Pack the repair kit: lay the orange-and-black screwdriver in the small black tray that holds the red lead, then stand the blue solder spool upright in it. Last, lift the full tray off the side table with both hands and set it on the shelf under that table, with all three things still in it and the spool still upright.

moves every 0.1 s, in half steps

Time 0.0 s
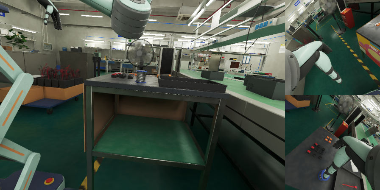C513 R483468439501600500510500599096t515488623i521606624m504606625r487607622e488471350 L365461472499600500492500400096t515512623i521394624m504394625r487393622e281420451

R500500496 L499498497
hold
Ri501500500r500489501
Ri502500500m501500500r500458494
Ri502500500m502500500r502437467
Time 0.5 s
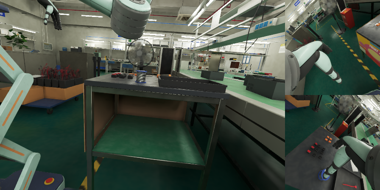C513 R483468439501600500510500600096t515488623i522605624m504606625r487590622e488471350 L365461472499600500492500400096t515512623i521394624m504394625r487393622e281420451

Rm502500500r503449447
Rr502477457
Rr501496479
Rr500499493
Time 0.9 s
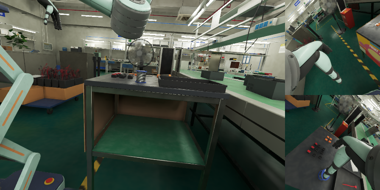C513 R483468439501600500510500600096t515488623i523606624m506606625r490540571e488471350 L365461472499600500492500400096t515512623i521394624m504394625r487393622e281420451

Rr500500495
hold
R504498500502500501500r500501498
R512500507504502502500
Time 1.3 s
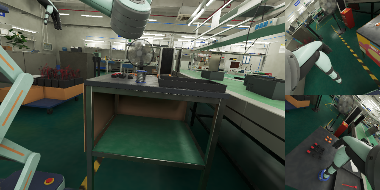C513 R484468440500600500510500599096t515488623i523606624m506606625r490540566e488471350 L365460472499600500492500400096t515512623i521394624m504394625r487393622e281420451

R522502514505502503500e505492521
R529504522507504504500e504496527
R537506529507504504500e503496529
R544510532509504505500e501498532
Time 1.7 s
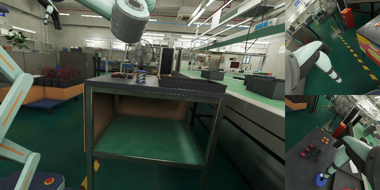C513 R491470446497600505513496599096t515488623i523606624m506606625r490540566e487474353 L365460472499600500492500400096t515512623i521394624m504394625r487393622e281420451

R550514538509506505500e501502537
R555520542509506505500e500504543
R556524548511506506500e497506548
R559530551510506503500e494506554
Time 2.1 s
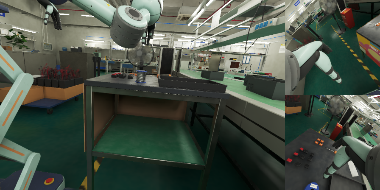C513 R503475457493599511518490598096t515488623i523606624m506606625r490540566e486476360 L365460472499600500492500400096t515512623i521394624m504394625r487393622e281420451

R557536555508506502500e492506559
R555540559507506499500e490504565
R551546561505506498500e488504570
R546548563504504497500e485502576
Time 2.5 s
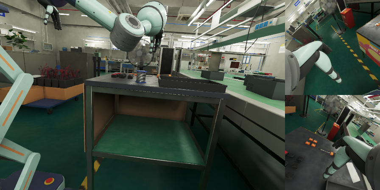C513 R515484471494599515522487597096t515488623i523606624m506606625r490540566e484478370 L365461472499600500492500400096t515512623i521394624m504394625r487393622e281420451

R540548562503502495500e483496579
R533548562500500491500e480492580
R526544561499500488500e479488582
R521540559498500487500
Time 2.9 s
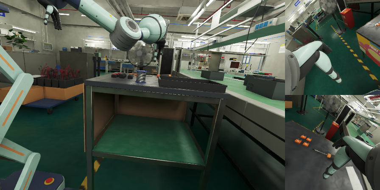C513 R523495485500599514521486597096t515488623i523606624m506606625r490540566e481477384 L365461472499600500492500400096t515512623i521394624m504394625r487393622e281420451

R518534555496498486500
R512530549497496485500
R509522543495496484500
R507516538495496484500
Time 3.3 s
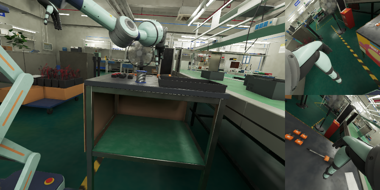C513 R527501496510599510517489598096t515488623i523606624m506606625r490540566e478473396 L365461472499600500492500400096t515512623i521394624m504394625r487393622e281420451

R506510531495496484500
R503508524494496486500
R503502520496496486500
R502500513497496489500
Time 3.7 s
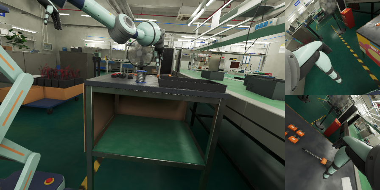C513 R529502501519598506513491599096t515488623i523606624m506606625r490540566e475469404 L365461472499600500492500400096t515512623i521394624m504394625r487393622e281420451

R503498508496498491500
R501498503497498492500
R498496499
R498498495499500497500
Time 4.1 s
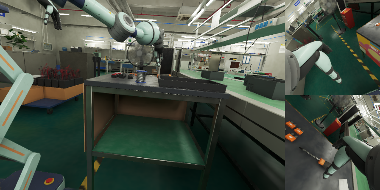C513 R530502504524597504510493599096t515488623i523606624m506606625r490540566e474466407 L365461472499600500492500400096t515512623i521394624m504394625r487393622e281420451

R497498494e491478525
hold
hold
hold
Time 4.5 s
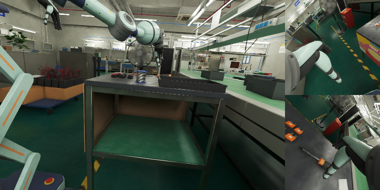C513 R530502504525597504511494599096t515488623i523606624m506606625r490540566e474465407 L365460472499600500492500400096t515512623i521394624m504394625r487393622e281420451

hold
hold
R496498491
hold
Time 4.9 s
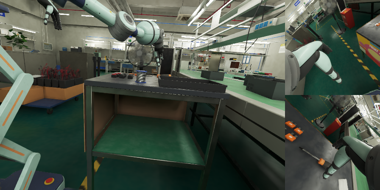C513 R530502504525597504510493599096t515488623i523606624m506606625r490540566e474466407 L365461472499600500492500400096t515512623i521394624m504394625r487393622e281420451

R496496491
hold
hold
R498514490502498501500t500502500i500495501m500498500
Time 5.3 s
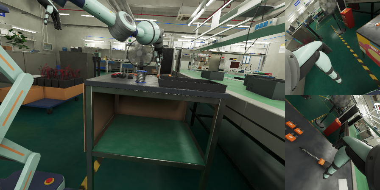C513 R530502503525597504510493599096t515488623i523606624m506606625r490540566e475466406 L365461472499600500492500400096t515512623i521394624m504394625r487393622e281420451

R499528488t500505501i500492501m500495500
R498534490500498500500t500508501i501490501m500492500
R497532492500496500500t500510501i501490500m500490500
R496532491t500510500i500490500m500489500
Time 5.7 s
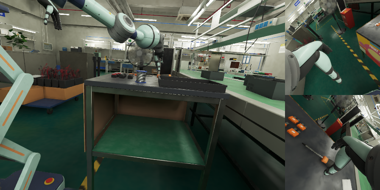C513 R531510503525597505507493600082t515498624i524592625m506596625r490540566e474467407 L365461472499600500492500400096t515512623i521394624m504394625r487393622e281420451

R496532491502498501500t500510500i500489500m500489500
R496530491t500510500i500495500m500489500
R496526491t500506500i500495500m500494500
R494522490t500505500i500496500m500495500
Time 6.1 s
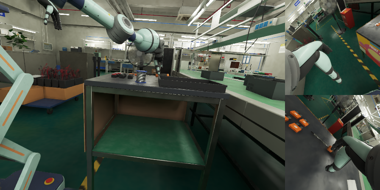C513 R531517503524597505507493600062t515508624i524584625m506585625r490540566e472468408 L365460472499600500492500400096t515512623i521394624m504394625r487393622e281420451

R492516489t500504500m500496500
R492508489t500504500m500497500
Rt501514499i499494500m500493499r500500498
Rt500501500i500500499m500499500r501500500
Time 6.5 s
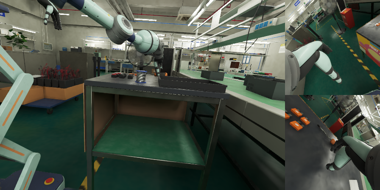C513 R531519503524597505507493600047t516517624i523579626m506579625r490540565e472469408 L365460472499600500492500400096t515512623i521394624m504394625r487393622e281420451

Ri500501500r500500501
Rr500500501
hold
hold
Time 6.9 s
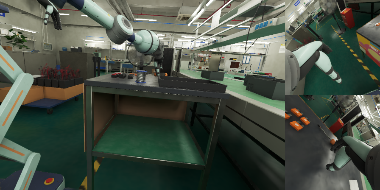C513 R531519503524597505507493600054t515512624i524581626m506581625r490540566e472469408 L365461472499600500492500400096t515512623i521394624m504394625r487393622e281420451

R494476490
R495454493t500499500i500501500m500502500
R490444502499504493500t500495500i500505500m500505500
R484444514501506485500t500499500i500501500m500501500
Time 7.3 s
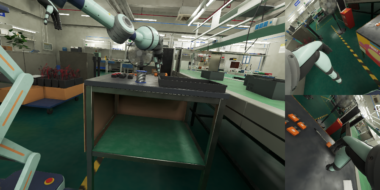C513 R530510504528596504508493599059t515510624i524584626m506584625r490540566e473468407 L365460472499600500492500400096t515512623i521394624m504394625r487393622e281420451

R479462527501508476500t500497500i500503500m500503500
R474484536502510471500
R471494541502510470500t500495500i500505500m500505500
R473494538502510471500t500499500i500501500m500501500
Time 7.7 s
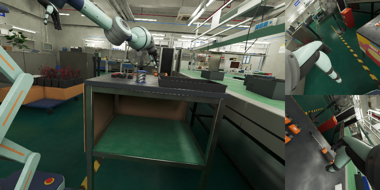C513 R527506514548588503513490599065t515507624i524587626m506587625r490540566e469470410 L365461472499600500492500400096t515512623i521394624m504394625r487393622e281420451

R479494527500508478500t500496500i500503500m500504500
R484496517501506485500t500494500i500506500m500506500
R491498504502502492500t500491500i500509500m500509500
Rt500489500i500510500m500510500
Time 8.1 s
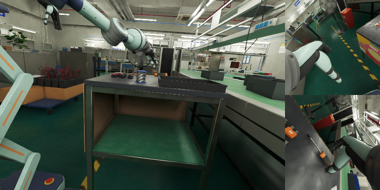C513 R525505518557582501515488598080t515500624i524594626m506594625r490540566e465470414 L365461472499600500492500400096t515512623i521394624m504394625r487393622e281420451

Rt500489499i500509500m500511500
Rt500490499i500506500m500511500
Ri500506499m500507500
hold
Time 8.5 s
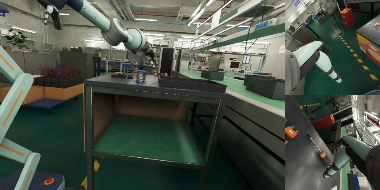C513 R525505518557582502515488598096t515489623i524603625m506606626r490540566e465470414 L365461472499600500492500400096t515512623i521394624m504394625r487393622e281420451

Ri500503499
hold
hold
hold
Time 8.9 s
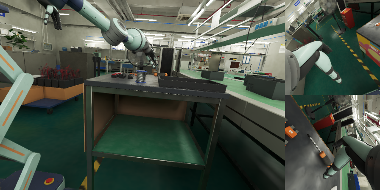C513 R525505518556583502515488598096t515488623i524606624m506606626r490540566e465470414 L365461472499600500492500400096t515512623i521394624m504394625r487393622e281420451

hold
hold
hold
hold
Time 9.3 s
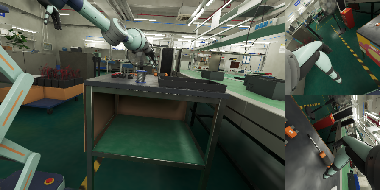C513 R525505518556583502515488598096t515488623i524606624m506606626r490540566e465470414 L365461472499600500492500400096t515512623i521394624m504394625r487393622e281420451

hold
hold
hold
hold
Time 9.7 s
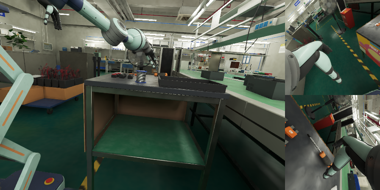C513 R525505518556583502515488598096t515488623i524606624m506606626r490540566e465470414 L365461472499600500492500400096t515512623i521394624m504394625r487393622e281420451

hold
hold
hold
R497506492500504496500
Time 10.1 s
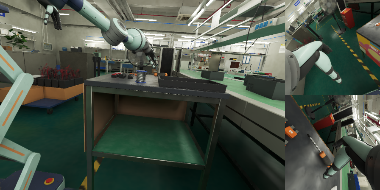C513 R525505518557582501516487598096t515488623i524606624m506606626r490540566e465470414 L365460472499600500492500400096t515512623i521394624m504394625r487393622e281420451

R499514493497506492500
R501520494498506490500
R501520494498506490500
R499528493497506492500
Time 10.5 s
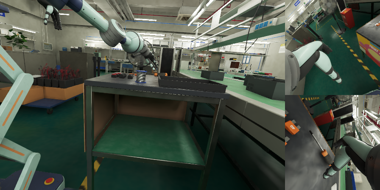C513 R526510518562578497519488597096t515488623i524606624m506606626r490540566e463471416 L365461472499600500492500400096t515512623i521394624m504394625r487393622e281420451

R497530492499504493500
R495528488500502496500
R495526488
R495522488500502500500
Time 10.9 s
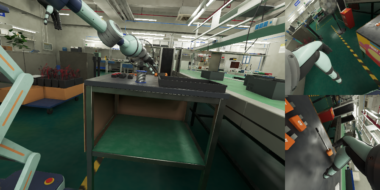C513 R526516519564576496520488597096t515488623i524606624m506606626r490540566e460472418 L365461472499600500492500400096t515512623i521394624m504394625r487393622e281420451

R493514487
R494504486
R494498486
hold
hold
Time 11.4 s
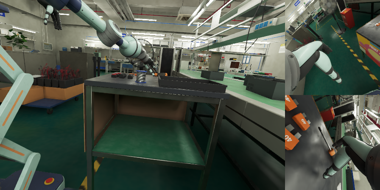C513 R526519519565576495521488597096t515488623i524606624m506606626r490540566e459471420 L365460472499600500492500400096t515512623i521394624m504394625r487393622e281420451

hold
hold
hold
hold
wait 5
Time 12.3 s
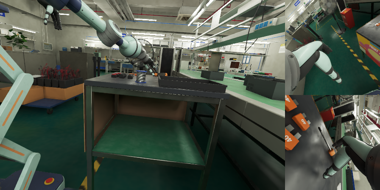C513 R526519519565576495521488597096t515488623i524606624m506606626r490540566e459471420 L365461472499600500492500400096t515512623i521394624m504394625r487393622e281420451

hold
hold
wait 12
Rt500502501i500497501m500497500
Ri500498501m500498500
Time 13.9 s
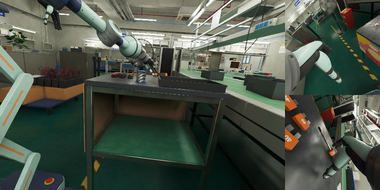C513 R526519519565576495521488597096t515488623i524605624m506606626r490540566e459471420 L365461472499600500492500400096t515512623i521394624m504394625r487393622e281420451

R492496485t500504501i499500500m500501500
Ri500498501m500498500
R495496484t500504501i500499500m500499500
Rt500508502i500496501m500495500r500500498
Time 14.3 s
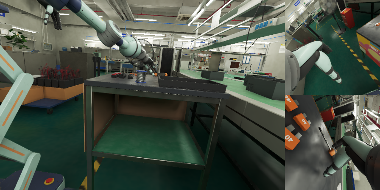C513 R526519518565576495521488597096t515492624i524602625m506604626r490540566e459472419 L365461472499600500492500400096t515512623i521394624m504394625r487393622e281420451

Rt500500501i500499500m500499500r499500500
Rt500502500i500499500r500500501
R494496486t500506501i500497501m500498500r500500499
Rt500501500i500498500m500497500r501500500
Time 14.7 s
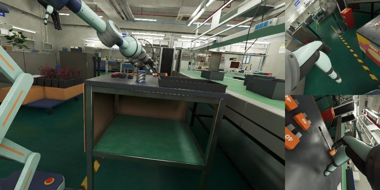C513 R526520518565576495521488597090t515496625i523600626m506602626r490540566e459472419 L365461472499600500492500400096t515512623i521394624m504394625r487393622e281420451

Rt500500501m500498500
Rt500504501i500497500m500497500r500500498
Rt500511501i500494501m500494500r500500497
Rt500511501i500493501m500494500
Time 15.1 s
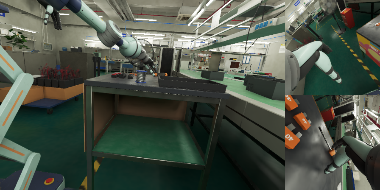C513 R526520518565576495521488597080t515502626i523597626m506597625r490540564e459472419 L365461472499600500492500400096t515512623i521394624m504394625r487393622e281420451

Rt500508500i500494501m500495500r500500497
Rt500489498i500505499m500501500r500500503
Ri500505499m501500500
R495498484t500494499i500501499m500497500r500500503
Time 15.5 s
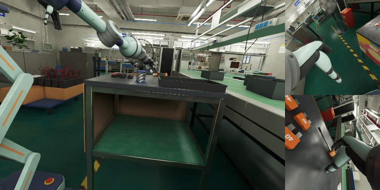C513 R526520518565576495521488597081t515500626i523597626m506594626r490540565e459472419 L365461472499600500492500400096t515512623i521394624m504394625r487393622e281420451

Rt500506501i500495501m500494500r500501498
Rt500498499i501500500m500500499r500500501
Rt500499499i500502500m500502500
Rt500498500i500500499m500498500r500500502
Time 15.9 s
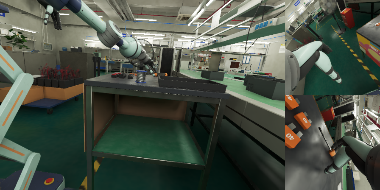C513 R526520518565576495521488597078t515500625i524596626m506591625r490540565e459472419 L365461472499600500492500400096t515512623i521394624m504394625r487393622e281420451

Rt500506501i500496500r500500498
Rt501513501i500493501m500494500r500500497
Rt500500499i500499500m500504500r500500501
Rt500494499m500499500r500500502
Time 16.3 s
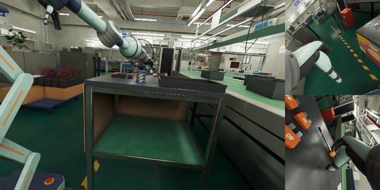C513 R526520518565576495521488597068t515508626i524593626m506588625r490540564e459472419 L365461472499600500492500400096t515512623i521394624m504394625r487393622e281420451

Rt500496500i500499500m500497500r499500500
R496496486t500504500i500495500m500496499r500500497
Rt500507500m500497499
R494496486t500503500i500497500m500496500r500500497
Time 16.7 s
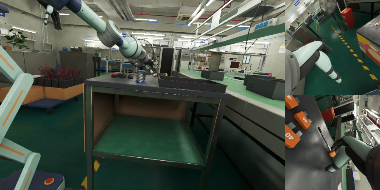C513 R527520518565576495521488597067t515506625i524590626m506586625r490540563e459472419 L365461472499600500492500400096t515512623i521394624m504394625r487393622e281420451

Rt500497499i500501500m500505501r500500503
hold
Rt500498499i500500499m500500501
Ri500501500m500498500
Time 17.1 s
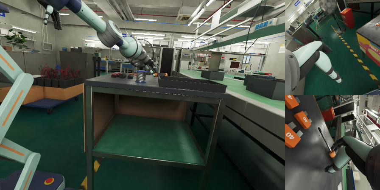C513 R527520518565576495521488597072t515504625i524591626m506590626r490540565e459472419 L365460472499600500492500400096t515512623i521394624m504394625r487393622e281420451

Rt500506500i500498500m500495499r500500499
Rt500501500i500499500m500501499r500500501
Rt500502500m500499500r500500501
R494496486t500501500i500496500r500500501
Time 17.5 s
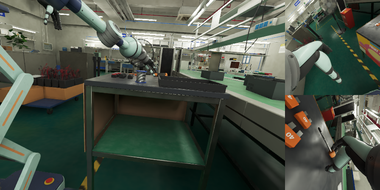C513 R527520518565576495521488597067t515507624i524589625m506587625r490540566e459472419 L365461472499600500492500400096t515512623i521394624m504394625r487393622e281420451

Rt500505500i500498500m500497500r500500499
R495496484t500510500i500496500m500495499r500500497
Rt500514499i500495500m500493499
R494496486t501514499i500493500m500492499r500500497
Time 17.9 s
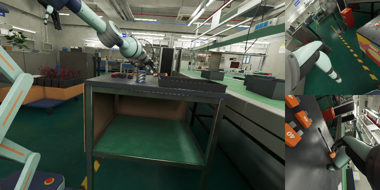C513 R527520518565576495521488597053t515516624i524585625m506582625r490540564e459472419 L365461472499600500492500400096t515512623i521394624m504394625r487393622e281420451

Rt500497500i500499500m500501501r500500502
Ri500498500
R494498486t499494501m500501501
Ri500495500m500499500
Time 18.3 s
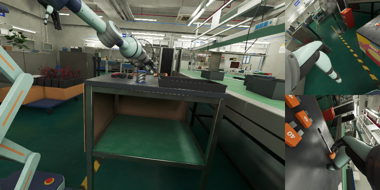C513 R527521518565576495521488597053t515515624i524583625m506582625r490540566e459472419 L365461472499600500492500400096t515512623i521394624m504394625r487393622e281420451

Rt500504500i500499500
R494494486t501509499i500497500m500496499r500500498
Rt501514498i499495500m500493499r500500497
Rr500500497
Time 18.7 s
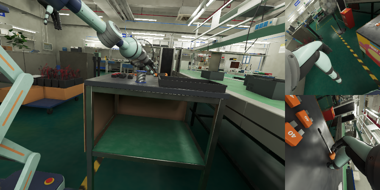C513 R527521517565576495521488597041t516523624i524578625m506578625r490540564e459472419 L365461472499600500492500400096t515512623i521394624m504394625r487393622e281420451

R495496484t500510498i500494499m500494499r500500497
Rt500503499i500497499m500497499r500500497
Rt500503499i500497499m500497499r500500497
Rt500502500m500498500r500500497
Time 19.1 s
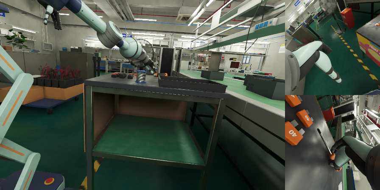C513 R527521517565576495521488597027t516531622i523573625m506573624r490540561e459473418 L365460472499600500492500400096t515512623i521394624m504394625r487393622e281420451

Rt500506499i500495500m500495500r500501497
Ri500495500m500495500r500501497
Rt500505499i500495499m500494499
Ri500496500m500496500r500501498
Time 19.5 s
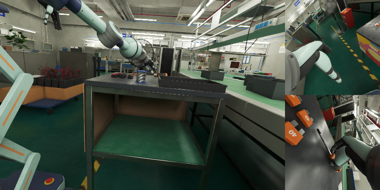C513 R527521517565576495521488597021t516534622i523570625m506570624r490541557e459473418 L365461472499600500492500400096t515512623i521394624m504394625r487393622e281420451

hold
Rt500506499m500496500r500502499
Rt501507499i500496499m500495499
R495482488
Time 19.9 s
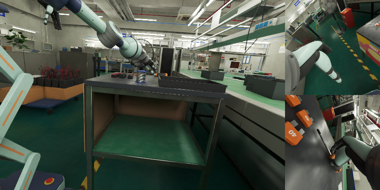C513 R527521517565576495521488597020t516534623i524569625m506569625r490543556e459473418 L365460472499600500492500400096t515512623i521394624m504394625r487393622e281420451

R497460489t501509498i499495499m500494498
R498438490
R498424487t500510497i499495499
R505424469502498501500m500494499
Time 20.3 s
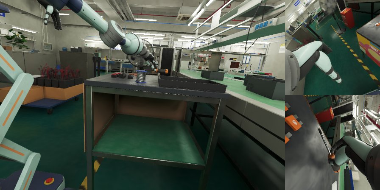C513 R527510517565576495521488597019t517534623i523568625m506568625r490543556e463472415 L365461472499600500492500400096t515512623i521394624m504394625r487393622e281420451

R517434446502496501500t500510497
R529454423500494500500e548502444
R533478407500494500500
R536496397500494500500
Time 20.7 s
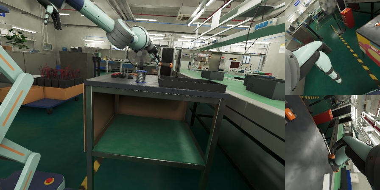C513 R532500503565576498517488598019t517534623i523568625m506567625r490543556e476475398 L365461472499600500492500400096t515512623i521394624m504394625r487393622e281420451

R536500397500492500500
R537502395502492501500
R538502393502494501500
R535502399500494500500
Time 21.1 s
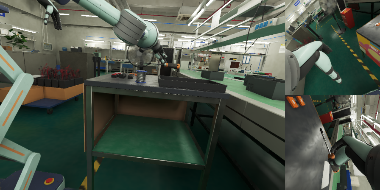C513 R539500481565576503510487599019t517534623i523568625m506567625r490543556e487471374 L365461472499600500492500400096t515512623i521394624m504394625r487393622e281420451

R532502406499496502500e527458433
R529502411499496502500t499511496i500494499e525444441
R526502421e516452452
R518504432500498500500e504486466
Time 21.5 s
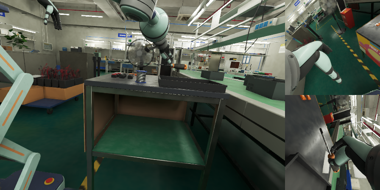C513 R545500465565576506506487599019t516534623i524568625m506567625r490543556e493457356 L365460472499600500492500400096t515512623i521394624m504394625r487393622e281420451

R514504439499496502500e496510473
R514502444
R516496440500496500500m500493497e492520473
R521496430501494498500e488530467
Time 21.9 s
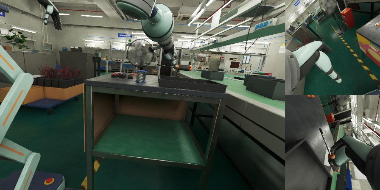C513 R549502454564576507503488599018t516534623i524567625m506567625r490543556e491461346 L365461472499600500492500400096t515512623i521394624m504394625r487393622e281420451

R526496421
R530496414500494500500
R532498406500492500500
R533498402499492497500
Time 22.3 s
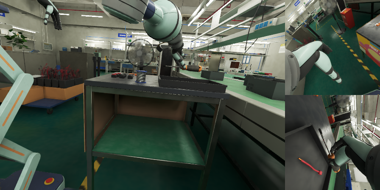C513 R555502436563577511498487599018t516534623i524567625m506567625r490543556e486467332 L365460472499600500492500400096t515512623i521394624m504394625r487393622e281420451

R532498409499494497500
R527498428500496500500
R517498450500496500500
R510500473
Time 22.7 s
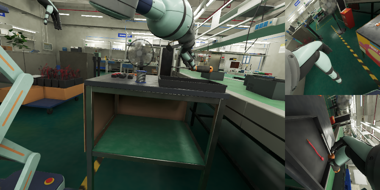C513 R561502421563576514494487599018t516534623i524567625m506567625r490543556e483468324 L365460472499600500492500400096t515512623i521394624m504394625r487393622e281420451

R503500490
hold
hold
R499516497
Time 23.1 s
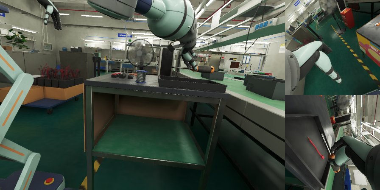C513 R561502420564576514494487599018t516534623i524567625m506567625r490543556e482468323 L365461472499600500492500400096t515512623i521394624m504394625r487393622e281420451

R497536496
R497550496e508500520
R499552497
R499548497
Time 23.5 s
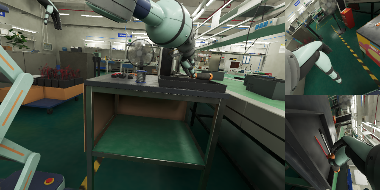C513 R561512420564576514494487599018t516534623i524567625m506567625r490543556e482469324 L365460472499600500492500400096t515512623i521394624m504394625r487393622e281420451

R499540497t501512496i498495499
R499528497
R499520497
R499510497
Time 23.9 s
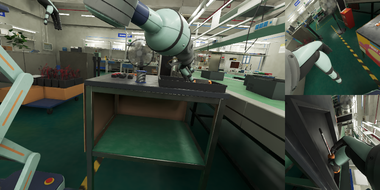C513 R561519420564576514494488599019t517534623i523568625m506567625r490543556e482471325 L365461472499600500492500400096t515512623i521394624m504394625r487393622e281420451

R499502497t500509497i500496499m500496498
Rt500503500i500499500m500499500
Rt500499500i500501500m500501500
hold
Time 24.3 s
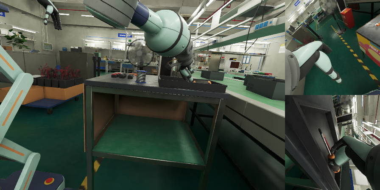C513 R561520420564576514494487599021t517533624i523568625m506568625r490543556e482471325 L365461472499600500492500400096t515512623i521394624m504394625r487393622e281420451

Ri500501500m500501500
Rt500499500i500501500m500501500
Rt500497500i500503500m500503500
Rt499490501i500506500m500507500r500499503
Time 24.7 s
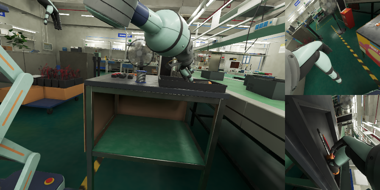C513 R561519420564576514494487599024t517531623i523570625m506569625r490543556e482471325 L365460472499600500492500400096t515512623i521394624m504394625r487393622e281420451

Rt499490501m500505500r500497506
Rt499492501i500502500r500497506
Rt499495500r500498506
Rr500500505
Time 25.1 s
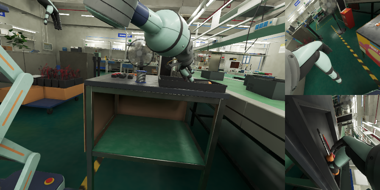C513 R561519420564576514494487599038t516521624i523574625m506574625r490540562e481471325 L365461472499600500492500400096t515512623i521394624m504394625r487393622e281420451

hold
Rr500500502
hold
hold
R499478497
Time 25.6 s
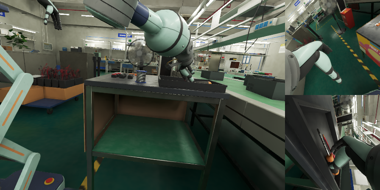C513 R561519420564576514494487599039t515520624i523574625m506574625r490540566e481471325 L365461472499600500492500400096t515512623i521394624m504394625r487393622e281420451

R499454497t499499500
R497436496t500499500
R492428498501502503500t500498500i500502500m500502500
R471426503504508509500t500498500
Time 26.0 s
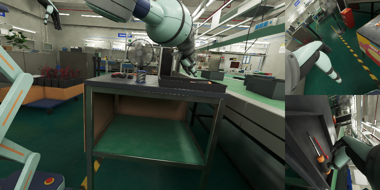C513 R560507420563576514494487599041t515519624i523574625m506574625r490540566e482468323 L365460472499600500492500400096t515512623i521394624m504394625r487393622e281420451

R450434505506514514500
R433458507508520520500t500496500i500504500m500504500
R422480511510522523500t500498500i500502500m500502500
R419490512510522523500t500495500i500504500m500505500
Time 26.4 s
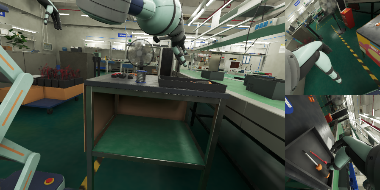C513 R549498421555583510508483598047t515516624i523578625m506578625r490540566e479472320 L365461472499600500492500400096t515512623i521394624m504394625r487393622e281420451

R419494512509522525500t500498500i500501500m500501500e498518512
R418494509509524525500t500496500i500504500m500504500e501516516
R418496509511524526500t500499500i500501500m500501500
R418494509511522526500t500496500i500504500m500504500
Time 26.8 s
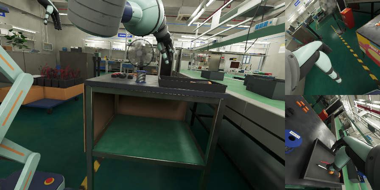C513 R528497424539592508531478593054t515513624i523581625m506581625r490540566e475478320 L365461472499600500492500400096t515512623i521394624m504394625r487393622e281420451

R418494509509522525500t500499500i500501500m500501500
R418496509510522523500t500496500i500504500m500504500
R420496510510522523500t500499500i500501500m500501500
R423496509509522525500t500495500i500504500m500504500e512510533
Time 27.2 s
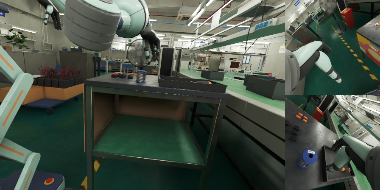C513 R509496427524597510550479584060t515510624i523584625m506584625r490540566e472484322 L365460472499600500492500400096t515512623i521394624m504394625r487393622e281420451

R427494509508520523500t500499500i500501500m500501500
R441496505507516517500t500496500i500504500m500504500
R461496502504510514500t500494500i500506500m500506500
R479498500503504508500t500490500i500510500m500509500
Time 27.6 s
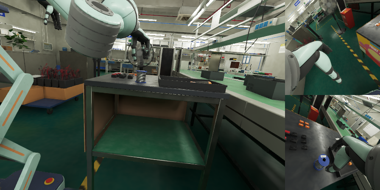C513 R496495429512598513563482576068t515506624i523588626m506588625r490540566e472487325 L365460472499600500492500400096t515512623i521394624m504394625r487393622e281420451

Rm500508500
hold
hold
R504518505
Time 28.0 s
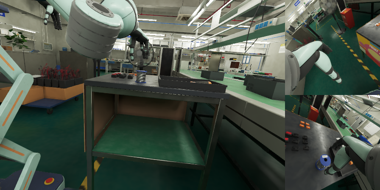C513 R495495429511598513563483575084t514498624i523596626m506596625r490540566e472487326 L365460472499600500492500400096t515512623i521394624m504394625r487393622e281420451

R508538511t501501500i500499500m500499500
R511548513
R510550512t500502500m500498500
R505548507i500499500
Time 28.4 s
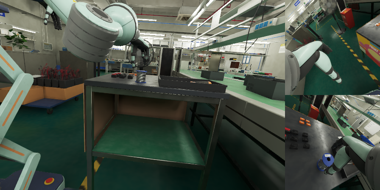C513 R497505432511599513563483576082t515499624i523595626m506595625r490540566e470489326 L365461472499600500492500400096t515512623i521394624m504394625r487393622e281420451

R504544502m500498500
R501536498t500501500i500499500e501504512
R499528497e504502514
R499514497
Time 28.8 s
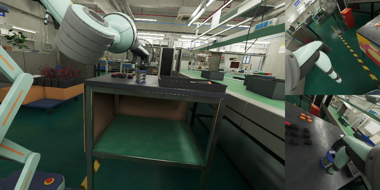C513 R498513433511598513563483576079t515500624i523594626m506594625r490540566e468490325 L365460472499600500492500400096t515512623i521394624m504394625r487393622e281420451

hold
hold
hold
R500500496
Rt500503500i500497500m500497500
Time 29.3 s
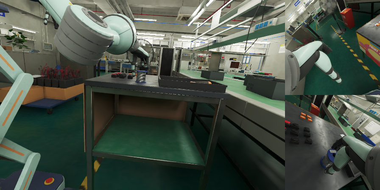C513 R498514433511598513563483576078t515500624i523594626m506593625r490540566e468491324 L365461472499600500492500400096t515512623i521394624m504394625r487393622e281420451

Rt500504500i500499500m500498500
Rt500511501i500496501m500495500r500500498
Rt500501500i500498500m500499500r499500500
Rt500501500i500497500m500497500r500500501
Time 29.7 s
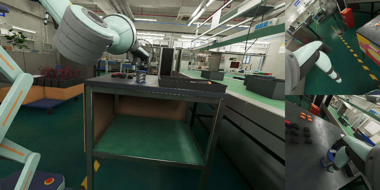C513 R498514433511598513563483576068t515507625i523590626m506590625r490540565e468491324 L365461472499600500492500400096t515512623i521394624m504394625r487393622e281420451

R499498497r500500501
Rt500501500i500501500m500499500
Rt500508500i500498500m500496500r500500499
Rt501514499i500495500m500493499r500500497
Rt501519498i500491500m500490499
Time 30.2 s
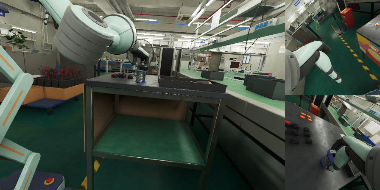C513 R498514433511598513563483576057t515514624i523586626m506586625r490540564e468491324 L365461472499600500492500400096t515512623i521394624m504394625r487393622e281420451

Rt501515498r500500497
Rt501518497i500490499m500486498r500500497
hold
Rt500518497i499490499m500486498r500500497
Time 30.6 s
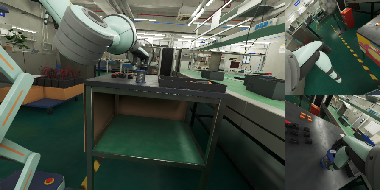C513 R498514433511598513563483576054t516515624i524583625m506585625r490540561e468491324 L365461472499600500492500400096t515512623i521394624m504394625r487393622e281420451

R499486497i499492499r500501497
R499464497t500519497
R503438499502502501500r500501497
R510420498
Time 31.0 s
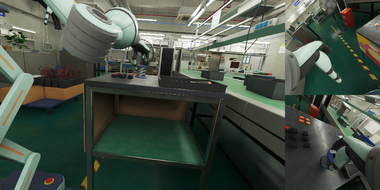C513 R498505433511599513564483575054t516515624i523582625m506584625r490541557e470489326 L365461472499600500492500400096t515512623i521394624m504394625r487393622e281420451

R532426499500506500500
R566448503501514498500r500501499
R591474507501520498500e541468547
R603494507500522500500e539468546
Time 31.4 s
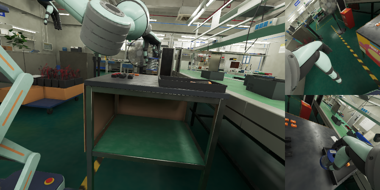C513 R514496434513598512572483567054t516515624i523582625m506584625r490542556e476485332 L365460472499600500492500400096t515512623i521394624m504394625r487393622e281420451

R605502508500522500500e537470546
R603504507500520500500e535470550
R603502507501520498500e534466552
R603502507501522498500e535462554
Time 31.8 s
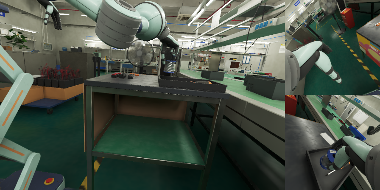C513 R537498436514599510582483555054t516515624i523582625m506584625r490542556e482480339 L365460472499600500492500400096t515512623i521394624m504394625r487393622e281420451

R603504507501522498500e534458559
R602504509501522498500e534452563
R597502508501520498500
R590502505501518498500
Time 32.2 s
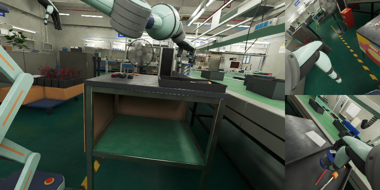C513 R557499439515599507589483543054t516515624i523582625m506584625r490542556e488471350 L365461472499600500492500400096t515512623i521394624m504394625r487393622e281420451

R583502501501518498500
R569502498501516498500
R557500499499514497500
R553500498499512497500
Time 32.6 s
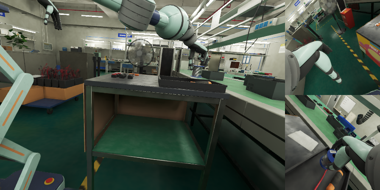C513 R576500439516599505594484530054t516515624i523582625m506584625r490542556e491464361 L365461472499600500492500400096t515512623i521394624m504394625r487393622e281420451

R550496499501510498500
R542498502501508498500
R524498501499506497500
R505498498
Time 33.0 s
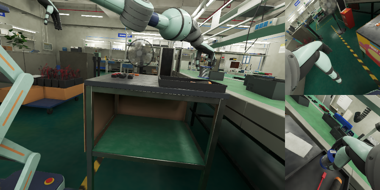C513 R584500440516599504595483525054t516515624i523582625m506584625r490542556e491461374 L365461472499600500492500400096t515512623i521394624m504394625r487393622e281420451

R496496495501500498500
L498498495
hold
hold
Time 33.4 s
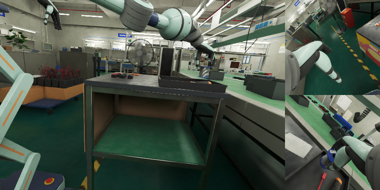C513 R584500440517599504595483525054t516515624i523582625m506584625r490542556e490461374 L365461472499600500492500400096t515512623i521394624m504394625r487393622e281420451

hold
R492498494t499520496r500501500
hold
hold
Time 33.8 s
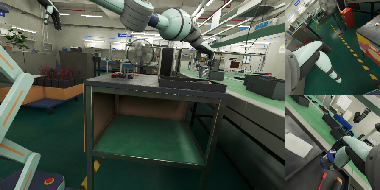C513 R584501441517598504595483525054t515514624i523582625m506584625r490543556e490462374 L365461472499600500492500400096t515512623i521394624m504394625r487393622e281420451

R496516495
R497536501
R497546501
R496540498
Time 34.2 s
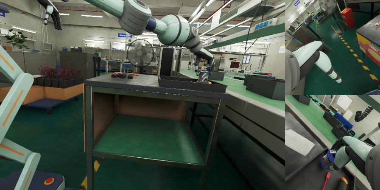C513 R585509442516599504595483525054t515514624i523582625m506584625r490543556e489463378 L365461472499600500492500400096t515512623i521394624m504394625r487393622e280420451

R493530496
R493518492
R493508492
R493506492t500515498i500495500m500491499
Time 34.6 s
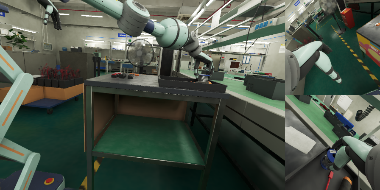C513 R585512442517598504595483525054t515515624i524582625m506584625r490543556e488465380 L365460472499600500492500400096t515512623i521394624m504394625r487393622e280420451

Rt500505500i500498500m500497500
Rt500499500i499500500m500499500
Ri500501500m500501500
Rt500499500
Rt500499500i500501500m500501500
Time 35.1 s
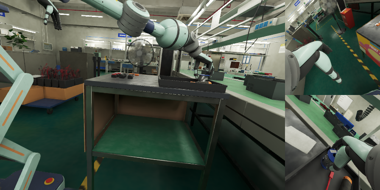C513 R585513442517598504595483525057t515513624i523583625m506586625r490543556e488465381 L365461472499600500492500400096t515512623i521394624m504394625r487393622e280420451

Rt500497500i500503500m500503500
R493498492t500491500i500506500m500506500r500499503
Rt500491500i500507500m500507500r500499505
Ri500504500m500504500r500499505
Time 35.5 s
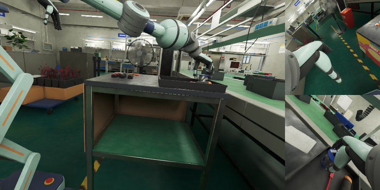C513 R585513442517598504595483525070t515505624i524589625m506591625r490542559e488465380 L365461472499600500492500400096t515512623i521394624m504394625r487393622e281420451

Ri500501500m501500500r500499505
Rm500498500r500499505
Rr500498504
hold
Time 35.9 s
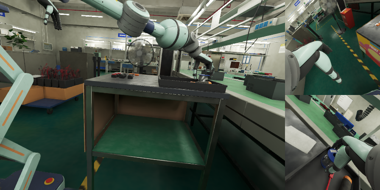C513 R585513442517598504595483525073t515503624i524590625m506591625r490540565e488465380 L365461472499600500492500400096t515512623i521394624m504394625r487393622e281420451

Rt500501500m500499500
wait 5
R494498490
hold
hold
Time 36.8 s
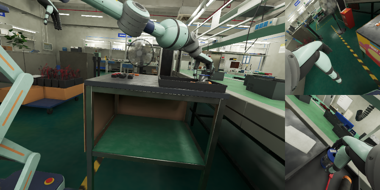C513 R585513442517598504595483525072t515503624i524590625m506590625r490540566e488465380 L365461472499600500492500400096t515512623i521394624m504394625r487393622e281420451

hold
R492478494
R495456493i500499500m500499500
R497446489503502499500
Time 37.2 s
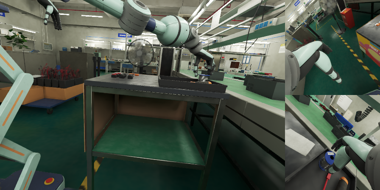C513 R585507442517598505595482525072t515503624i524590625m506590625r490540566e489464379 L365461472499600500492500400096t515512623i521394624m504394625r487393622e281420451

R499448486504504500500t500503500i500498500m500498500
R502466479506506501500t500504500
R505488478509508500500t501509500i500495500m500496499r500501499
R505500478512508499500t500502500i500497500m500497500r500500501
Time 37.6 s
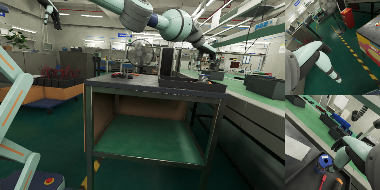C513 R587501439517598509596481519062t515509624i524586625m506587625r490540565e490462376 L365461472499600500492500400096t515512623i521394624m504394625r487393622e281420451

R505502478509508500500t500505500i500497500m500497500r500501500
R505504478509508500500t500499500r500500501
R505502478509506500500t500501500i500498500e500498509
R505504478509506500500t500502500m500499500
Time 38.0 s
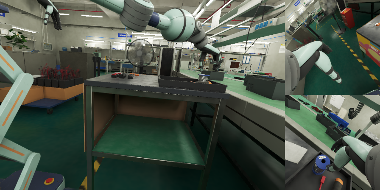C513 R589501436518597515597480513060t515510624i523584625m506585625r490540566e491462373 L365461472499600500492500400096t515512623i521394624m504394625r487393622e281420451

R505502478509508500500t500507500i500496500m500497500r500500498
R502504479509508500500t500501500i500498500r500499500
R502502479507506499500t500504500i500498500r500499500
R502502479507506499500t500509499i500495500m500495499r500500499
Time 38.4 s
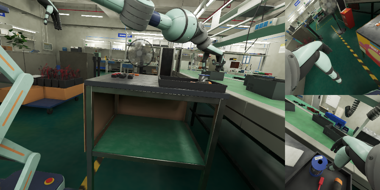C513 R591502434519596520598479507052t515515624i523581625m506582625r490540566e491462370 L365461472499600500492500400096t515512623i521394624m504394625r487393622e281420451

R504502480509508500500t500501500i500497500m500497500r500501500
R504504480509508500500t500502500
R502504479509508500500t500497500i500499500r500500501
R503504477509506500500t500501500
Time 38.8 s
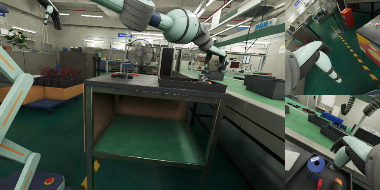C513 R593503431520595524598479500047t515518624i523578625m506579625r490541566e491463368 L365461472499600500492500400096t515512623i521394624m504394625r487393622e281420451

R505502478510506498500t500505500i500497500m500497500r500500499
R502502479507508499500t500501500r500500501
R502502479507508499500t500502500m500498500r500500501
R502504479509506500500t500508499i500495499m500496499r500500499
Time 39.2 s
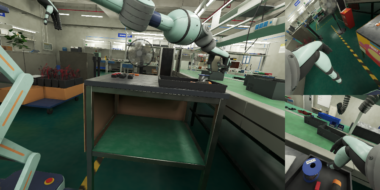C513 R595503428522593529598479494042t515520624i523576625m506577625r490540566e491463367 L365461472499600500492500400096t515512623i521394624m504394625r487393622e281420451

R501502480509506500500t500499500i500498500m500498500r500499500
R499502486t500504500i500497500m500497500r500500499
R496500491t500495501i500501501m500500501r500500501
hold
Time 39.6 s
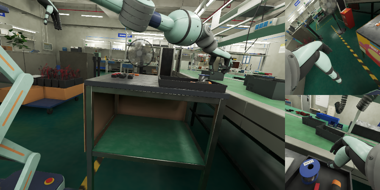C513 R596504427523592532597479491037t515522624i523573625m506574625r490540566e491464366 L365461472499600500492500400096t515512623i521394624m504394625r487393622e281420451

hold
R495516493499500497500t500500499i500499500m500499500
R497532494500502496500t500503500i500497500m500498500
R496542495501502494500
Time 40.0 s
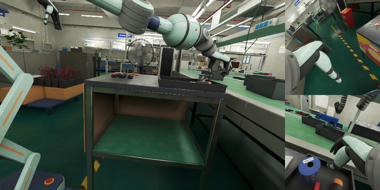C513 R597508427525591532597477490037t515521624i523572626m506573625r490540566e491465367 L365461472499600500492500400096t515512623i521394624m504394625r487393622e281420451

R498540495499500493500t500508499i500496499m500496499r500500498
R496540495t500501500i500498500m500497500r500500499
R494534494t500502500i500497500m500498500
R494526494t500507499i500495499m500496499r500500499
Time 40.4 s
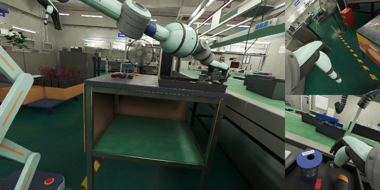C513 R597517427527591532596475491030t515525624i523569626m506570625r490540565e489468371 L365461472499600500492500400096t515512623i521394624m504394625r487393622e281420451

R495518493t500501500i500499500m500499500r500500501
R493510492t500499500i500501500
hold
R492498494
hold
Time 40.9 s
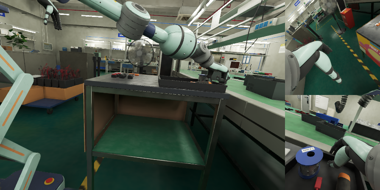C513 R598519427527591532596475491028t515526624i523568625m506569625r490540566e488468373 L365461472499600500492500400096t515512623i521394624m504394625r487393622e281420451

hold
Lr500502500
Li501500500m501500500r500520501
Li502500500r501552487
Li502500500m502500500r502562457
Lr502542447
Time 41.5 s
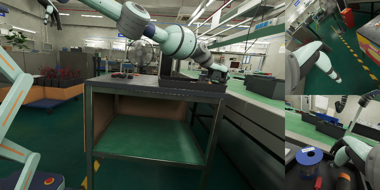C513 R597519427527591531596475491029t515525624i524568625m506569625r490540566e488468373 L365461472499600500492500400096t515512623i523395624m505394625r488446607e281420451

Lr502514461
Lr501502487
Lr500500495
Rt500501500i500499500m500498500 L502498496500502500500t500499500i501501500m500501500
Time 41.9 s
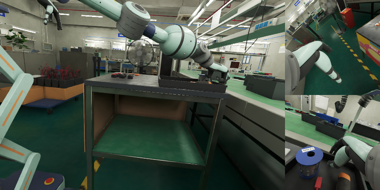C513 R597519427527591531596475491029t515525624i524568625m506569625r490540566e488468373 L365461472499600500492500400096t515512623i523394624m506394625r490460570e281420451

Rt500504500i500495500m500495500 L507500490503508499500r500499497
L517504482504516497500i500502501m500502500
Rt500504500i500495500m500495500 L525506475506526497500t500498501m500503500
Rt500503500i500495500m500495500 L531508471509532496500t500496501i500504501m500502500
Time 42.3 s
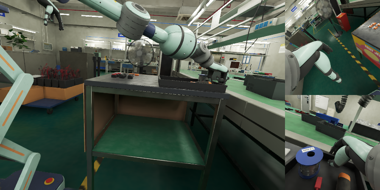C513 R597519427527591531596475491020t515529624i524564625m506564625r490540566e488468373 L368462470501600503480503402096t515511623i524396625m506396625r490460566e281421452

Rt500503500i500495500m500495500 L534508470509534496500i500503500m501500500
Rt500503500i500495500m500495500 L535510469506536497500t500491502i500502501m500502501r500500499
Rt500503500i500495500m500495500 L535508469507536495500t500498500m500502500r500501500
Rt500503500i500495500m500495500 L535508469509536496500t500497500i500504500m500505500
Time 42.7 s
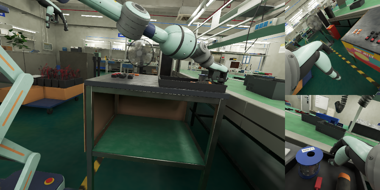C513 R598519427527591531596475491010t515533624i524558626m506558625r490540566e488468373 L376464464505600508455510411090t515504625i524399626m506398626r490460566e281425452

R492498494t500504500i500495500m500495500 L534510470509536496500i500504500e496522503
Ri500499500m500495500 L534510470507536495500t500497500m500505500e495520502
Rt500504500 L534508470507536495500t500497500i500503500m500505500r500499500
Rt499500500i500499499m500499499 L534510470509536496500t500496501i500501500m500501500
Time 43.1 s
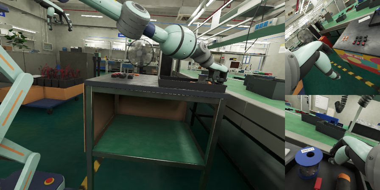C513 R598519427527591532596475491004t515536624i524555626m506553626r490540566e488468374 L383466459511599512435516426084t515502625i524403626m506403625r490460566e281427453

R483500493501494498500t501510496i498491497m500494496r500500499 L535510469509536496500t500486501i500507501m500506500r500499498
R471500496500488500500t502522491i497486495m499488493r500500497 L534508470507536495500t500498500i500501500m500503500r500500499
R462498498500484500500t504530486i496483493m499485492 L535508469507536495500t500500499i500502499m500505500r500501500
R459498501502482501500m499486492r500500497 L534510470507536495500t500502499i500500499m500505500r500500501
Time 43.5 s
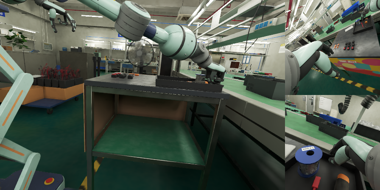C513 R594519428525591533597474497000t516538623i524554626m506551625r490540564e488471364 L391468453517597514418522447072t515494625i524407626m506408625r490460565e283432453

R457498500501480503500i496483492r500500497 L534510470507536495500i500503500r500500501
R457498500501480503500t503528486 L534510470509534496500t500496500i500505500m500505500
R454498501501480503500i497482492r500500497e501498469 L534510470509534496500t500496500e511510501
R450498501499480502500e501496469 L534512470507536495500t500496500i500504500m500504500
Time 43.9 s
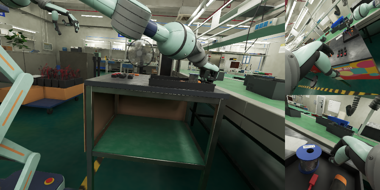C513 R584519430518591537596475513000t516538623i522554626m505550624r490540560e488471353 L400471446525596514407528476065t515493625i524412625m506414625r490460566e285434454

R448496500499480502500m500488493r500501497 L535516469507536495500t500497500i500505500
R445494501502480501500t499529486i492483492m500491495 L537522468509536496500t500493500i500504500m500504499r500500499
R443494501502480501500 L541528465509536496500t499500500i501500500m500501500r500500499
R442494499501480503500t498530485r500501498 L542534463506536497500t500498500i500502500m500502500r500500501
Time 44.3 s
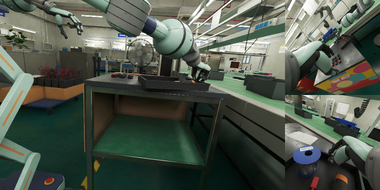C513 R574520431513591539594476525000t518537624i528552625m504549624r490541558e487472343 L407475441531594513405531501057t515488625i524416625m506418625r490460566e291437454

R442494499501480503500m503489494 L540534462506536497500t500497500m500502500r500500501
R442494499499482502500 L540534462509536496500t501488499i499507500m500506499r500500498
R442494499500484500500e496498482 L539536460509536496500t500499500i500502500m500502500r500500499
R441496496502486501500 L539536460509536496500t500498500i500502500m500502500
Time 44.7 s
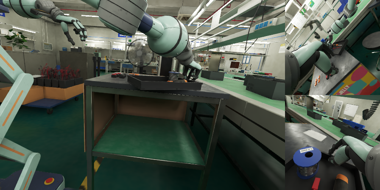C513 R561520431506592539590478538000t517537624i528552625m502549624r490542556e484472334 L417483434537593509410533529047t515482624i523420626m506421625r490460565e300437454

R442494494501486503500m503488492r500501500 L540534462509536496500t499503500i500501500m500500501r500500501
R442494494501486503500 L541534465509536496500t499500500i500502500m500501500r500500501
R443494497499488502500i492484492 L541534465509534496500t500498500m500501500
R441496496499490502500m500489494 L540534462509536496500t501492499i500504499m500504499r500500499
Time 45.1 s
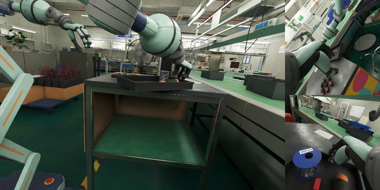C513 R547519431501592539585479547000t517537624i526552625m506551625r490543556e481474327 L428492426542591503424533556047t515484624i523422626m506422625r490460566e312443453

R442496494501490503500 L540532462507536495500t500499500i500501500m500500501r500500501
R442496494501492503500 L541532465508536493500t500494500i500504500m500503500r500500499
R442496494499494502500i499484493m497490494 L541532465510536494500t500502500i500501500m500501500r500500501
R442494494499494502500e495506497 L537530468509534496500t500498500
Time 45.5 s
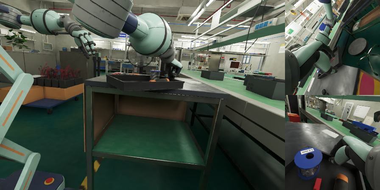C513 R534520430498592539583480552000t515538623i520552625m507551625r490543556e477477322 L437499419545589496444532577038t515479624i523425625m506425625r490460566e324459446

R442496494e496504498 L530524473506526497500t500502500i500501500m500501500
R444496495499498502500m499487493e493510501 L519516481506518497500
R443496497499498502500 L508506489
R444494495499496502500
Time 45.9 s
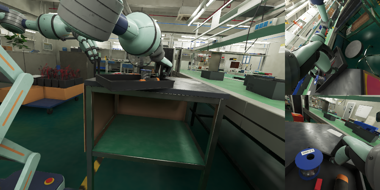C513 R522519430496592538582481554000t513538623i518551625m508551625r490543556e473479318 L442503414546588492457530585039t515480624i523426625m506426625r490460566e332464441

R453496495i502485493m497488494 L498500499500500500500
R464496495499498502500
R480498496 L499498497
Ri495487494m502486491
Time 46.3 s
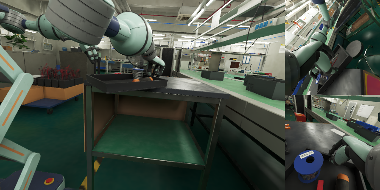C513 R514519430495593537581482555000t514537624i526550625m502551625r490543556e470481316 L442503414546588492457530585039t515480624i523426625m506426625r490460566e332464441

hold
hold
Rm499487492
hold
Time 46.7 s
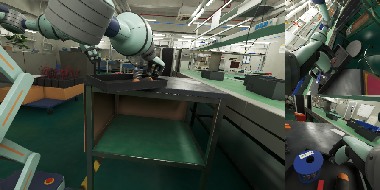C513 R514519430494593537581482556000t515537623i525551625m507551625r490543556e470481316 L442503415546588492457530585039t515480624i523426625m506426625r490460566e332464441

L497496496
Ri495487493m496488493
L497498496
hold
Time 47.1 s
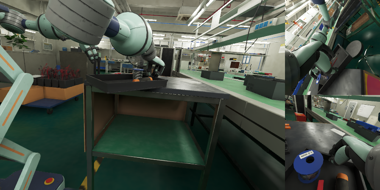C513 R514519430494593537581482556000t515537623i525551625m507552625r490543556e470481316 L442503414546588492457530585039t515480624i523426625m506426625r490460566e332464441

hold
R499496497502498501500 L502510483500494500500
R499496497502496501500 L507524470500488500500t500499500i500501500m500501500
R499498497500496500500t503530486m498487492 L508532463502486501500t500497500r500500499
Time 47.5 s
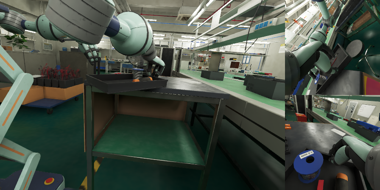C513 R514519430494592538581483557000t515537623i525551625m507552625r490543556e470481315 L443506412546588494453530583039t515480624i523426625m506426625r490460566e332465441

R499498497500496500500 L507534465502486501500t501490498i500504499m500504499r500500498e500532487
R499498497500496500500 L505536473500490500500t500498500i500502500m500502500r500500499e498550478
R500496496500496500500 L502538483500494500500t500495500i500503500m500503500e497556476
R502496496500496500500 L500532491t501488497i500507499m500506498r500500498
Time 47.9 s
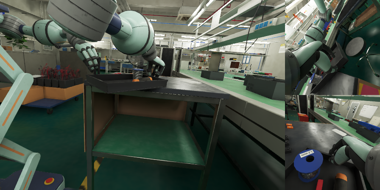C513 R514519430493593537579483559000t515538623i525551625m504552625r490543556e471479315 L445514407546589498447530579031t515475624i523429625m506429625r490460565e332472438

R501496498500496500500 L498526495t500500501i500501500m500502500r500500501
R499496497502496501500 L497520496t500501500
R499498497502496501500t504530486i494485493m500486492 L497518496t499507502i500498501m500499502
R499498497500496500500 L499512497m500500501
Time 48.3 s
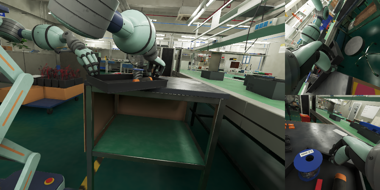C513 R514519430491592537577483561000t515538623i525552625m505551625r490543556e472478315 L444519406546589498447530579027t515473624i523431625m506431625r490460566e332476436

R499496497
Rm497488493
Lt500498500i500502500m500502500
Lt500494500i500505500m500505500
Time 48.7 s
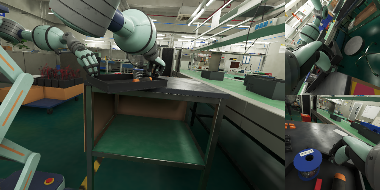C513 R514519430491593537577483562000t516538624i525552625m506552625r490543556e472478315 L445520406546589498447530579028t515475625i523431625m506432625r490460566e332476435

Rm499486492 Lm500505500
Lt500495500i500505500m500503500
Lt500495500i500505500m500499500
Rm497488493 Lt500496500i500505500
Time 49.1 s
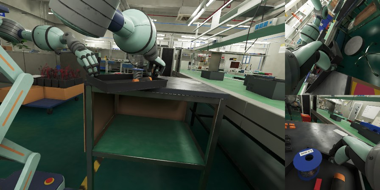C513 R514519430491593537577483562000t516538624i525552625m509551625r490543556e472478315 L445520406546589498447530579016t515468625i523437626m506436626r490460566e332476435

Lt500495500i500501500
Lt500495500i500499500
L497498496t500495500
Lt500495500
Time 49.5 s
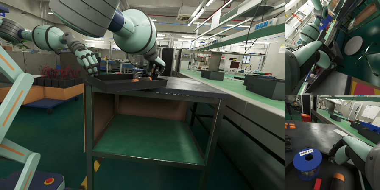C513 R514519430491593537577483562000t516538624i525552625m509551625r490543556e472478315 L445520406546589498447530579011t515462625i524438626m506434626r490460566e332476435

Lt500495500
Lt500496498i500504499m500504499
Lt501487494i499510497m500509497r500500498
Lt500499500i500504500m500503500r500500501
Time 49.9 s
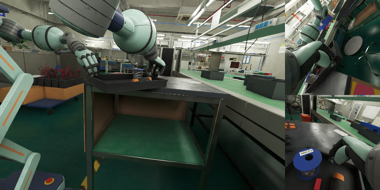C513 R514519430491593537577483562000t516538624i525552625m509551625r490543556e472478315 L444520406546589498447530579003t516456623i524440625m506438625r490460566e332476436

Lt499505501i500499500m500501500r500500501
Lt501492497i499505498m500504499r500500499
Rt504530485 Lt503479490i498511496m499510496r500500497
Lt504472485i497516494m499513493
Lr500500497
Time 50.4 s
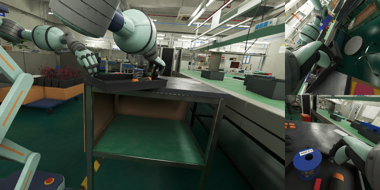C513 R514520430491593537577483562000t516538624i525552625m509551625r490543556e472478315 L444520406546589498447529579000t515455623i523441625m506440624r490460563e332476436

Lm500513494r500500497
Lt504475487i498516494
Lm499513494r500500497
hold
Ri495485493m496487492
Lt503475487r500499498
R499494497 L497494496
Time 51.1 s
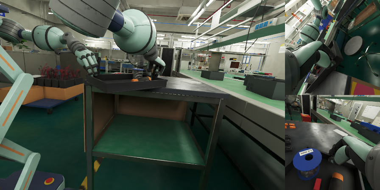C513 R514519430491593537577483562000t517538624i526552625m509551625r490543556e472478315 L445520406546589498447529579000t515455623i524441625m506440624r490459559e332476435

R497482496 L499482497
R497468496 L499468497r500499498
R497462496 L497460496
R497460496e521482516 L497460496
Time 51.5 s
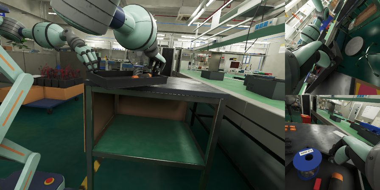C513 R514515430491592537577483562000t517538624i526552625m509551625r490543556e473477315 L444515406546589498447529579000t515455623i524441625m506440624r490458556e332474437

R498460495 L497460496
R498458490500500500500 L497460494
R497462471500506500500 L493466487501506498500
R496470448501512498500e473532490 L487474477501512498500
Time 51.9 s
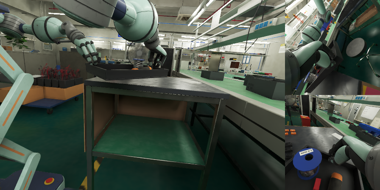C513 R514507429491593537577483561000t517538624i526552625m509551625r490543556e473474312 L444508406546589498447529580000t515455623i524442625m506440625r490458556e332470439

R491484427501516498500e455542478 L482484470500516500500
R490492416500518500500e445544476 L478492464500518500500
R488496412500520500500t504530485e440542477 L478496461500520500500
R485498413500520500500e440530473 L478500464500520500500
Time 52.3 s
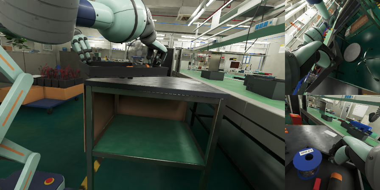C513 R512505411498592538585482549000t517538624i526552625m509551625r490543556e457484304 L440506399546589492460529587000t515455623i524442625m506440625r490458556e332470438

R483498412500518500500e437530478 L478500464500520500500
R481498411500518500500e433536485 L478498464500520500500
R480498410500520500500 L477498463500520500500
R479498412500520500500e431524489 L478498464500520500500
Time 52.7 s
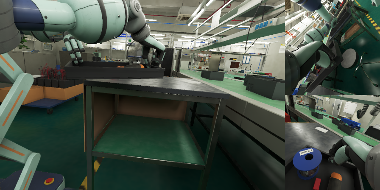C513 R509505392503592539592482535000t517537624i526552625m509551625r490543556e438490296 L435506391544589485473529592000t515455623i524442625m506440625r490458556e332472437

R479498416498518499500e432528500 L480498465500520500500
R478498425500516500500 L481498467500518500500
R482498441499514502500 L484500475500514500500
R486498454499510502500 L489500483500510500500
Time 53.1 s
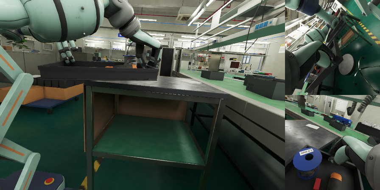C513 R504506376508592538596482523000t517537624i526552625m509551625r490543556e422492293 L432507384542588479486529595000t515455623i524442625m506440625r490458556e334474436

R493498474 L492498489
Rt505531485
hold
hold
R499498497
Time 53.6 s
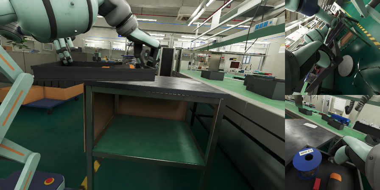C513 R503506373508592537596483521000t518537624i526552625m509551625r490543556e419491291 L431507383541588478488529595000t515455623i524442625m506440625r490458556e334474436

R500502496e519516510 L497504496t503476488i497516493m500513493r500499500e498504504
R500510496e519526510 L499512497e498512504
R499520497e521532511 L498518499e497524501
R501526498e522538509 L498524499e496534500
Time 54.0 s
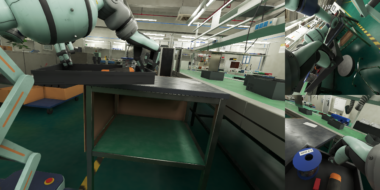C513 R503509373508592537596483521000t518537624i526552625m509551625r490543556e419494292 L431510383541589478488529595000t515456623i524442625m507440624r490457556e334476436

R499530497e522544509 L496532498e496540500
R499536497e520548509 L496538498e496544500
R499542497e517550511 L496542498e496546498
R500546496e514550512 L498546499e495548497
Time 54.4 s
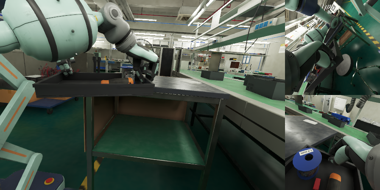C513 R503516373508592537596483521000t518537624i526552625m509551625r490543556e418503292 L431517383541588478487529595000t515456623i524442625m507440624r490457556e334485436

R500540496e517548511 L498542499e496546498
R499534497e520546509 L497536496e497542501
R499536497e520546509 L497536496e497544501
R500538496e518548509 L496538498e496546498
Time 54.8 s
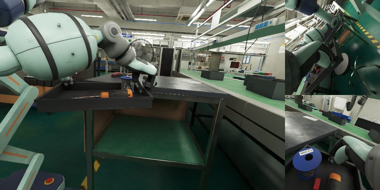C513 R503527373508592537596483521000t518537624i526552625m509551625r490543556e418512292 L431528383541588478487529595000t515456623i524442625m507440624r490457556e334494436

R500536496e518546509 L498534499e497544501
R501534498e519546508 L498534499e497542501
R501534498e520546509 L497534496e497542501
R499536497e518548509 L497538496e496544498
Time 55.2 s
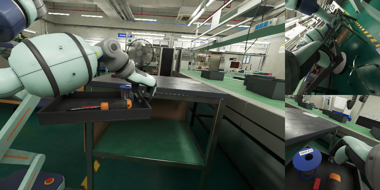C513 R503536373508592537596483521000t518537624i526552625m509551625r490543556e418520292 L431537383541588478487529595000t515456623i524442625m507440624r490457556e334502436

R500536496e516546508 L496538498e496544500
R500536496e516546508 L496536498e497542501
R499534497e519546508 L496534498e497542501
R499538497e516548508 L497538496e498546499
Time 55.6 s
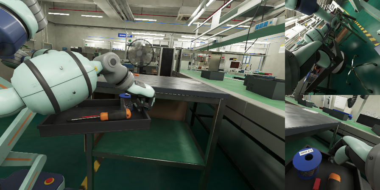C513 R503545373508592537596483521000t518537624i526552625m509551625r490543556e418529292 L431546383541588478487529595000t515456623i524442625m507440624r490457556e334511436

R500538496e516546508 L498538499e498546499
R500536496e517546507 L498536499e498544499
R501534498e519546508 L497534496e497544501
R501534498e519546508 L497534496e497542501
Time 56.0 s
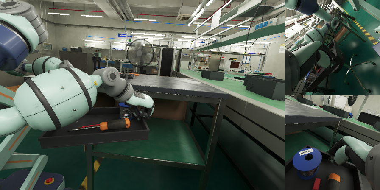C513 R503553373508592537596483521000t518537624i526552625m509551625r490543556e418538292 L431554383541589478487529595000t515456623i524442625m507440624r490457556e334520436

R499538497e516546508 L498538499e498544499
R500538496e514546507 L498540499t504476488i496516493e496546498
R499536497e516546508 L496536498e496544500
R499534497e517546507 L496534498e497542501
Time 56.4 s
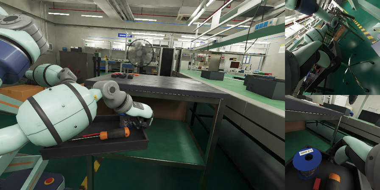C513 R503562373508592537596483521000t518537624i526552625m509551625r490543556e418547292 L431563383541589478488529595000t515456623i523442625m507440624r490457556e334529436

R499536497e517546507 L498536499e497544501
R502538496e517548507 L499538497e498546499
R501538498e516548508 L499538497e498546499
R499538497e514546507 L498538499e498546499
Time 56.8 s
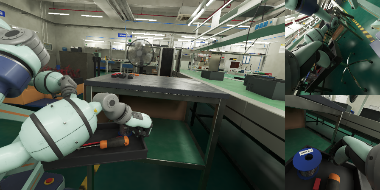C513 R504571373508592537596483521000t518537624i526552625m509551625r490543556e419556292 L431572383541589478488529595000t515456623i522442625m507440624r490457556e334538436

R499538497e512546507 L496540498e496546498
R499536497t506531484e514544507 L496538498e496544500
R499536497e514544507 L498536499e498542499
R499534497e515544506 L498534499e498542499
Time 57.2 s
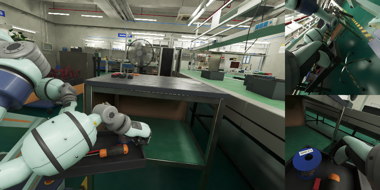C513 R503579373508592537596483521000t518537624i526552625m509551625r490543556e419565293 L431580383541589478488529595000t515456623i522442625m507440624r490457556e334547436

R499534497e515544506 L499534497e498542499
R501534498e515544506 L499534497e498542499
R501534498e515542506 L498534499e498542499
R499530497e516540504 L498530499e497540501
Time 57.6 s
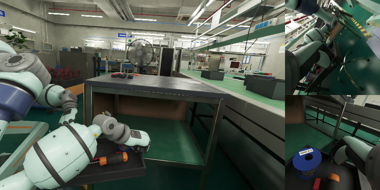C513 R503588373508592537596483521000t518537624i526552625m509551625r490543556e419573293 L431589383541589478488529595000t515456623i522442625m507440624r490457556e334555436

R500522496e519538503 L496524498e498536504
R499516497e518530505 L497516496e499528502
R499508497e515520506 L498508499e498518499
Re512510507
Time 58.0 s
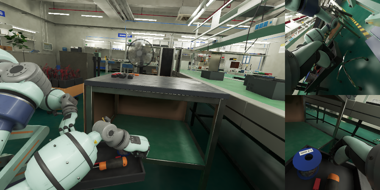C513 R503593373508592537596483521000t518537624i526552625m509551625r490543556e420579292 L431594383541589478488529595000t515456623i522442625m507440624r490457556e334560436

hold
hold
hold
hold
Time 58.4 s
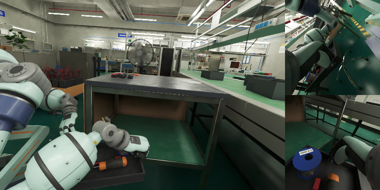C513 R503593373508592537596483521000t518537624i526552625m509551625r490543556e420579292 L431594383541589478488529595000t515456623i522442625m507440624r490457556e334560436

R505500516498496499500 L501502503500496500500
R508504536498490499500 L503506506500490500500
R511508551500484500500 L506510510500484500500
R512510558500480500500 L508510511500480500500
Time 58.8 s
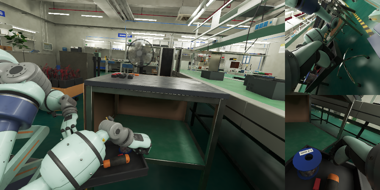C513 R505594382505593537594483530000t518538624i527552625m509551625r490543556e426580295 L432596385543589482479529593000t515456623i522442625m507441624r490457556e332561437

R513512566501478498500 L508512511500480500500
R509512568502478501500 L509514514500480500500
R507512569502480501500 L509514514498478499500e483520498
R505512568500480500500 L509512514498478499500e483528493
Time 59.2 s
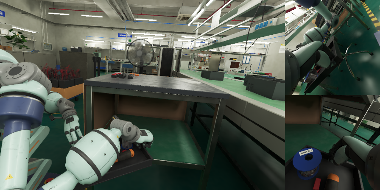C513 R507598398499593538588483545000t518538624i527552625m509551625r490543556e438582301 L434599389545589488464530588000t515456623i522442625m507441624r490457556e330562437

R502512569500478500500 L509512514500478500500e486524493
R502512569500478500500 L509512514500478500500e487516495
R499512567502478501500 L509512514501478498500e488522493
R497514566502478501500 L510514512500480500500e487532486
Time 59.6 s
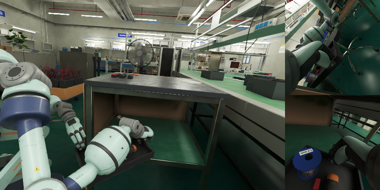C513 R507601413493593537579483559000t518538624i527552625m509551625r490543556e450582308 L437603393546589496450530581000t515456623i522442625m507441624r490457556e327566436

R494516562500480500500 L510516512500480500500e490530485
R493520555501482498500 L508520511500482500500e490522488
R493526535503488499500 L503528506500488500500e491528484
R496528516502494501500 L501532503501494498500e493528483
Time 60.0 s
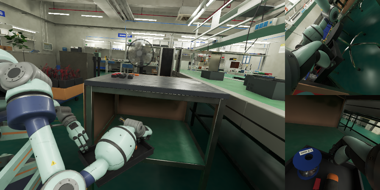C513 R506607424489593536572482567000t518538623i527552625m509551625r490543556e457582315 L438608395546589501441530575000t515456623i522442625m507441624r490457556e326572433

R499528502 L500528500e496516491
R499522497 L501522498e498502499
R497512496 L499512497
hold
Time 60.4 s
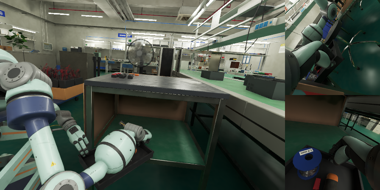C513 R506612424488593536572483568000t518538623i527552625m509551625r490543556e456583316 L438613395546589502441530575000t515456623i522442625m507441624r490457556e325573432

Lt503477488
hold
R499496497
R499500497 L499500497e501496503
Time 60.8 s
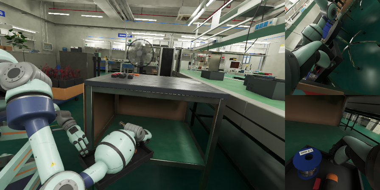C513 R506612424488593536572483568000t518538623i527552625m509551625r490543556e455583316 L438613395547589502441530575000t515456623i522442625m507441624r490457556e325573432

R499504497 L499506497e503492506
R499506497 L499508497e503490506
R499508497 L499508497e503492506
R499506497 L499506497e503492506
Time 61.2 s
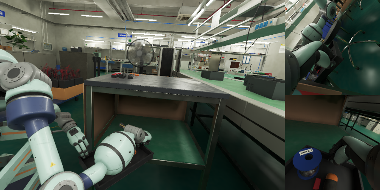C513 R506614424489593536572483568000t518538623i527552625m509551625r490543556e455584316 L438615395546589502441529575000t515456623i522442625m507441624r490457556e326571433

R499508497 L499508497e502492505
R499506497 L499508497e503492504
R499496497 L499496497e498502499
R499496497
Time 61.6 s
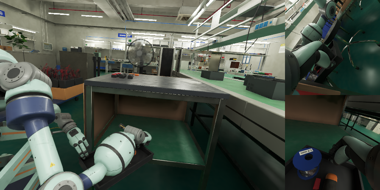C513 R506615424488593536572483568000t518538623i527552625m509552625r490543556e455584316 L438616395546589502441530575000t515456623i522442625m507441624r490457556e326569434

L499496497
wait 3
R497498496 L499498497t502477489m498513493
R497500496 L499502497t501482492i499512495m499510495
R499500497 Lt500494498i500504499m500503499
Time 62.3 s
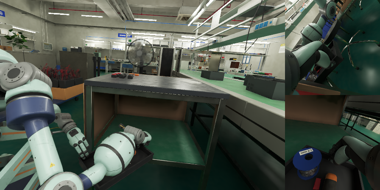C513 R506615424489593536572482568000t518538623i527552625m509552625r490543556e454584316 L438616395547588501441530575000t515456623i523442625m506441624r490457556e326570434

R499502497 Lt501500500i500499500m501500500
Lt500501500m500499500
Li499499500
Lt500501500m500499500
Lt500503500i499497500m500497500
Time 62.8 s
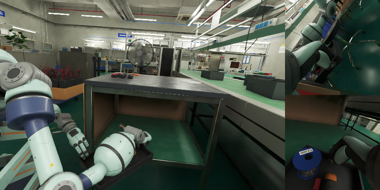C513 R506615424489592536572482568000t518538623i527552625m509552625r490543556e455584316 L438616395547588501441530575004t515458623i523440625m507439625r490457556e326570434

Lt500511500i500493500m500492500r500501503
L499496497t500516500i501492500m500492500r500502506
L497478496t500512501i501495500r500503507e496506498
L496460495i501499500m499499501r500501506e491512495
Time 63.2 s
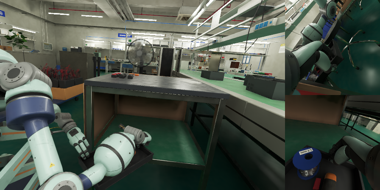C513 R506615424488593536572483568000t518538623i527552625m509552625r490543556e454584316 L438614395547588501441530575026t515472624i523432625m507430625r490459561e326570434

L491446495m499501501r500500504e489518492
R502498501 L486436497m499503500r500500503e488506501
R512500511 L473422499m500502500e480484521
R525498522 L458410503e472458540
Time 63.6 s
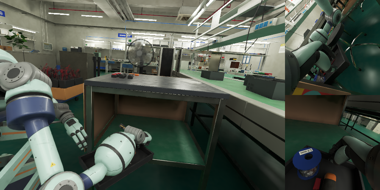C513 R507615425488593536572483568000t518538623i527552625m509551625r490543556e455584317 L435601395547588501441530575026t515473624i523433625m506432625r490460566e323570435

R534498529 L451404503e468448544
R539498534 L450404505e465446540
R539500537 L449408511e460422549
R539500538 L445414523499504502500e451412549
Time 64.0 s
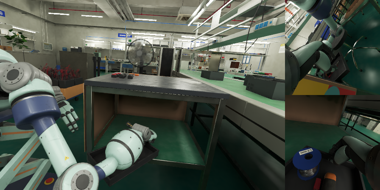C513 R515615432488593536571483568000t518538623i527552625m509551625r490543556e463583325 L424580397547588502441530575026t515473624i523433625m506433625r490460566e316556445

R538500540500502500500 L442426542501508503500e441438534
R534500543 L444436559500510500500e437464521
R529502544500504500500 L443444569500512500500e434484513
R526502545501506498500 L445448575500514500500
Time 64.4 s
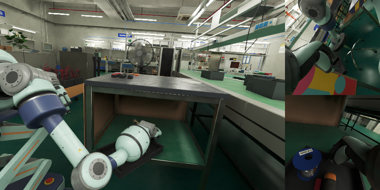C513 R522615442489593536573483567000t518538623i527552625m509552625r490543556e469582335 L411565410546589499446529579026t515473624i523433625m506433625r490460566e303545451

R522502548501506498500 L446452573500514500500
R519502549500506500500 L450454569499512502500
R519502551500506500500 L459462555499510502500
R519502551502506501500 L471474539
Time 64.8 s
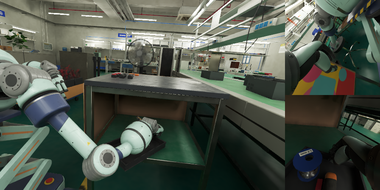C513 R527615451491593536575482564000t518538623i527552625m509552625r490543556e472582347 L401556423546589494453530583026t515473624i523433625m506433625r490460566e294543452

R516502551502506501500 L485488519502502501500
R516504551500506500500
R517504550500506500500
R517504550500508500500t505530485m496485492
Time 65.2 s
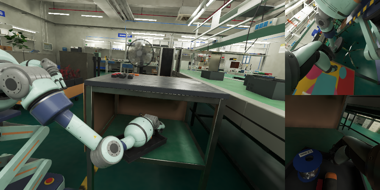C513 R532615464492593537578483560000t518538623i527552625m509552625r490543556e474581359 L398554427546589494455529584026t515473624i523433625m506433625r490460566e292542452

R516504551500508500500
R516504551500506500500
R516506551500506500500
R516506551500506500500
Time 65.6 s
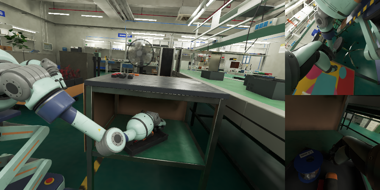C513 R536615476494593537581482556000t517538623i526552625m506553625r490543556e474579373 L398554427546589494455529584026t515473624i523433625m506433625r490460566e292542452

R516506551500506500500
R516508551502508501500
R514508550502508501500
R511508547500506500500
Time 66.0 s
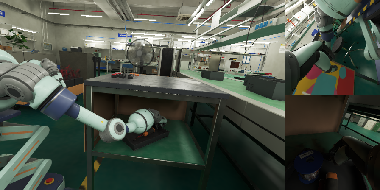C513 R540614487496592538584482552000t517538623i526552625m506553626r490543556e473574388 L398554427546589494455529584026t515473624i523433625m506433625r490460566e292542452

R508506540
R505506530500504500500
R500506513
Ri493484492
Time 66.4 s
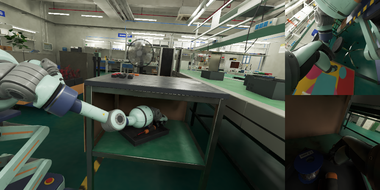C513 R543614494497592538585482550000t517538623i526552625m506553626r490543556e471569398 L398554427546589494455529584026t515473624i523433625m506433625r490460566e292542452

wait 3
R496508495
Ri496485493m499484491 L503500499
hold
hold
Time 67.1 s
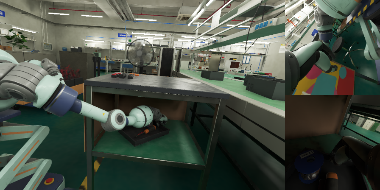C513 R543614494497592538585482550000t516539623i517552625m506553625r490543556e471569398 L399554427546589494455529584026t515473624i523433625m506433625r490460566e293542452

hold
R497498496500500500500
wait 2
Rt506529486
Rt505526489i503485494m499486492
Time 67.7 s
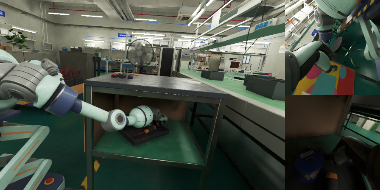C513 R543614494497592538584482550000t516539623i517552625m506553625r490543556e471569398 L399554427546589494455529584026t515473624i523433625m506433625r490460566e293542452

Rt502512496i502492497m499493497
Rt501500500i498500500m501500500
Rt500500499i495501500m501501500
Rt500500499i498501500
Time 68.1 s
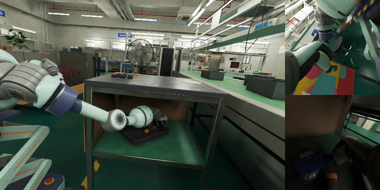C513 R543614494497592538584482550003t515537624i518554626m506554626r490543556e471569398 L399554427546589494455529584026t515473624i523433625m506433625r490460566e293542452

Rt500500499i499501499m500501499
Rt500499500i500502499m500503499r500499502
Rt500494501i500507501m500507500r500498504
Rt500489501i502510500m500510500r500499505
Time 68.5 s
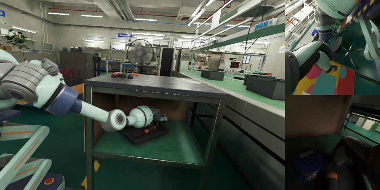C513 R543615494497592538585482550008t515535623i518556625m506558625r490542558e471569398 L399554427546589494455529584026t515473624i523433625m506433625r490460566e293542452

Rt500488501i504512500m501511500r500499506
Rt500492501i503510500m501508500r500499505
Rt500498500i503506500r500499504
Ri503502500
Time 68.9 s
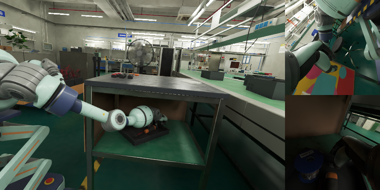C513 R543614494497592538585482550031t515524624i521569625m507569625r490540564e471569398 L399554427546589494455529584026t515473624i523433625m506433625r490460566e293542452

Rr500500502
hold
R497486496
R497470496499500502500
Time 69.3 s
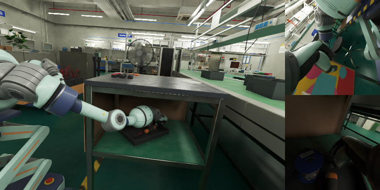C513 R543614494497592538585482550030t515525624i524569625m507569625r490540566e471569398 L399554427546589494455529584026t515473624i523433625m506433625r490460566e293542452

R499452493
R499442488
R495446463
R486456432
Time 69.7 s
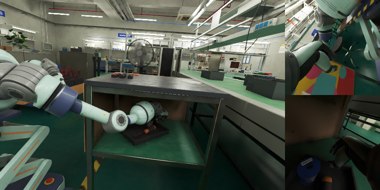C513 R542603491497593538585482550030t515525624i524569625m507569625r490540566e474569392 L399554427546589494455529584026t515473624i523433625m506433625r490460566e293542452

R482464409
R479468398
R477472393
R476474392
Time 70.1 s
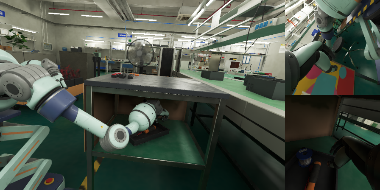C513 R538596471497592538585482550030t515525624i524569625m507569625r490540566e477576369 L399554427546589494455529584026t515473624i523433625m506433625r490460566e293542452

R474480391
R471486392500500500500
R468490393
R468492393
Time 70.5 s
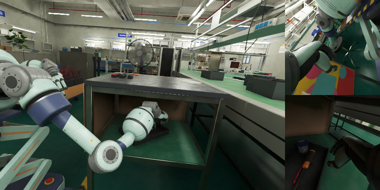C513 R532592448498592538585481550030t515525624i524569625m507569625r490540566e473581347 L399554427546589494455529584026t515473624i523433625m506433625r490460566e293543452

R466492394499500502500
R466494394
R467494392
R467494392
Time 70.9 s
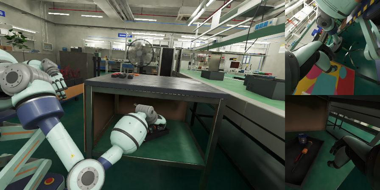C513 R524591425497592538585482550030t515525624i524569625m507569625r490540566e463586330 L399554427546589494455529584026t515473624i523433625m506433625r490460566e293543452

R467492395
R468492397e451498434
R472496411
R479496432498500499500
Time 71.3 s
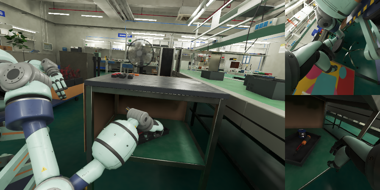C513 R517589404497592538585482550030t515525624i524569625m507569625r490540566e451586314 L399554427546589494455529584026t515473624i523433625m506433625r490460566e293542452

R487498457
hold
hold
hold
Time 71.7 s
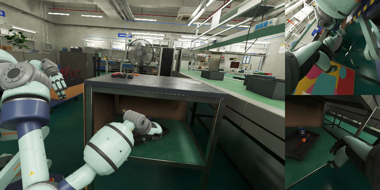C513 R515589399497593538585482550030t515525624i524569625m507569625r490540566e447586311 L399554427546589494455529584026t515473624i523433625m506433625r490460566e293543452

hold
hold
hold
hold
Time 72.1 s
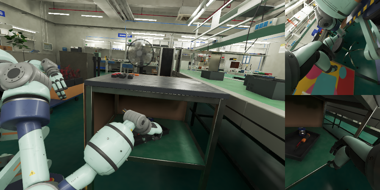C513 R515589399497593538585482550030t515525624i524569625m507569625r490540566e447586311 L399554427546589494455529584026t515473624i523433625m506433625r490460566e293542452

hold
hold
hold
hold
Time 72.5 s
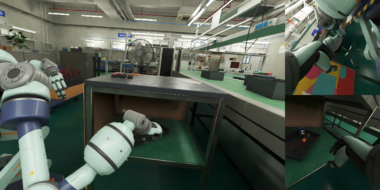C513 R515589399497593538585482550030t515525624i524569625m507569625r490540566e447586311 L399554427546589494455529584026t515473624i523433625m506433625r490460566e293542452

done
